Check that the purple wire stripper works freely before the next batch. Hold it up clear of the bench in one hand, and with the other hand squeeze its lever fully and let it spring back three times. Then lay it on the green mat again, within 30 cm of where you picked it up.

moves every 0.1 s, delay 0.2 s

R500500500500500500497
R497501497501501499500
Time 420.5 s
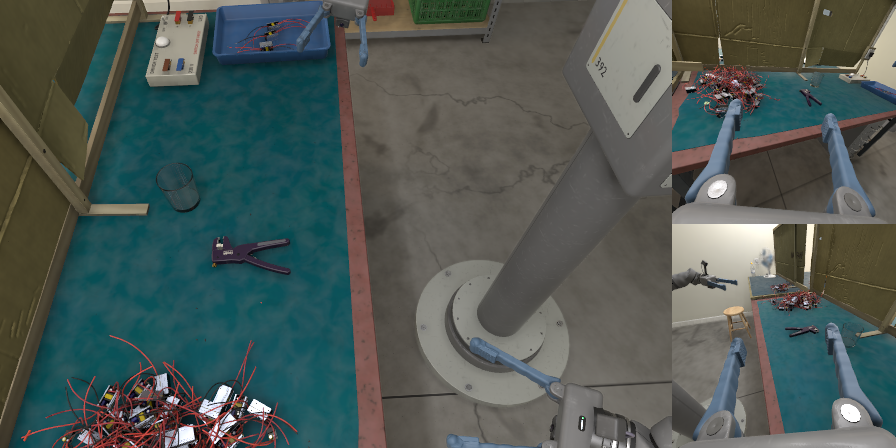C557 R497655460479518404403487519124e594649531 L543666290409519536537499593124e682663291

R493503491501503497494
R487505482502505495500
R480508473504508492491
R475510467505510490500
R473511463506512489500
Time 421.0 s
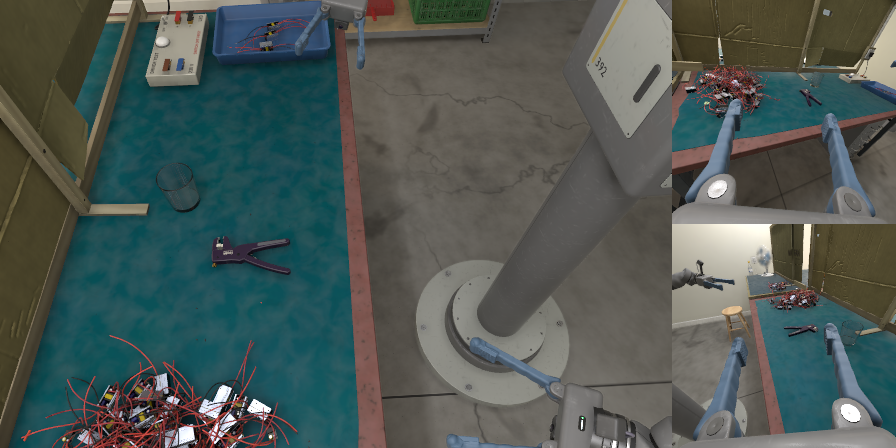C557 R495656457477520405403490522118e593650530 L543666290409519536537499593124e682663291

R472512463506512489500
R473511462506512489495
R474512464506512489500
R476511464506512489497
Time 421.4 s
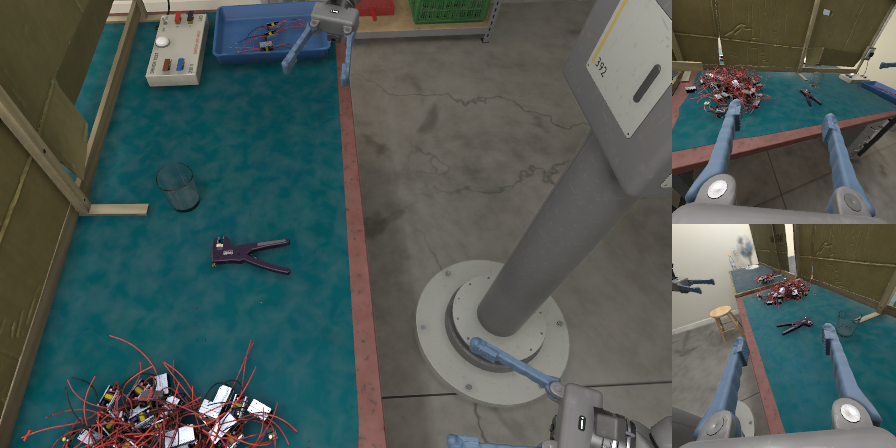C557 R487659446469529409405499532115e587651527 L543666290409519536537499593124e682663291

R477512465506513490500
R478512465507512490497
R478512465507512490500
R478512465507513489497
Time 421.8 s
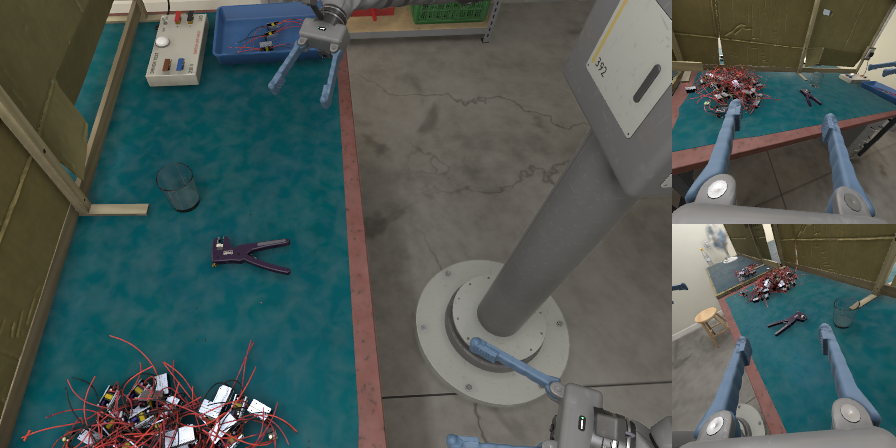C557 R479663434462539416411508545107e579651522 L543666290409519536537499593124e682663291

R479514463507514489500e469500472
R479514461508514488497e467500467
R479516459509515488500
R479517457510516487497
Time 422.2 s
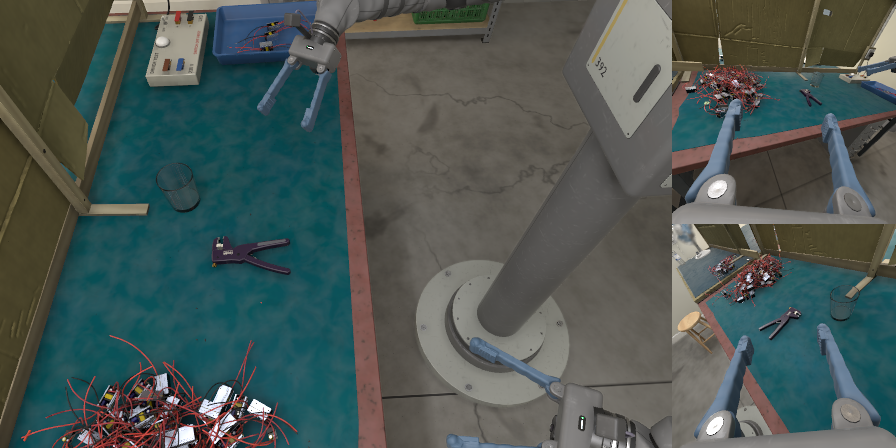C557 R472668422456550426419514557101e570650515 L543666290409519536537499593124e682663291

R480519455510517487500
R481520454511518487497
R484521453512519487500
R486522453512519488500e462480441
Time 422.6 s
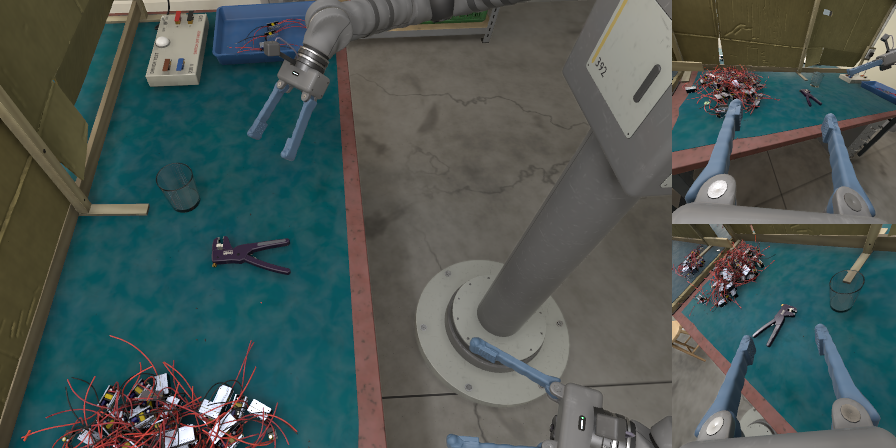C557 R465673408453564439433519571095e558649501 L543666290409519536537499593124e682663291

R489522454512520489500e463472441
R492524456513520490495e466466440
R495525458513520492500e470464437
R498527460513521494497e476466433
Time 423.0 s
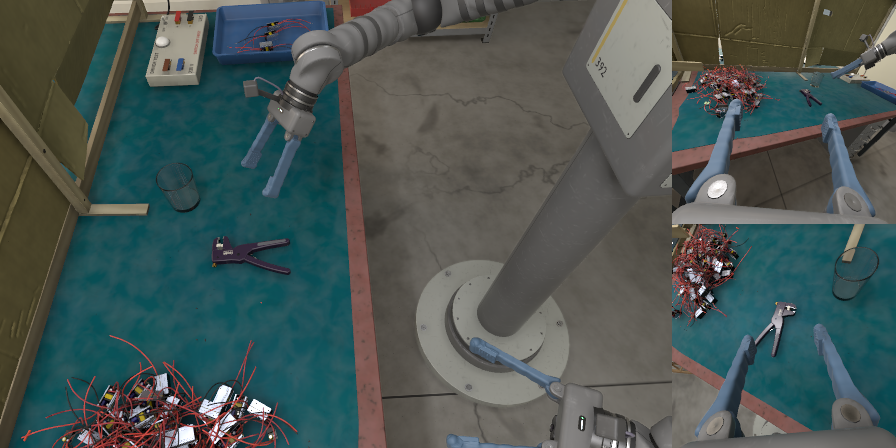C557 R460681393452577458452517586092e546644482 L543666290409519536537499593124e682663291

R499527465511520497500e484472435
R500527471509519501497e492481441
R499524479507516505500e497489454
R498521485504513508497e500494468
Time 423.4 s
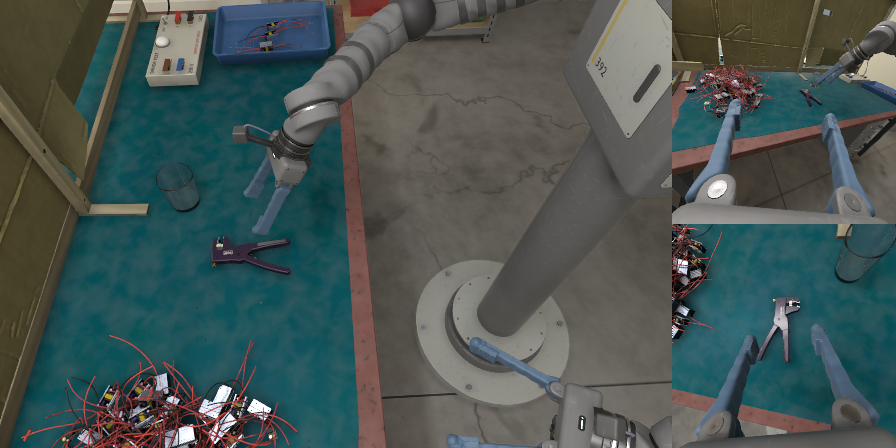C557 R459690379452586481474507596084e537633461 L543666290409519536537499593124e682663291

R497516491502509508500e501497479
R495513495e501498487
R496509498e500499492
Re500499496
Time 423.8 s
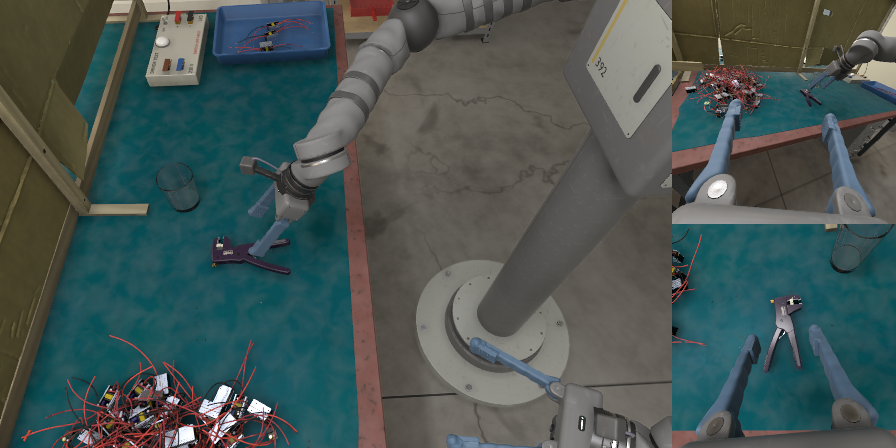C557 R459697373444583494490500599078e537630448 L543666290409519536537499593124e682663291

hold
hold
R500501499500500500492
R497505499
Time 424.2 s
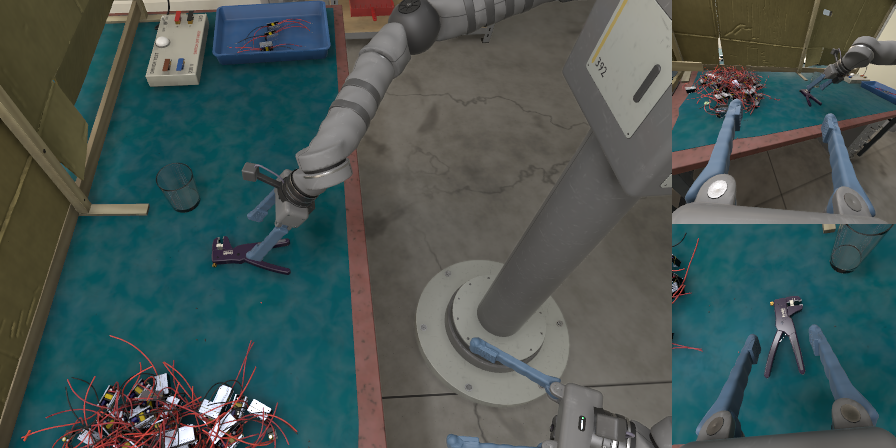C557 R458699373442582495491500600078e537630446 L543666290409519536537499593124e682663291

R493511499e502501491
R486521499500501500500e503501482
R481528499e505501473
R479530498e508503468
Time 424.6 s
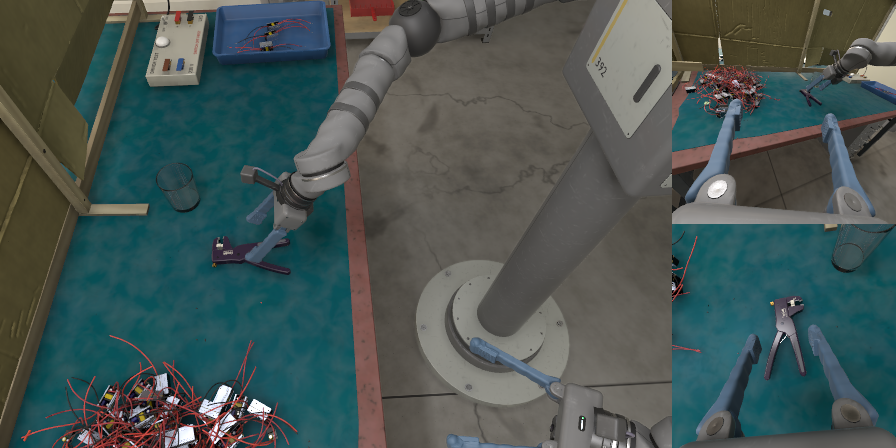C557 R456701372443582495491500600070e537630445 L543666290409519536537499593124e682663291

R480527499e510506466
R483521499e511507469
R487517499
R490512499
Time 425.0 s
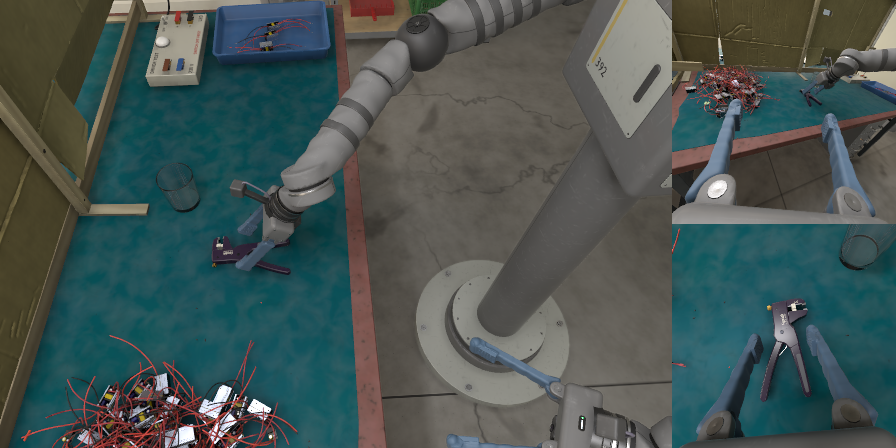C557 R450711372443582496492500600070e539631435 L543666290409519536537499593124e682663291

R494509500
R496506500
hold
hold
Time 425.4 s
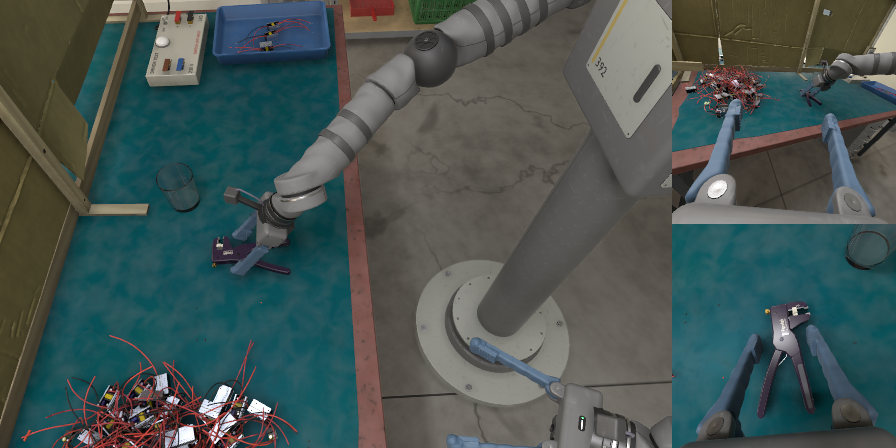C557 R447715372443582496492500600070e543633427 L543666290409519536537499593124e682663291

R500500500500500500460
R500500500500500500460
R500500500500500500460
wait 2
R500500500500500500460
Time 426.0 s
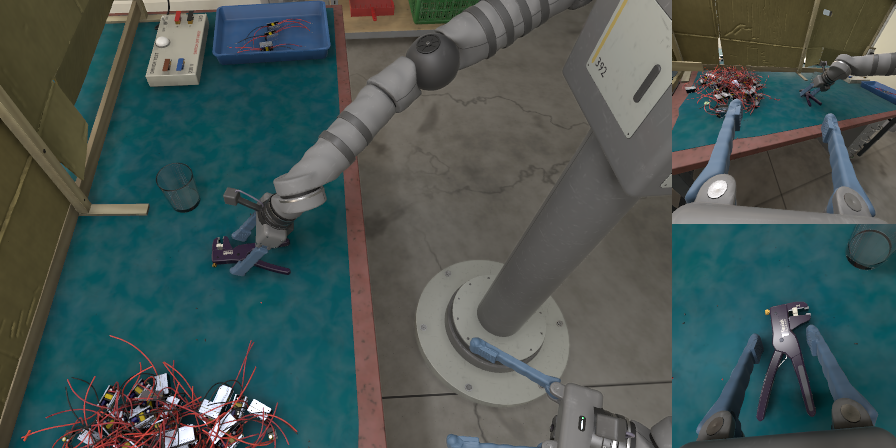C557 R446715372442582496492500600070e544634425 L543666290409519536537499593124e682663291

R500500500500500500490
R500500500500500500490
R500500500500500500490
hold
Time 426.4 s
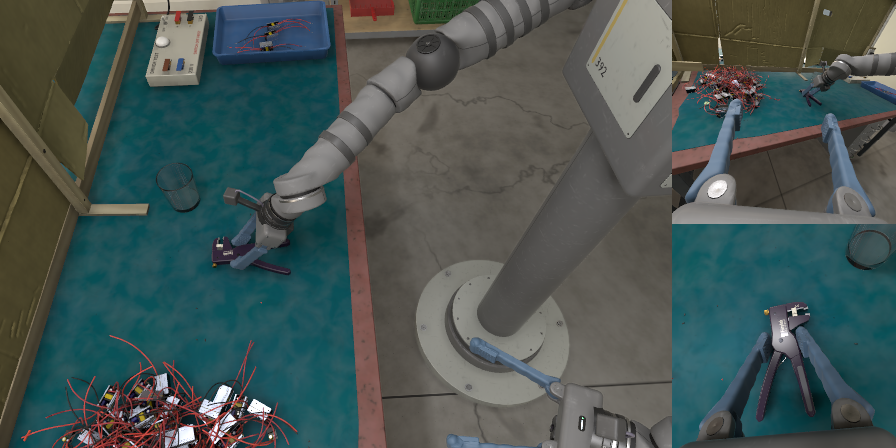C557 R446715372442582496492500600038e544634425 L543666290409519536537499593124e682663291

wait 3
R501492500 L494501506500502500500
R501485501500501500500 L488502513500504499500
R502477502499505499500 L477504524500507498500
R504475503499509498500 L468506534500509497500
R506475504498515497500e493478499 L460506542499511496500e455500467
R508475506498520496500 L457506547499513496500
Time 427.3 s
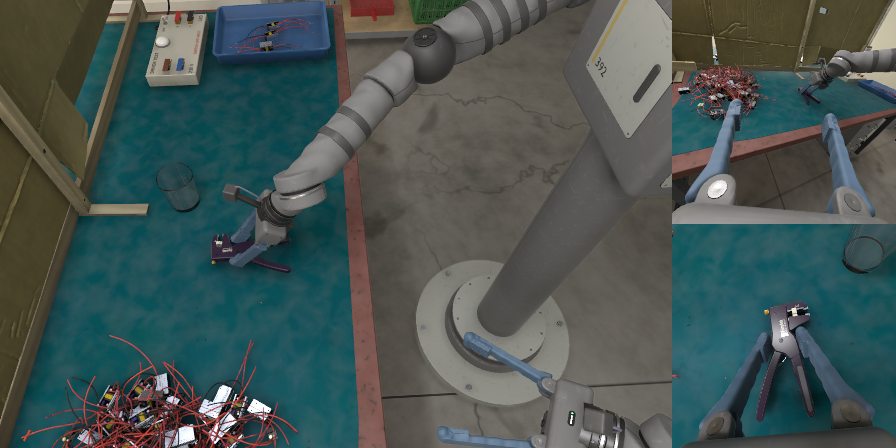C557 R447712372442582496494500600038e542632429 L540667293410520540540499591124e679663288

R510476507498523496500 L456505549499514496500
R512477508499524495500 L456506550498514496500
R514478509499525495500 L457505551497515495500e432497474
R515479509498525495500 L457505552497515495500
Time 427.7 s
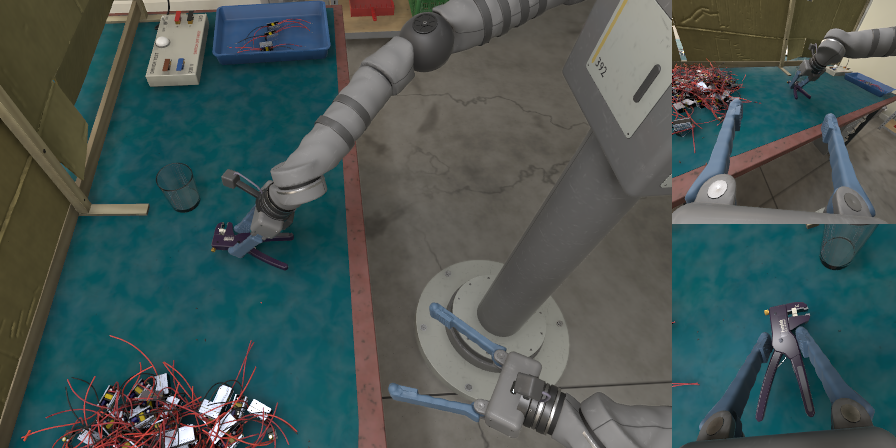C557 R449704374445584505513502599038e540625428 L526669307417523551552498585124e663663277

R517479511498525495500 L458504553496515495500
R519480512498525496500 L459503554496515495500
R521480513499525495500 L460503554494515495500e425502504
R523482514499524495500 L461503554493515495500
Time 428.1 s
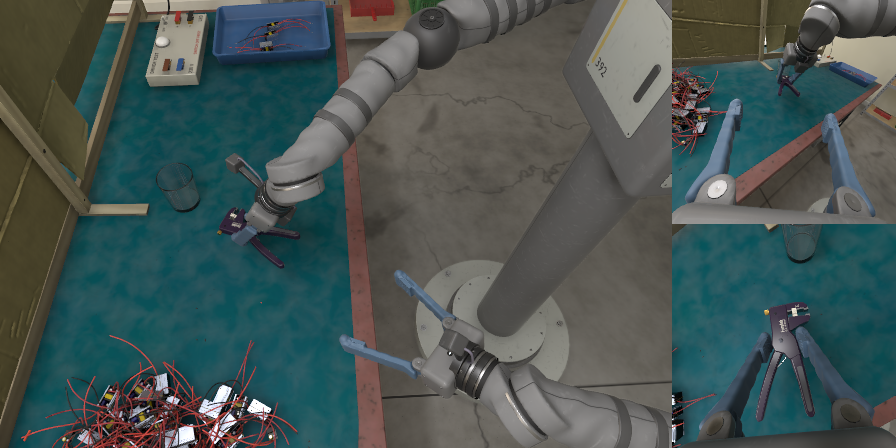C557 R454697377453587518540503591038e541620423 L512670324429529564566497575124e640663270

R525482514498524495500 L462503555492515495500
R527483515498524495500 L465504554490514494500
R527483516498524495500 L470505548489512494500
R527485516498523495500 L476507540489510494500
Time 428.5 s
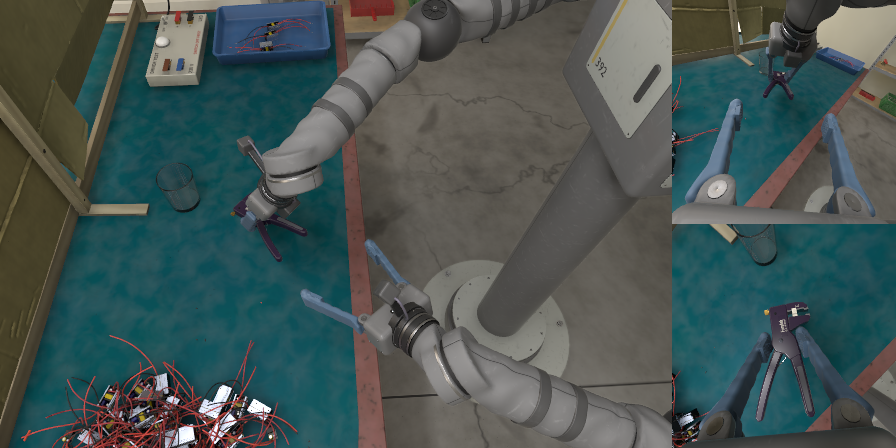C557 R461691381464589528564502577038e540615423 L499672342442537573577497563124e615664272

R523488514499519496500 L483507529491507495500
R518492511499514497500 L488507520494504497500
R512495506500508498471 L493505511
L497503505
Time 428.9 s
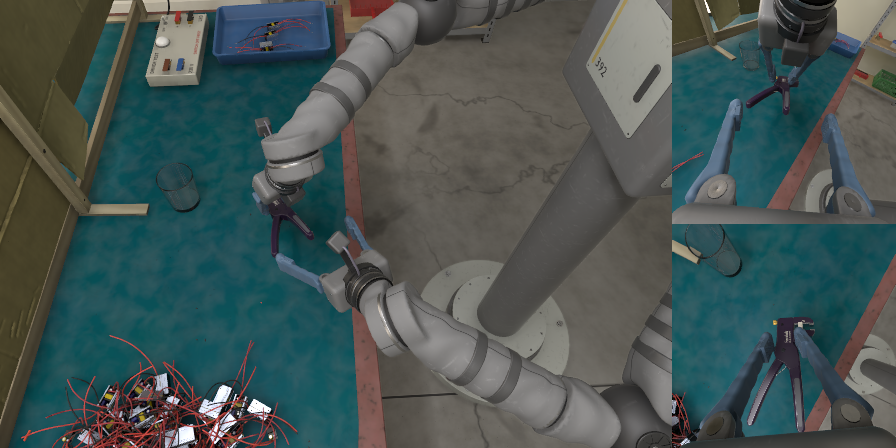C557 R469685386476591533581500558028e537610427 L490674356454549574585499553124e596661278

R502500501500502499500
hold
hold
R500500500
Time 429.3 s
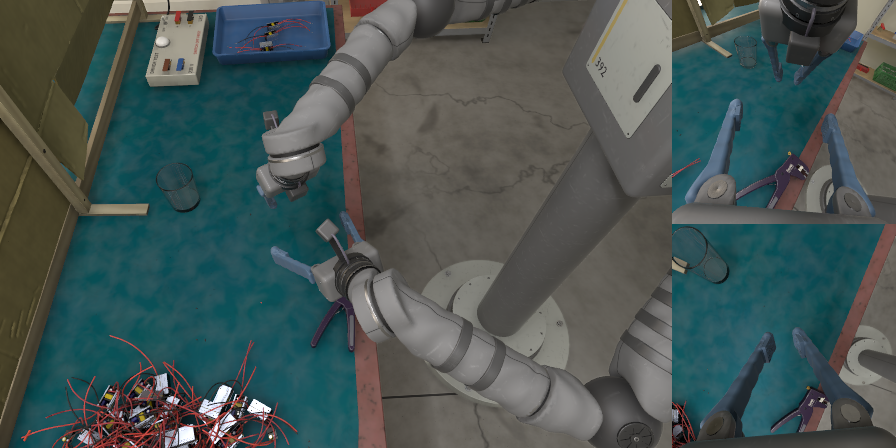C557 R472684388480592535585499552025e537609429 L488675359456551573585499552124e592661280

R501500499500499500540 L501498498
R503500497500496500540 L505494492
R507500493500491500540 L510487483
R511500489500485499540 L517478471
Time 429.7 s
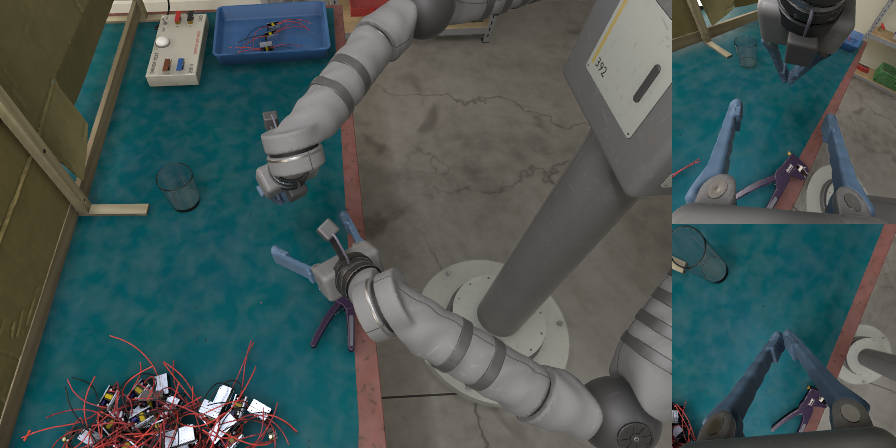C557 R472684387481592534585499552000e537609428 L488675359456551573585499552124e592661280

R515500485500480499540 L522471462
R518500483500477499540 L526467456
R518501482500475499528 L528464454e529471465
R518501482500475499500 L528464453e531470467
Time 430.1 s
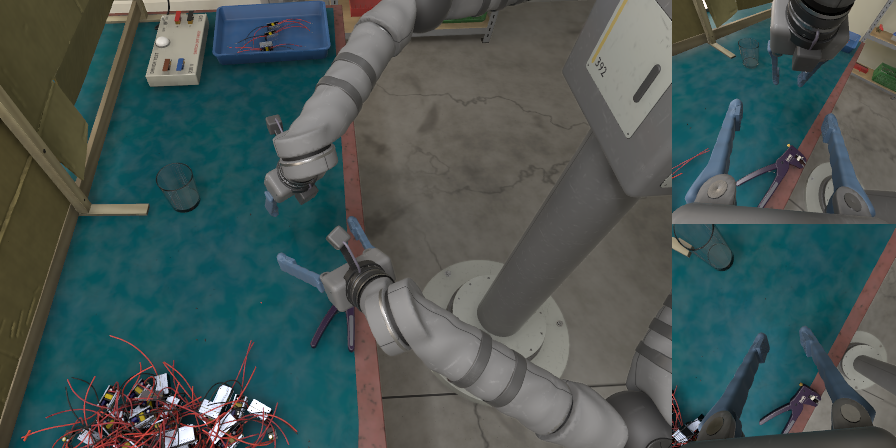C557 R475684384476592531577498563050e536608432 L493669351455551573585499552124e597656273

R518501482500474498500 L528464453e532468469
R518502482500474498500 L528464454e532466471
R517502483500474498500 L526467458
R517503483500474499500 L521473466
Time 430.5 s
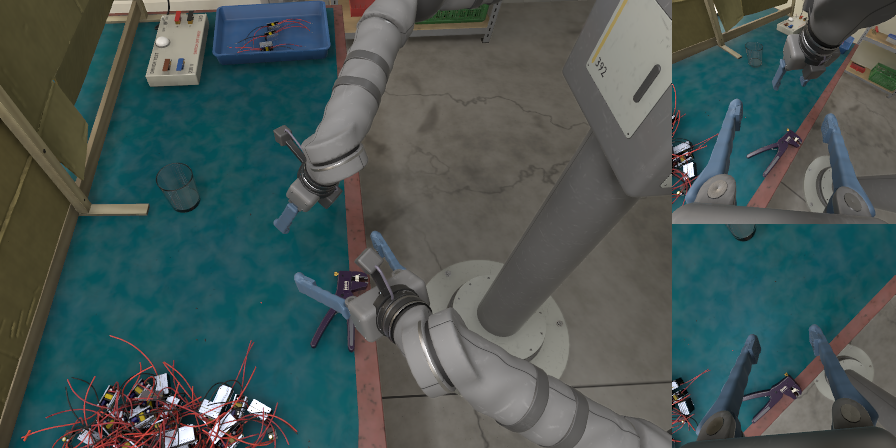C557 R481685379469592524557497582078e534606437 L502658336455551573585499553124e607647262

R516502484500475499500 L514481476
R515503484500474499500 L508489487
R514503484500474499500
R514503485500474498500 L501499498
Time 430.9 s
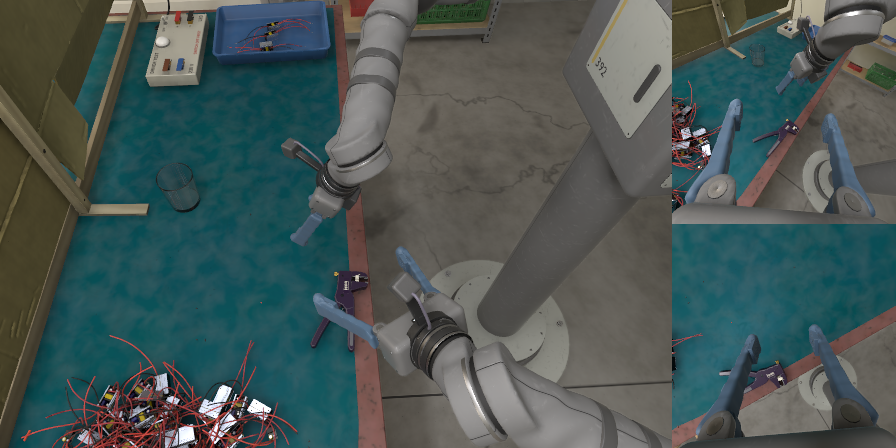C557 R487685373465592514530497595078e533606441 L509648324455551573585499552124e616637254

R514504486500475498500
R513504486500475498500
R513504486500474499500
R512504487500474499500
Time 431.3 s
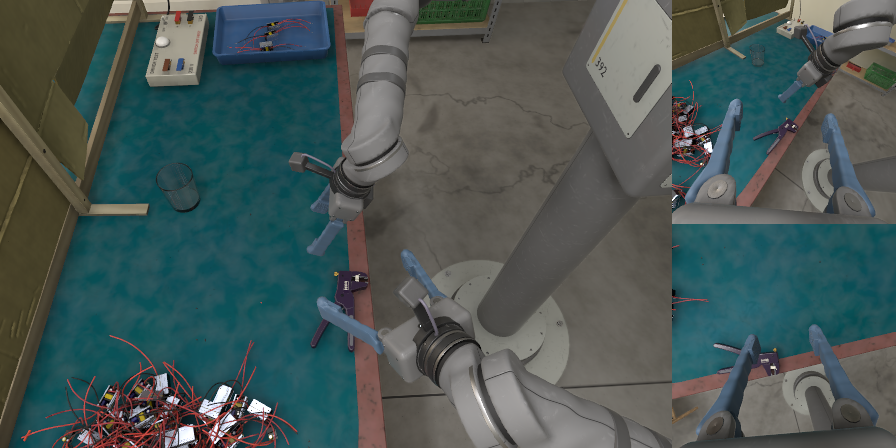C557 R491686368463593504501496600078e533606445 L510647322456551573585499552124e617635254

R512504487499474499500
R511505488499474499500
R510505488500474499500
R509505489500474499500
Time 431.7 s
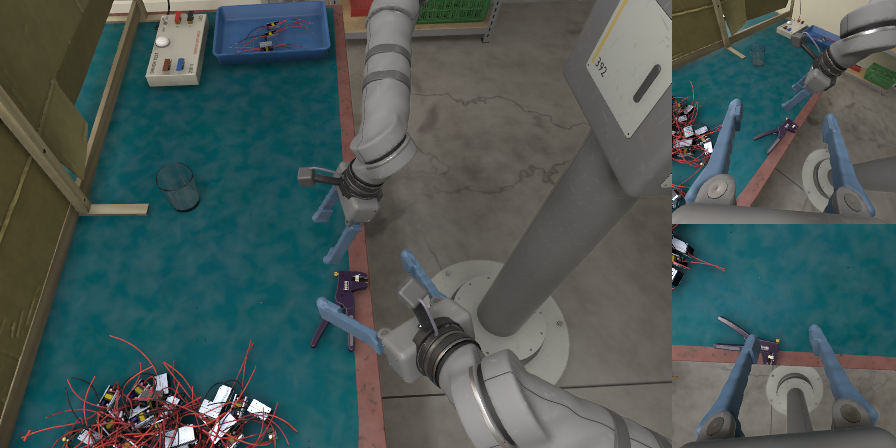C557 R495688364465593494472496596078e532607448 L510647322456551574585499552124e617635254

R509505489500474499500
R509506490500475499500
R508506490500475498500
R508507491500475498500
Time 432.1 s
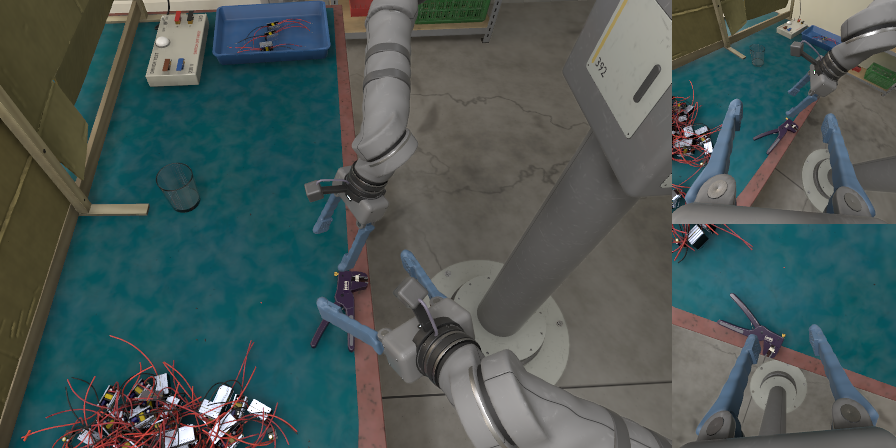C557 R498689360469594484445496584078e532608450 L510647322456551574585499552124e617635254

R507506491500474498500
R507507492499474499500
R506507492499474499500
R505507493500474499500
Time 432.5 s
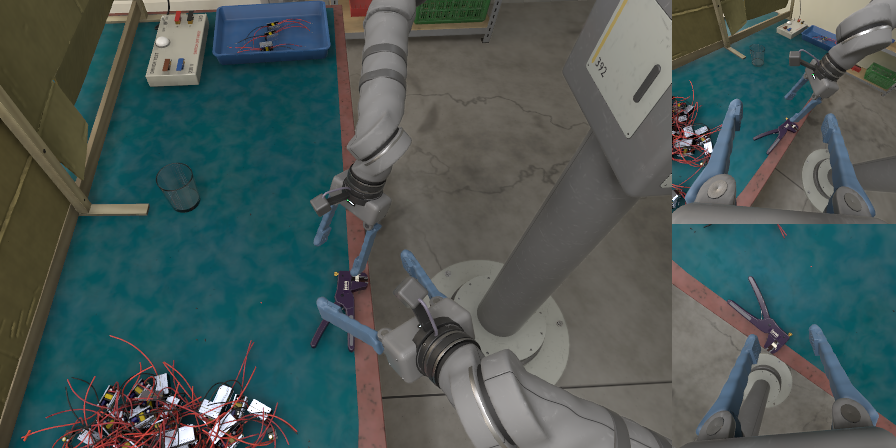C557 R501692357477594476424497565078e532610452 L510647322456551573585499552124e617635254

R505507493500474499500
R504508493500474499500
R504508495500475499500
R503507496500478499500
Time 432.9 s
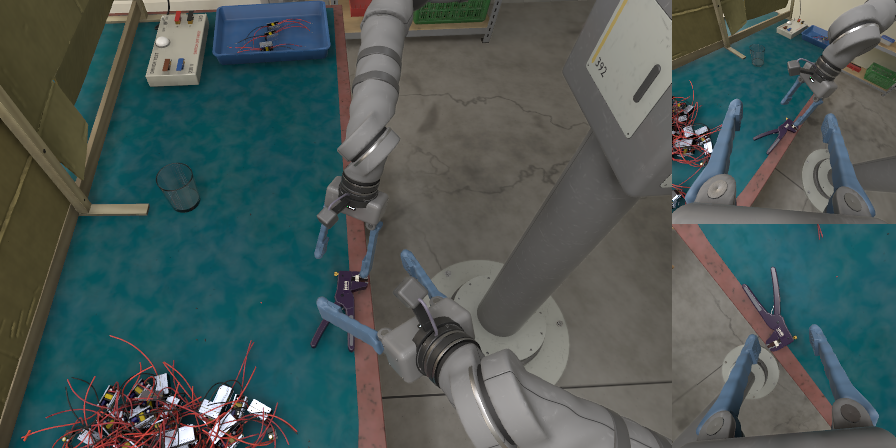C557 R503694354486595471408498539078e532612452 L510647322456551573585499552124e617635254

R502506496499482499500
R501507496499488500500
R500507497500494500500
hold
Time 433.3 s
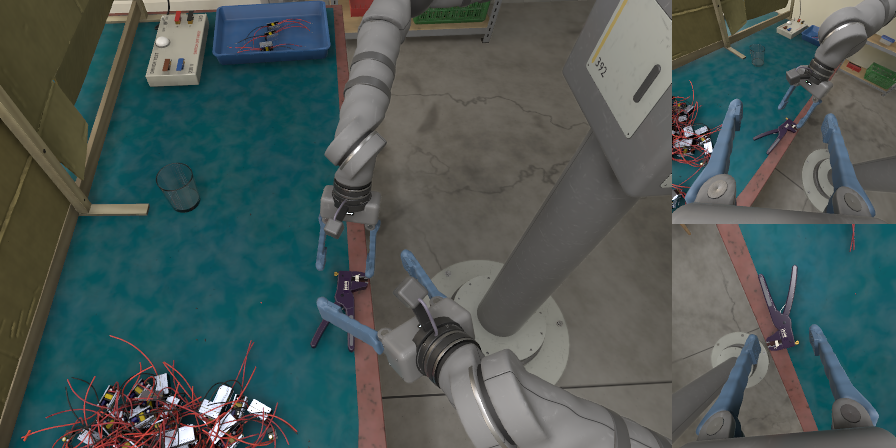C557 R504696353495595468401500514078e533614450 L510647322456551573585499552124e617635254

hold
hold
hold
R500506498500500500492
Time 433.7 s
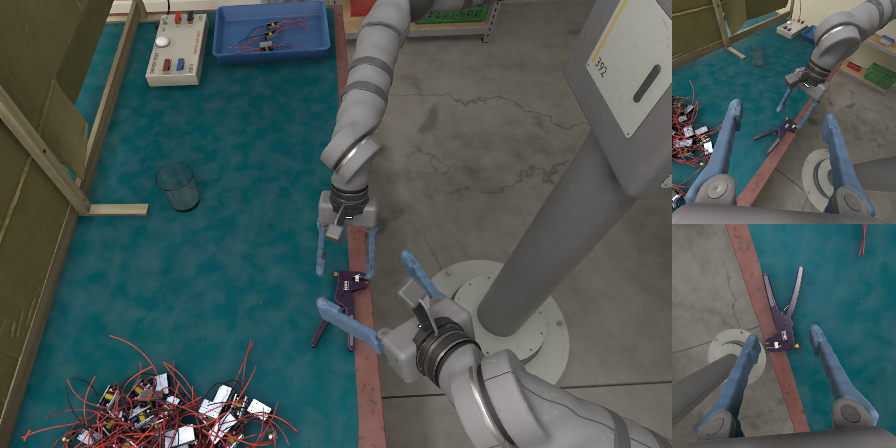C557 R504698352497595468400500509078e533615449 L510647322456551573585499552124e617635254

R501512495
R500523492
R500531489500501500500
R499534488
R500532488
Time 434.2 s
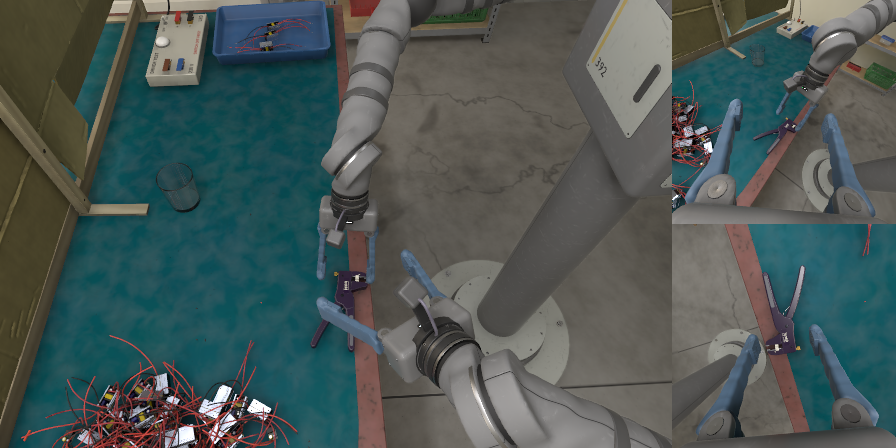C557 R504701351497595468400500509078e534617447 L510647322456551573585499552124e617635254

R499525491
R499520493
R499514495
R500510496
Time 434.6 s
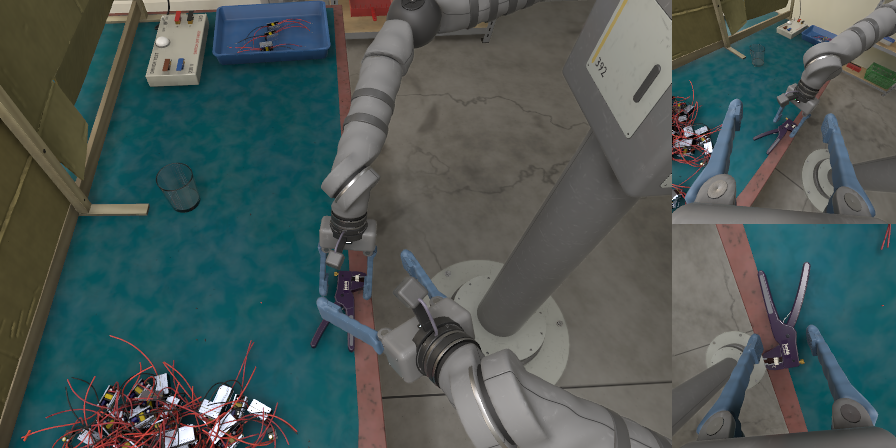C557 R504712347497595468400500510070e536624441 L510647322456551573585499552124e617635254

R500506498
hold
hold
R500501500500500500460
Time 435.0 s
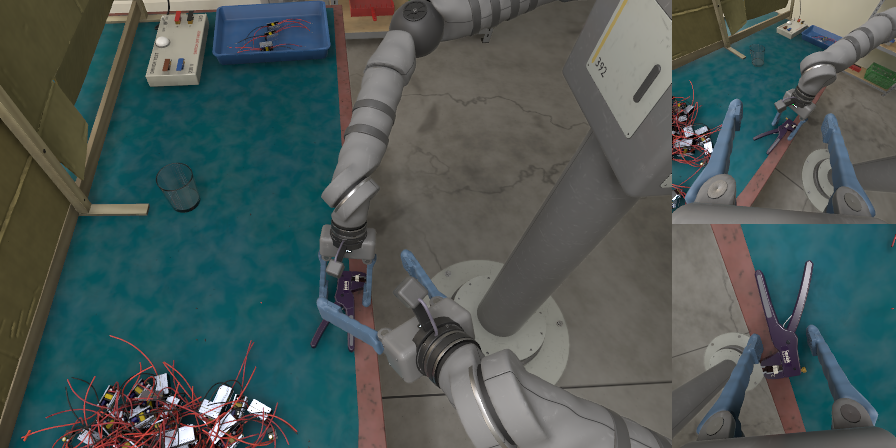C557 R504715346497595468400500510070e537626439 L510647322456551573585499552124e617635254

R500500500500500500460
R500500500500500500460
hold
hold
R500500500500500500460
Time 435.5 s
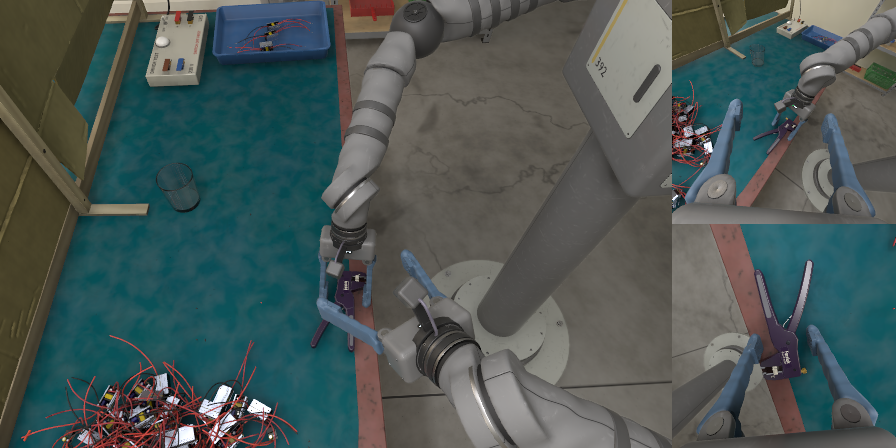C557 R504716346497595468400500510068e537627439 L510647322456551573585499552124e617635254

R500500500500500500460
hold
hold
hold
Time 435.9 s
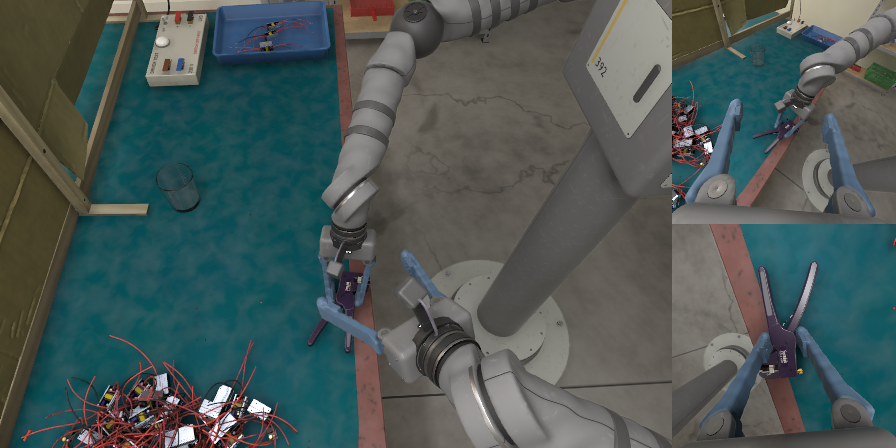C557 R504716346497595468401500510038e537627439 L510647322456551573585499552124e617635254

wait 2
R500494500
R499488500 L499501500
R497478502500498500500 L495506500500501500500
R495471505500496500500 L489513501500502500500
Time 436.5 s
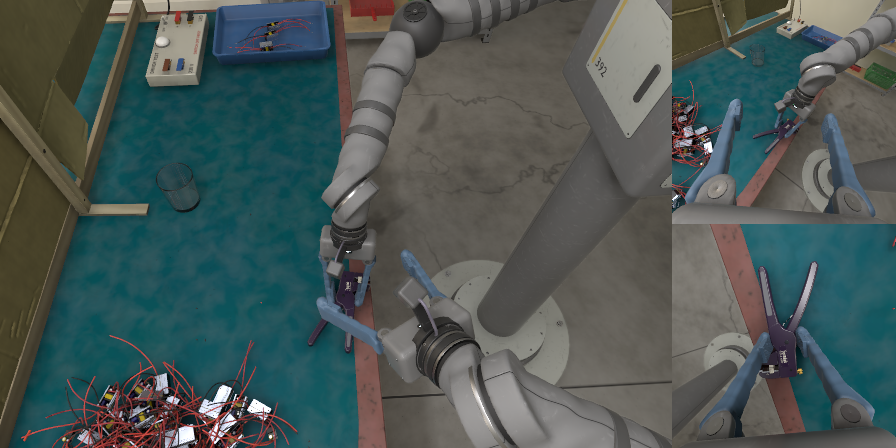C557 R504715346497595468400500510038e537627439 L510647322456551573585499552124e617635254

R489462509500491500500 L480524503500504500500
R482457514500487500500 L472534506500506500500
R475456520500485499500 L466542509500508500500
R469459525500484499500 L463547512500509500500e456532534
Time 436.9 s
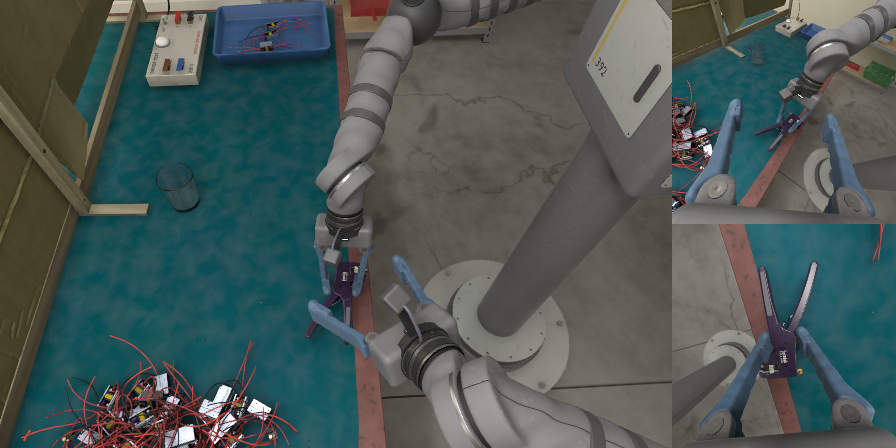C557 R502705347498595468400499504038e535621441 L506652322458551575587499550124e614638256

R464463529499485500500 L463549516499510501500
R462468531499485500500 L465548519499511501500
R462474531500487500500 L470542522499511501500
R463478529500489500500 L476535523499510500500
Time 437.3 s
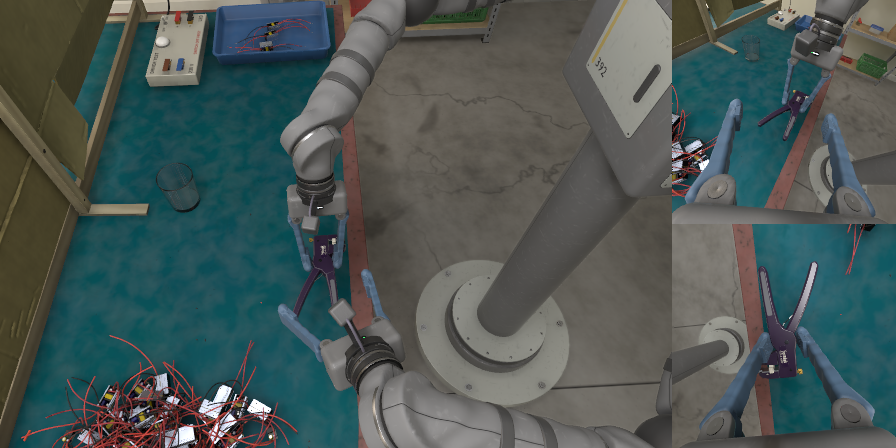C557 R492692355504595468401500487038e533614445 L494667326466551579592499540124e600648265

R470484523500491500500 L484526521499508500500
R478489518 L490518517
R487494510500496501500 L495510511
hold
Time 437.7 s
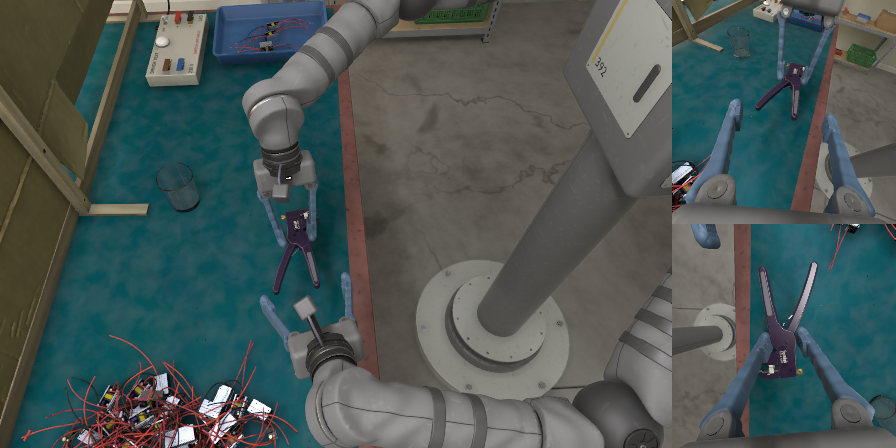C557 R480686364509594468403500475038e533610443 L487678333475551582596499529124e587653276

hold
L500500500500500500500
hold
hold
L497503505500503500500
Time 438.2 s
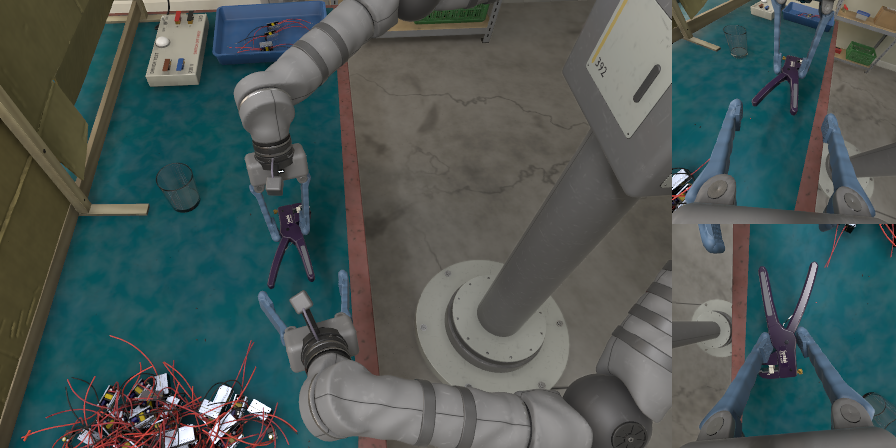C557 R478685366509595469404499472038e533609442 L486680335476551582596500528124e585654279

L493507511500505500500
L491512518500507501500
L491515522500507501500
L493515522
L495512519
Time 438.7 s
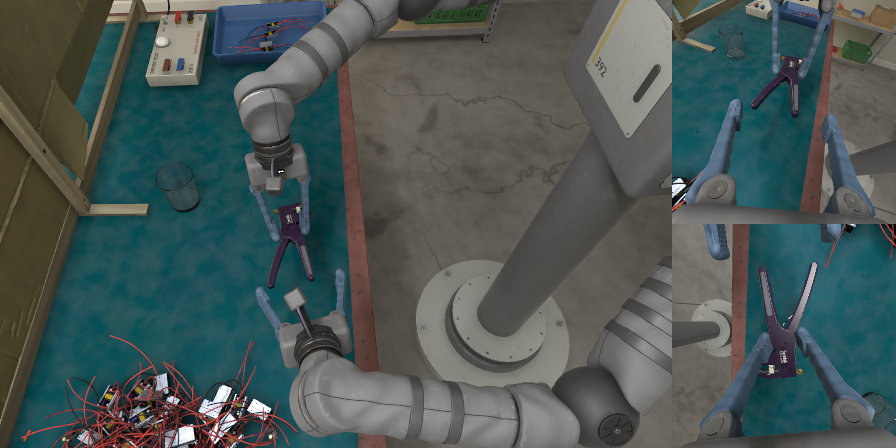C557 R478685366509595469404499472038e533609442 L484681338480551583597500524124e581653282

L497509514499501500500
L499506510499500500464
L502503505
L505501502500500500460
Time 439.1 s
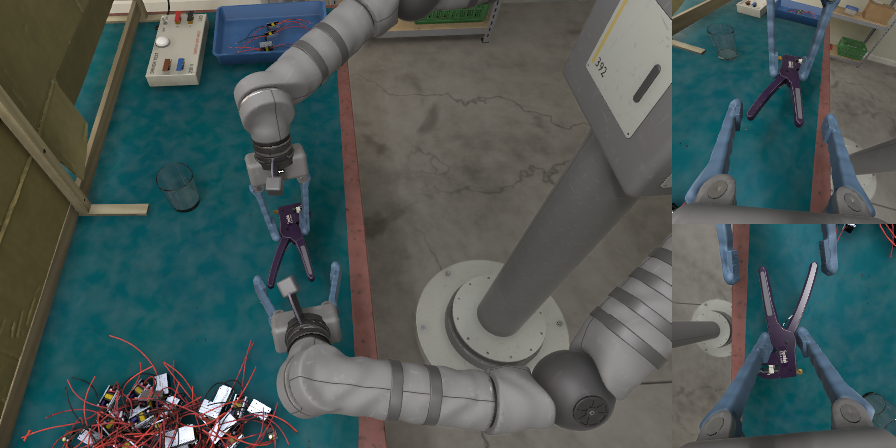C557 R478685366509595469404499472038e533609442 L482686344483551584598500519124e577654287

L507501500500500500460
L507500499500500500460
R499499500500501500500 L506501500500500500460
L504501501500500500460
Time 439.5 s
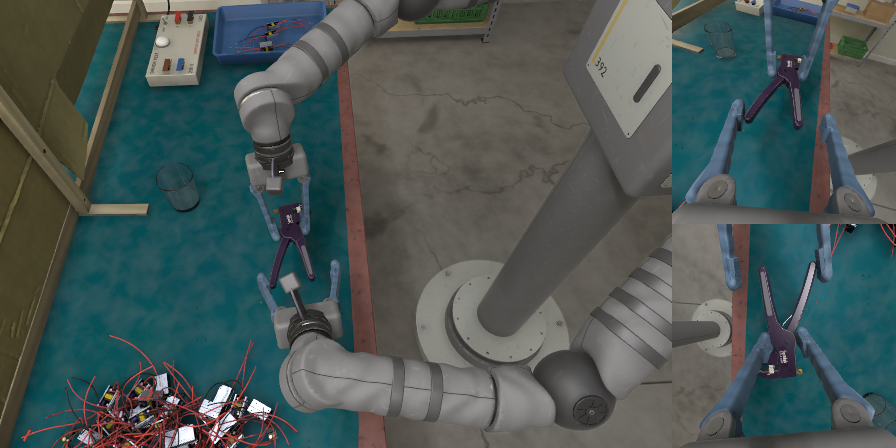C557 R478685366509595469404500472038e533609442 L483686345483552584598500520107e578655287

L503501502500501500466
L502501502500501500490
L501500502500501500490
L501500502500501500490
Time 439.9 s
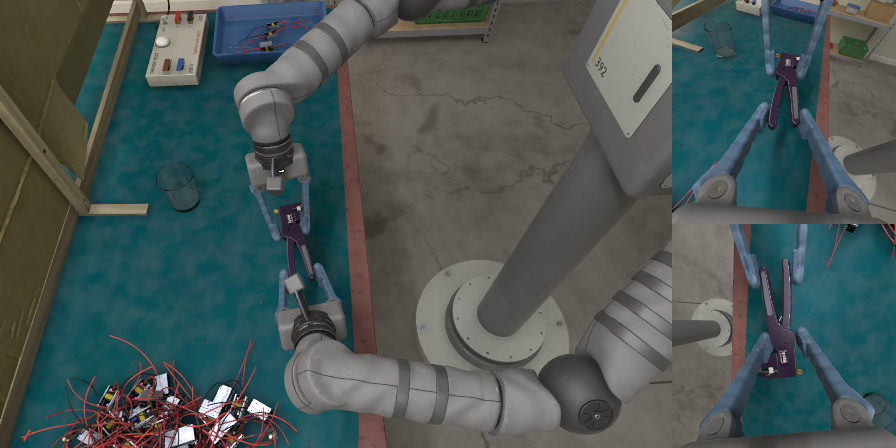C557 R478685366509595469404500471038e533609442 L484686345483552584598500520044e579656286

L501500502500501500490
hold
hold
hold
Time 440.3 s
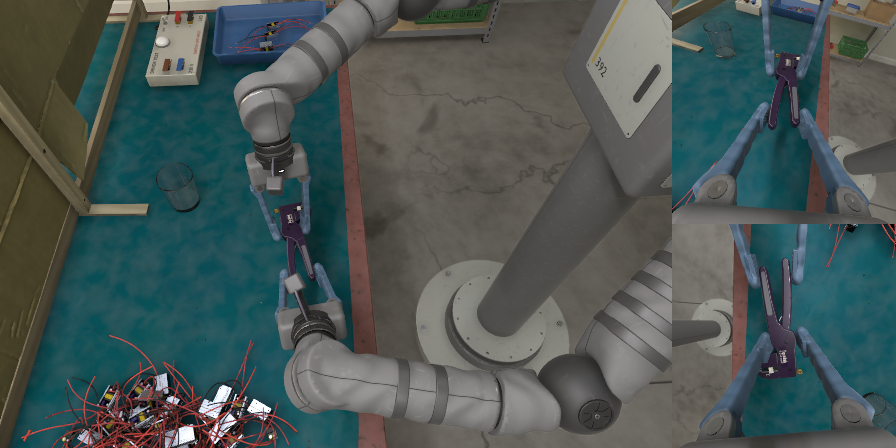C557 R478685366509595469404500471037e533609442 L484686345483552584598500520044e579656286

hold
L500501502500501500540
L498501502500501500540
L497501502500501500540
L496500502500501500540
L497500502500500500540
L497500502500500500540
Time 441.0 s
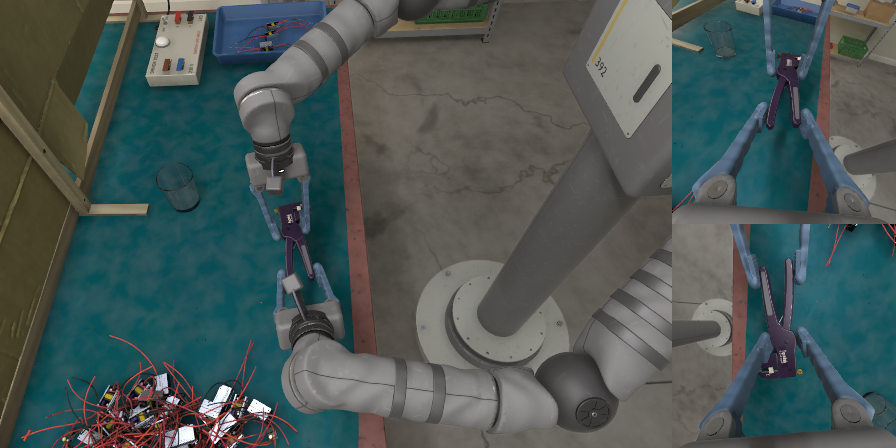C557 R479685366510595469404500471037e533609442 L483686345483552584598500520058e578655286

L498500501500500500540
hold
hold
L500500500500500500464
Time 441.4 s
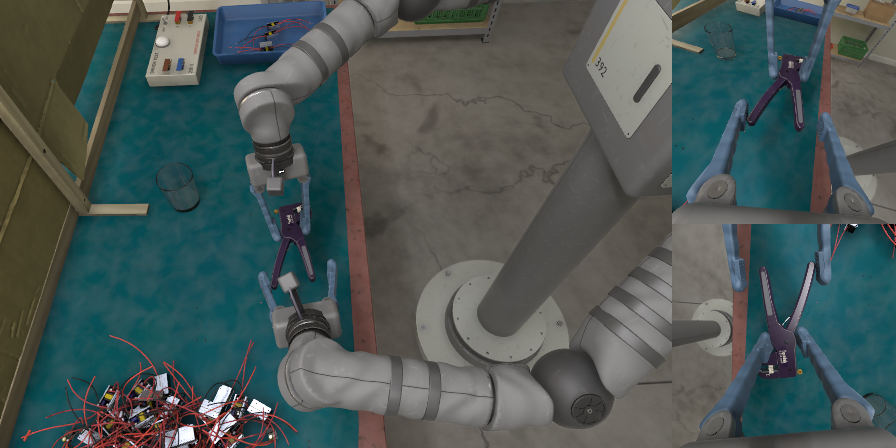C557 R478685366509595469404500472037e533609442 L482686346483552584598500519122e577655287

L502500499
L504500499500500500460
L505500498500500500460
L506500499500500500460
L505500501500500500460
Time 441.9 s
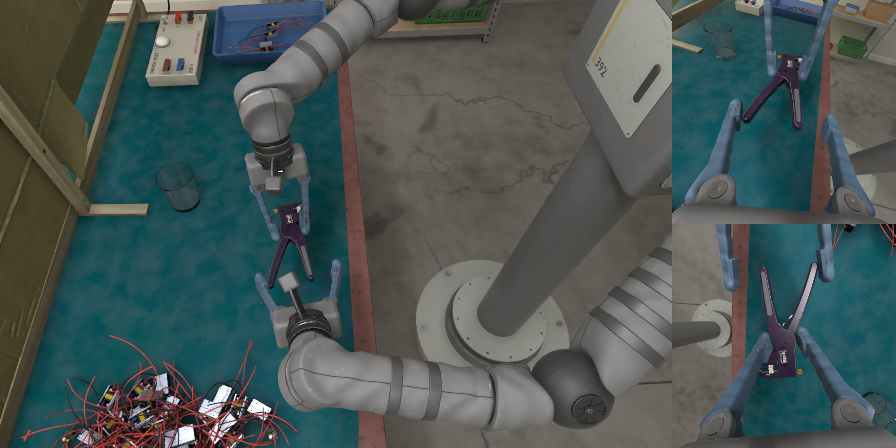C557 R478685366509595469404500472038e533609442 L483686346483552584598500519121e577655287

L504501502500501500460
L503501502500501500471
L501501501500501500490
L501501501500501500490
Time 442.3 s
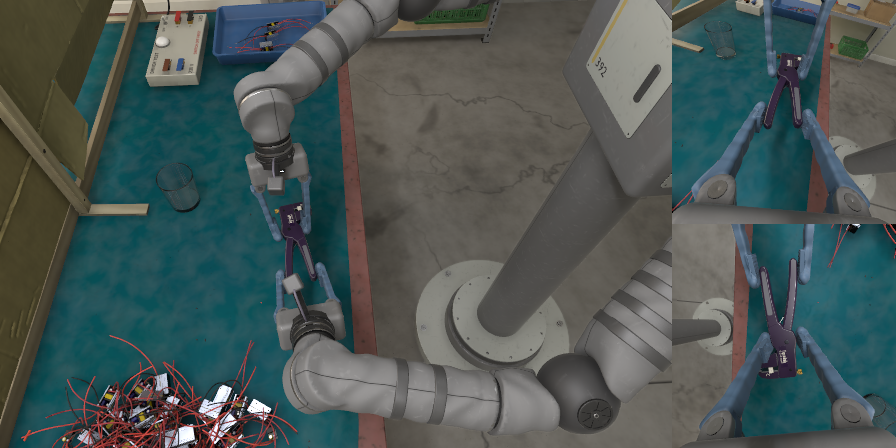C557 R478685366509595469404500471038e533609442 L484686345483552584598500520045e579655286

L501501501500501500540
L500501502500500500540
L499500502500500500540
L498501503500501500540
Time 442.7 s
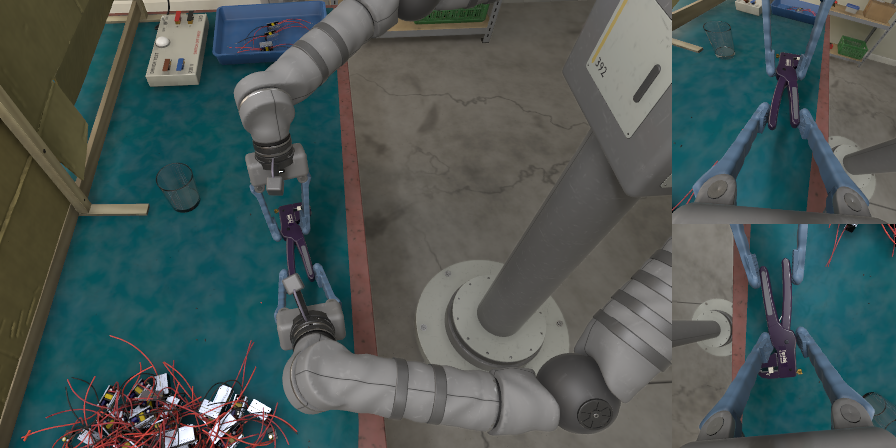C557 R478685366509595469404500472037e533609442 L484686345483552584598500520044e579655286

L498501502500501500540
L497501501500500500536
L497500501500500500540
hold
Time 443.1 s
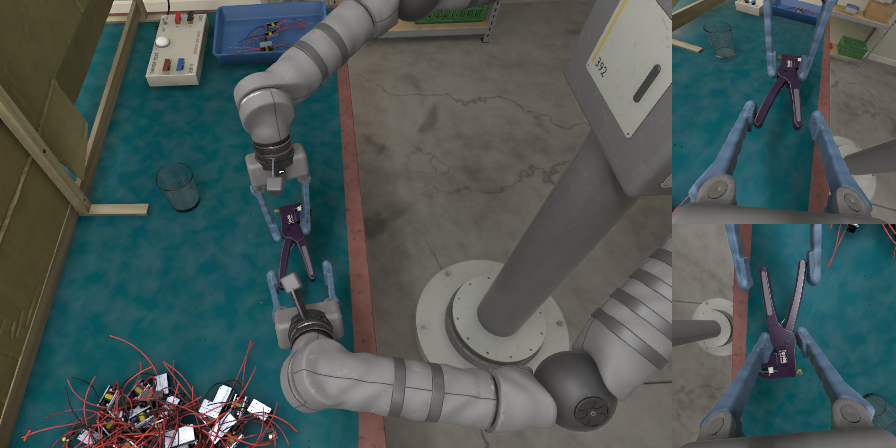C557 R478685366509595469404500471037e533609442 L483686346483552584598500519084e578655287

hold
hold
L500500500500500500464
L501500499
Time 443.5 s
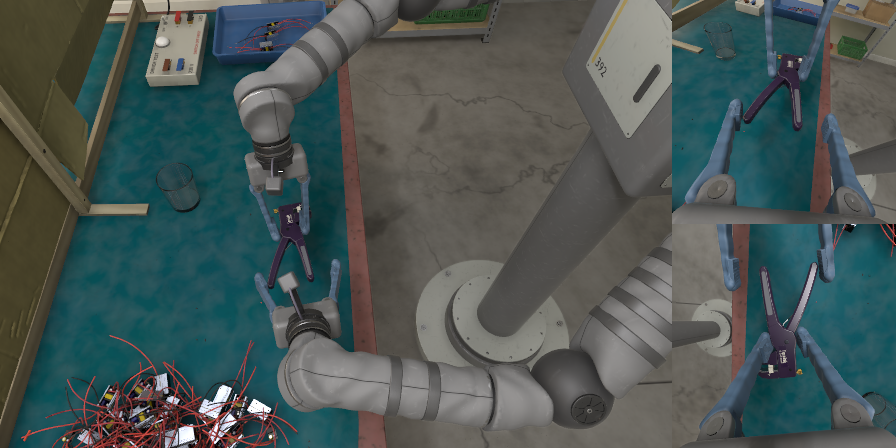C557 R478685366509595469404500472037e533609442 L483686346483552584598500519124e577655287

L503500499500500500460
L505500499500500500460
L506500499500500500460
L505500499
hold
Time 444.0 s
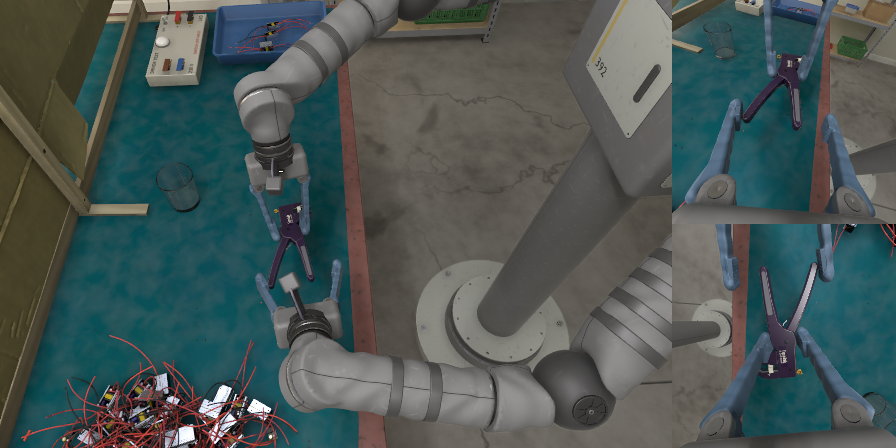C557 R478685366509595469404500472037e533609442 L483686346483552584598500519124e578655287

L502501501500500500460
L502501502500501500460
L502501502500501500460
L502501502500501500460
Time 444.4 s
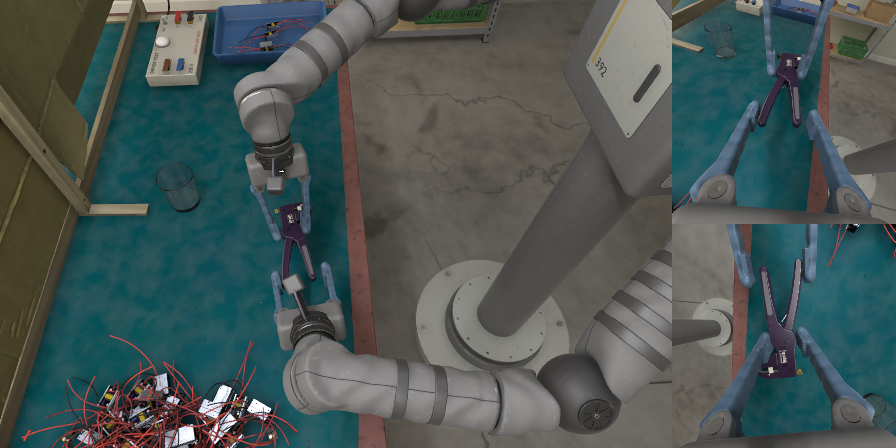C557 R479685366510595469405500470037e533609442 L484686345483552584598500520073e579655286

L501501502500501500490
L501501502500501500540
L500501502500501500540
L499501503500501500540
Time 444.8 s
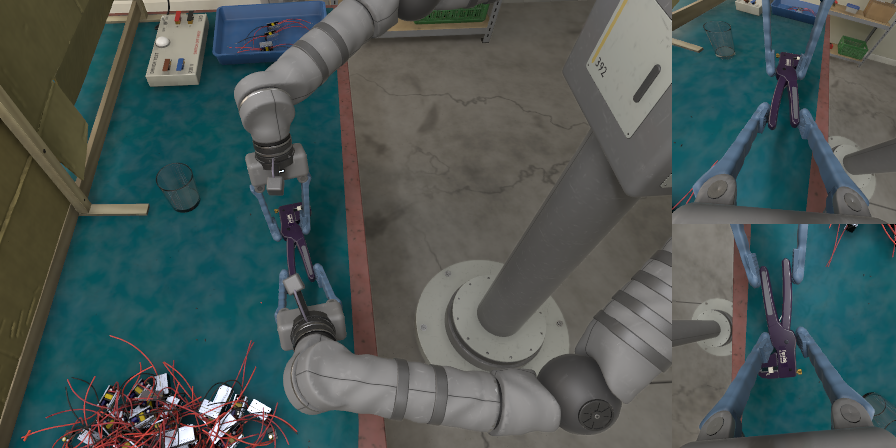C557 R478685366509595469404500471037e533609442 L484686345483552584598500520044e579655286

L498501502500500500534
L497500502500500500535
L497500501
L496500500500500500525
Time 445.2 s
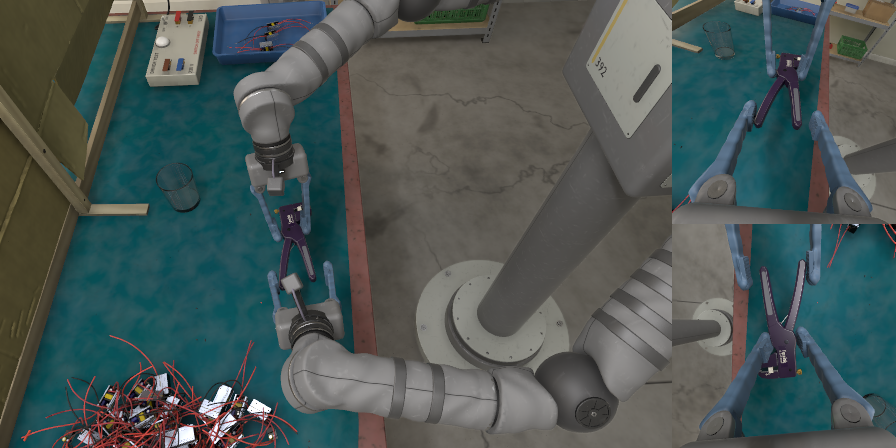C557 R478685366509595469404500471037e533609442 L484686345483552584598500519085e578655286

hold
hold
hold
hold
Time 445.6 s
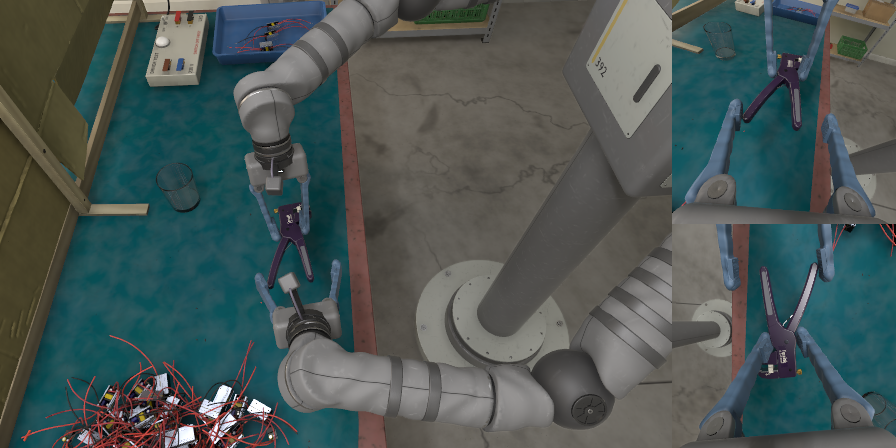C557 R478685366509595469404500472037e533609442 L483687346483552584598500519124e577655287

L501496494
L503491486e503498494
L505483474
R500501500 L506477467
R500509500 L506476469
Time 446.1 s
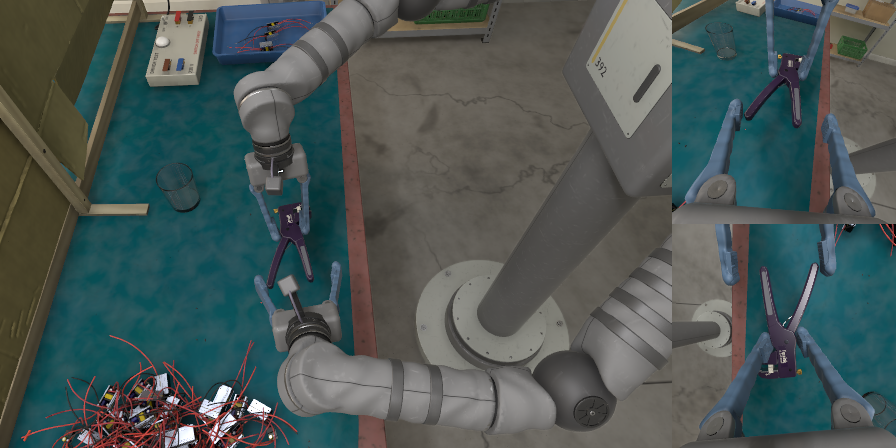C557 R478685366509595469404500472037e533609442 L483685343483552584598500519124e577654286

R500520500 L505478477
R500538500 L503485488
R500552500
R501560500
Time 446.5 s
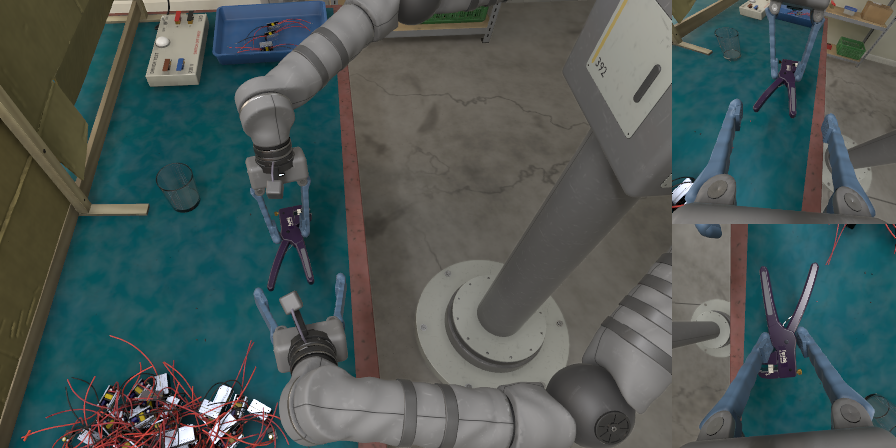C557 R478688366509595469404500472037e534611441 L485678334483552584598500520124e579651281

R500558500
R500548500
R500536500
R499525500
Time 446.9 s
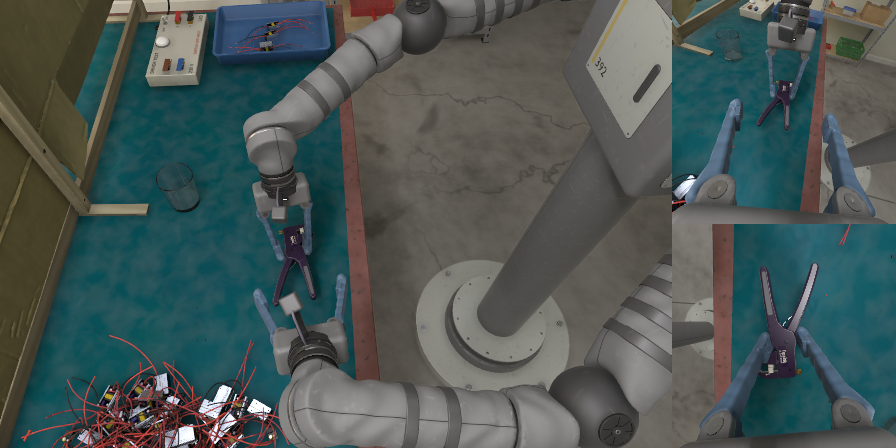C557 R478707366509594468404500472037e537622435 L485676333483552584598500519124e579650280

R500517500500500500524
R500510499
hold
hold
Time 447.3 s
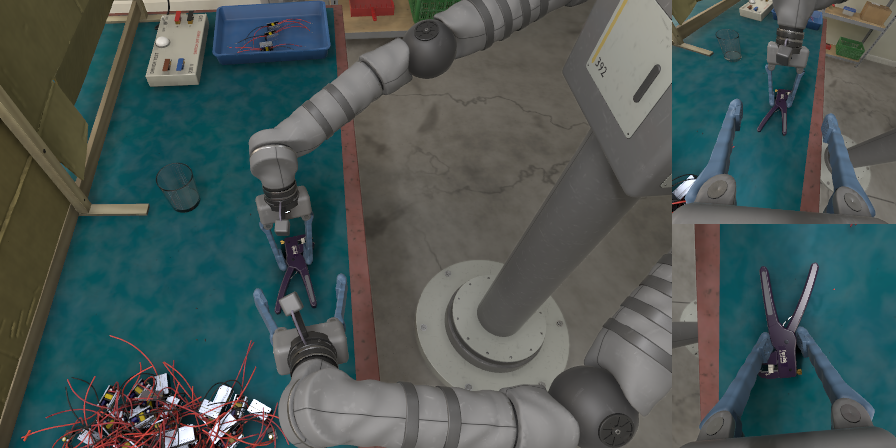C557 R478715366509594468404500472037e541628427 L485676333483552584598500519124e579650280

hold
hold
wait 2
R499492501
R499483503500500500508
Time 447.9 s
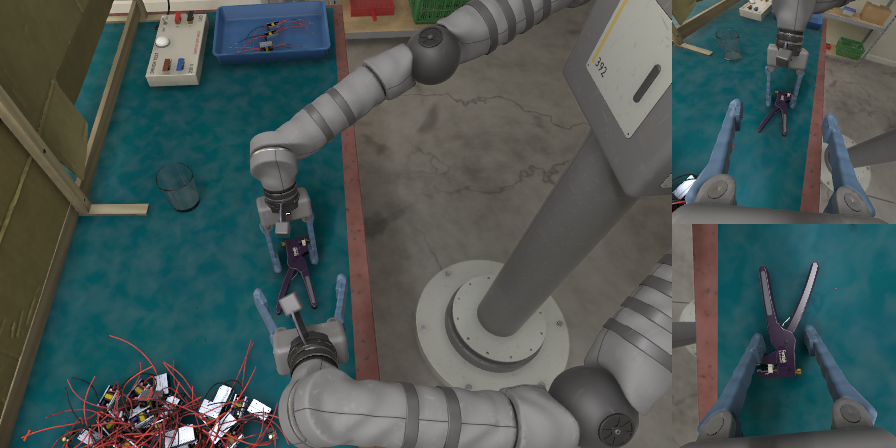C557 R478716366509594468404500472062e543629424 L485676333483552584598500519124e579650280

R498470506
R498459510500500500528
R497450514
R496446518500500500540
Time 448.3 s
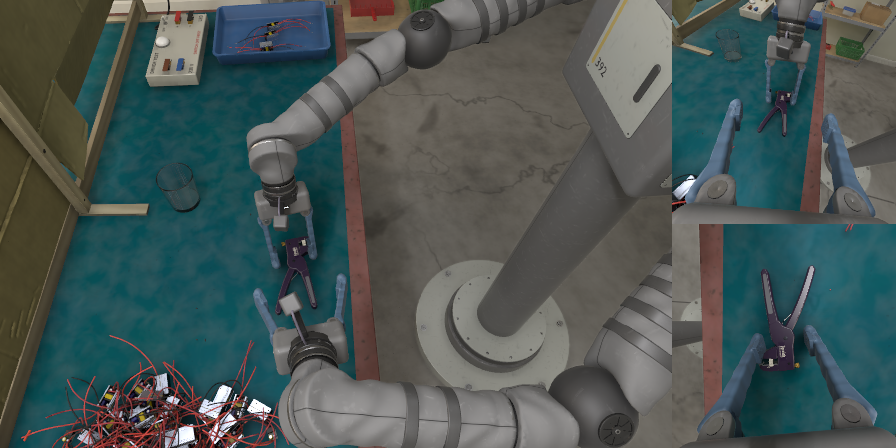C557 R477710367509595469404500472062e539626431 L485676333483551584598500519124e579650280

R496453518500500499537
R497463514
R498478509500500499500
hold
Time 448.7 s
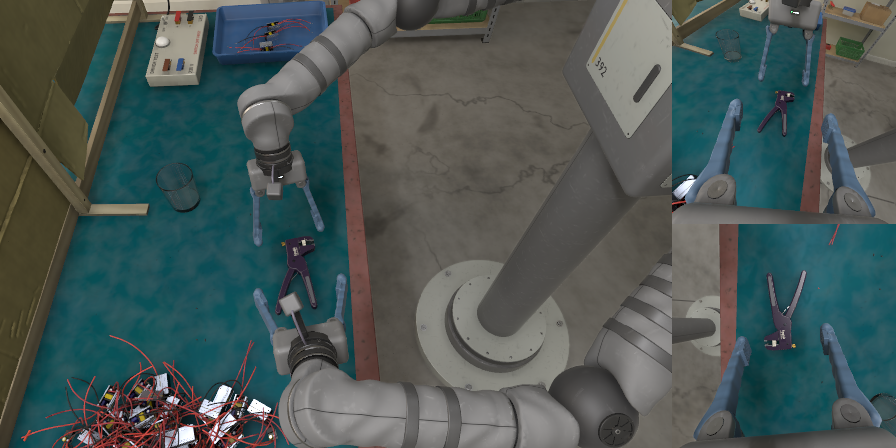C557 R476694373508595469404499472110e534615444 L485676333483551584598500519124e579650280

hold
hold
hold
hold
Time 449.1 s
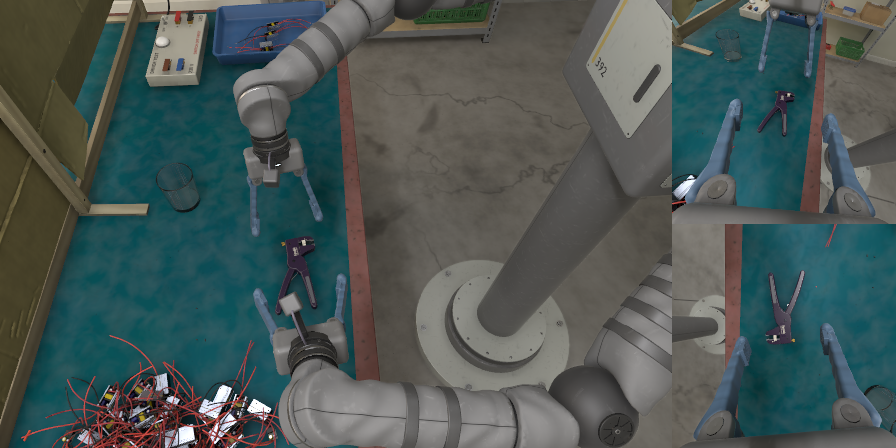C557 R476690374509595469404500472110e533612447 L485676333483552584598500519124e579650280

hold
hold
hold
hold
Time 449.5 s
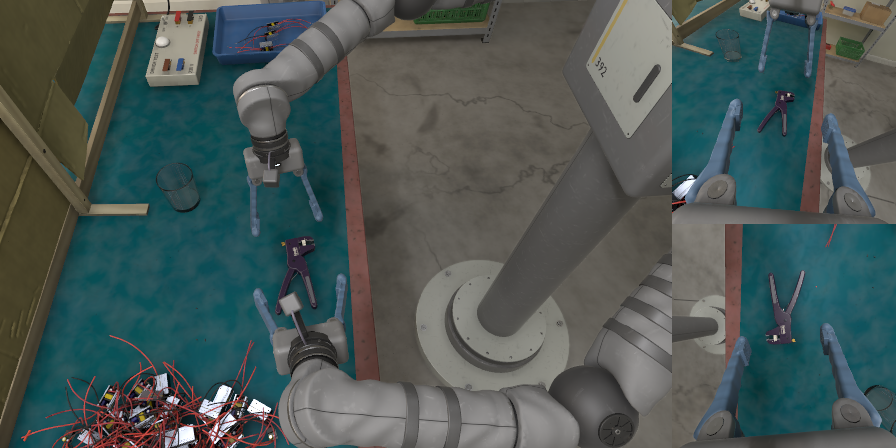C557 R476690374509595469404500472110e533612447 L485676333483552584598500519124e579650280

hold
hold
hold
hold
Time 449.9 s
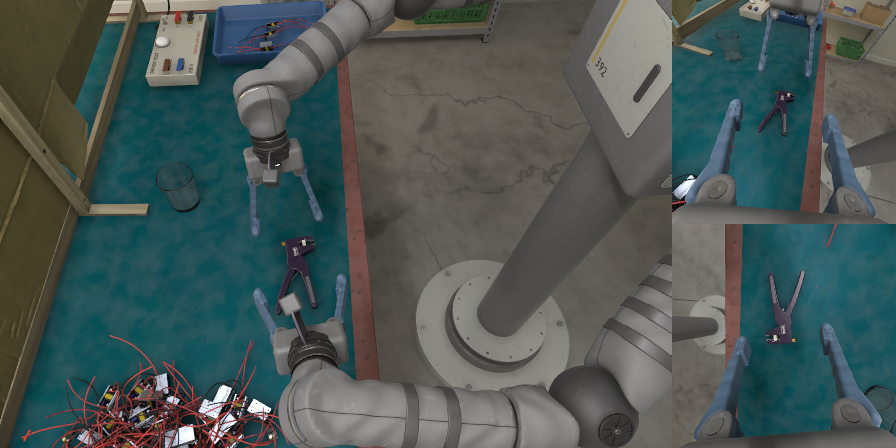C557 R476690374509595469404500472110e533612447 L485676333483552584598500519124e579650280

done
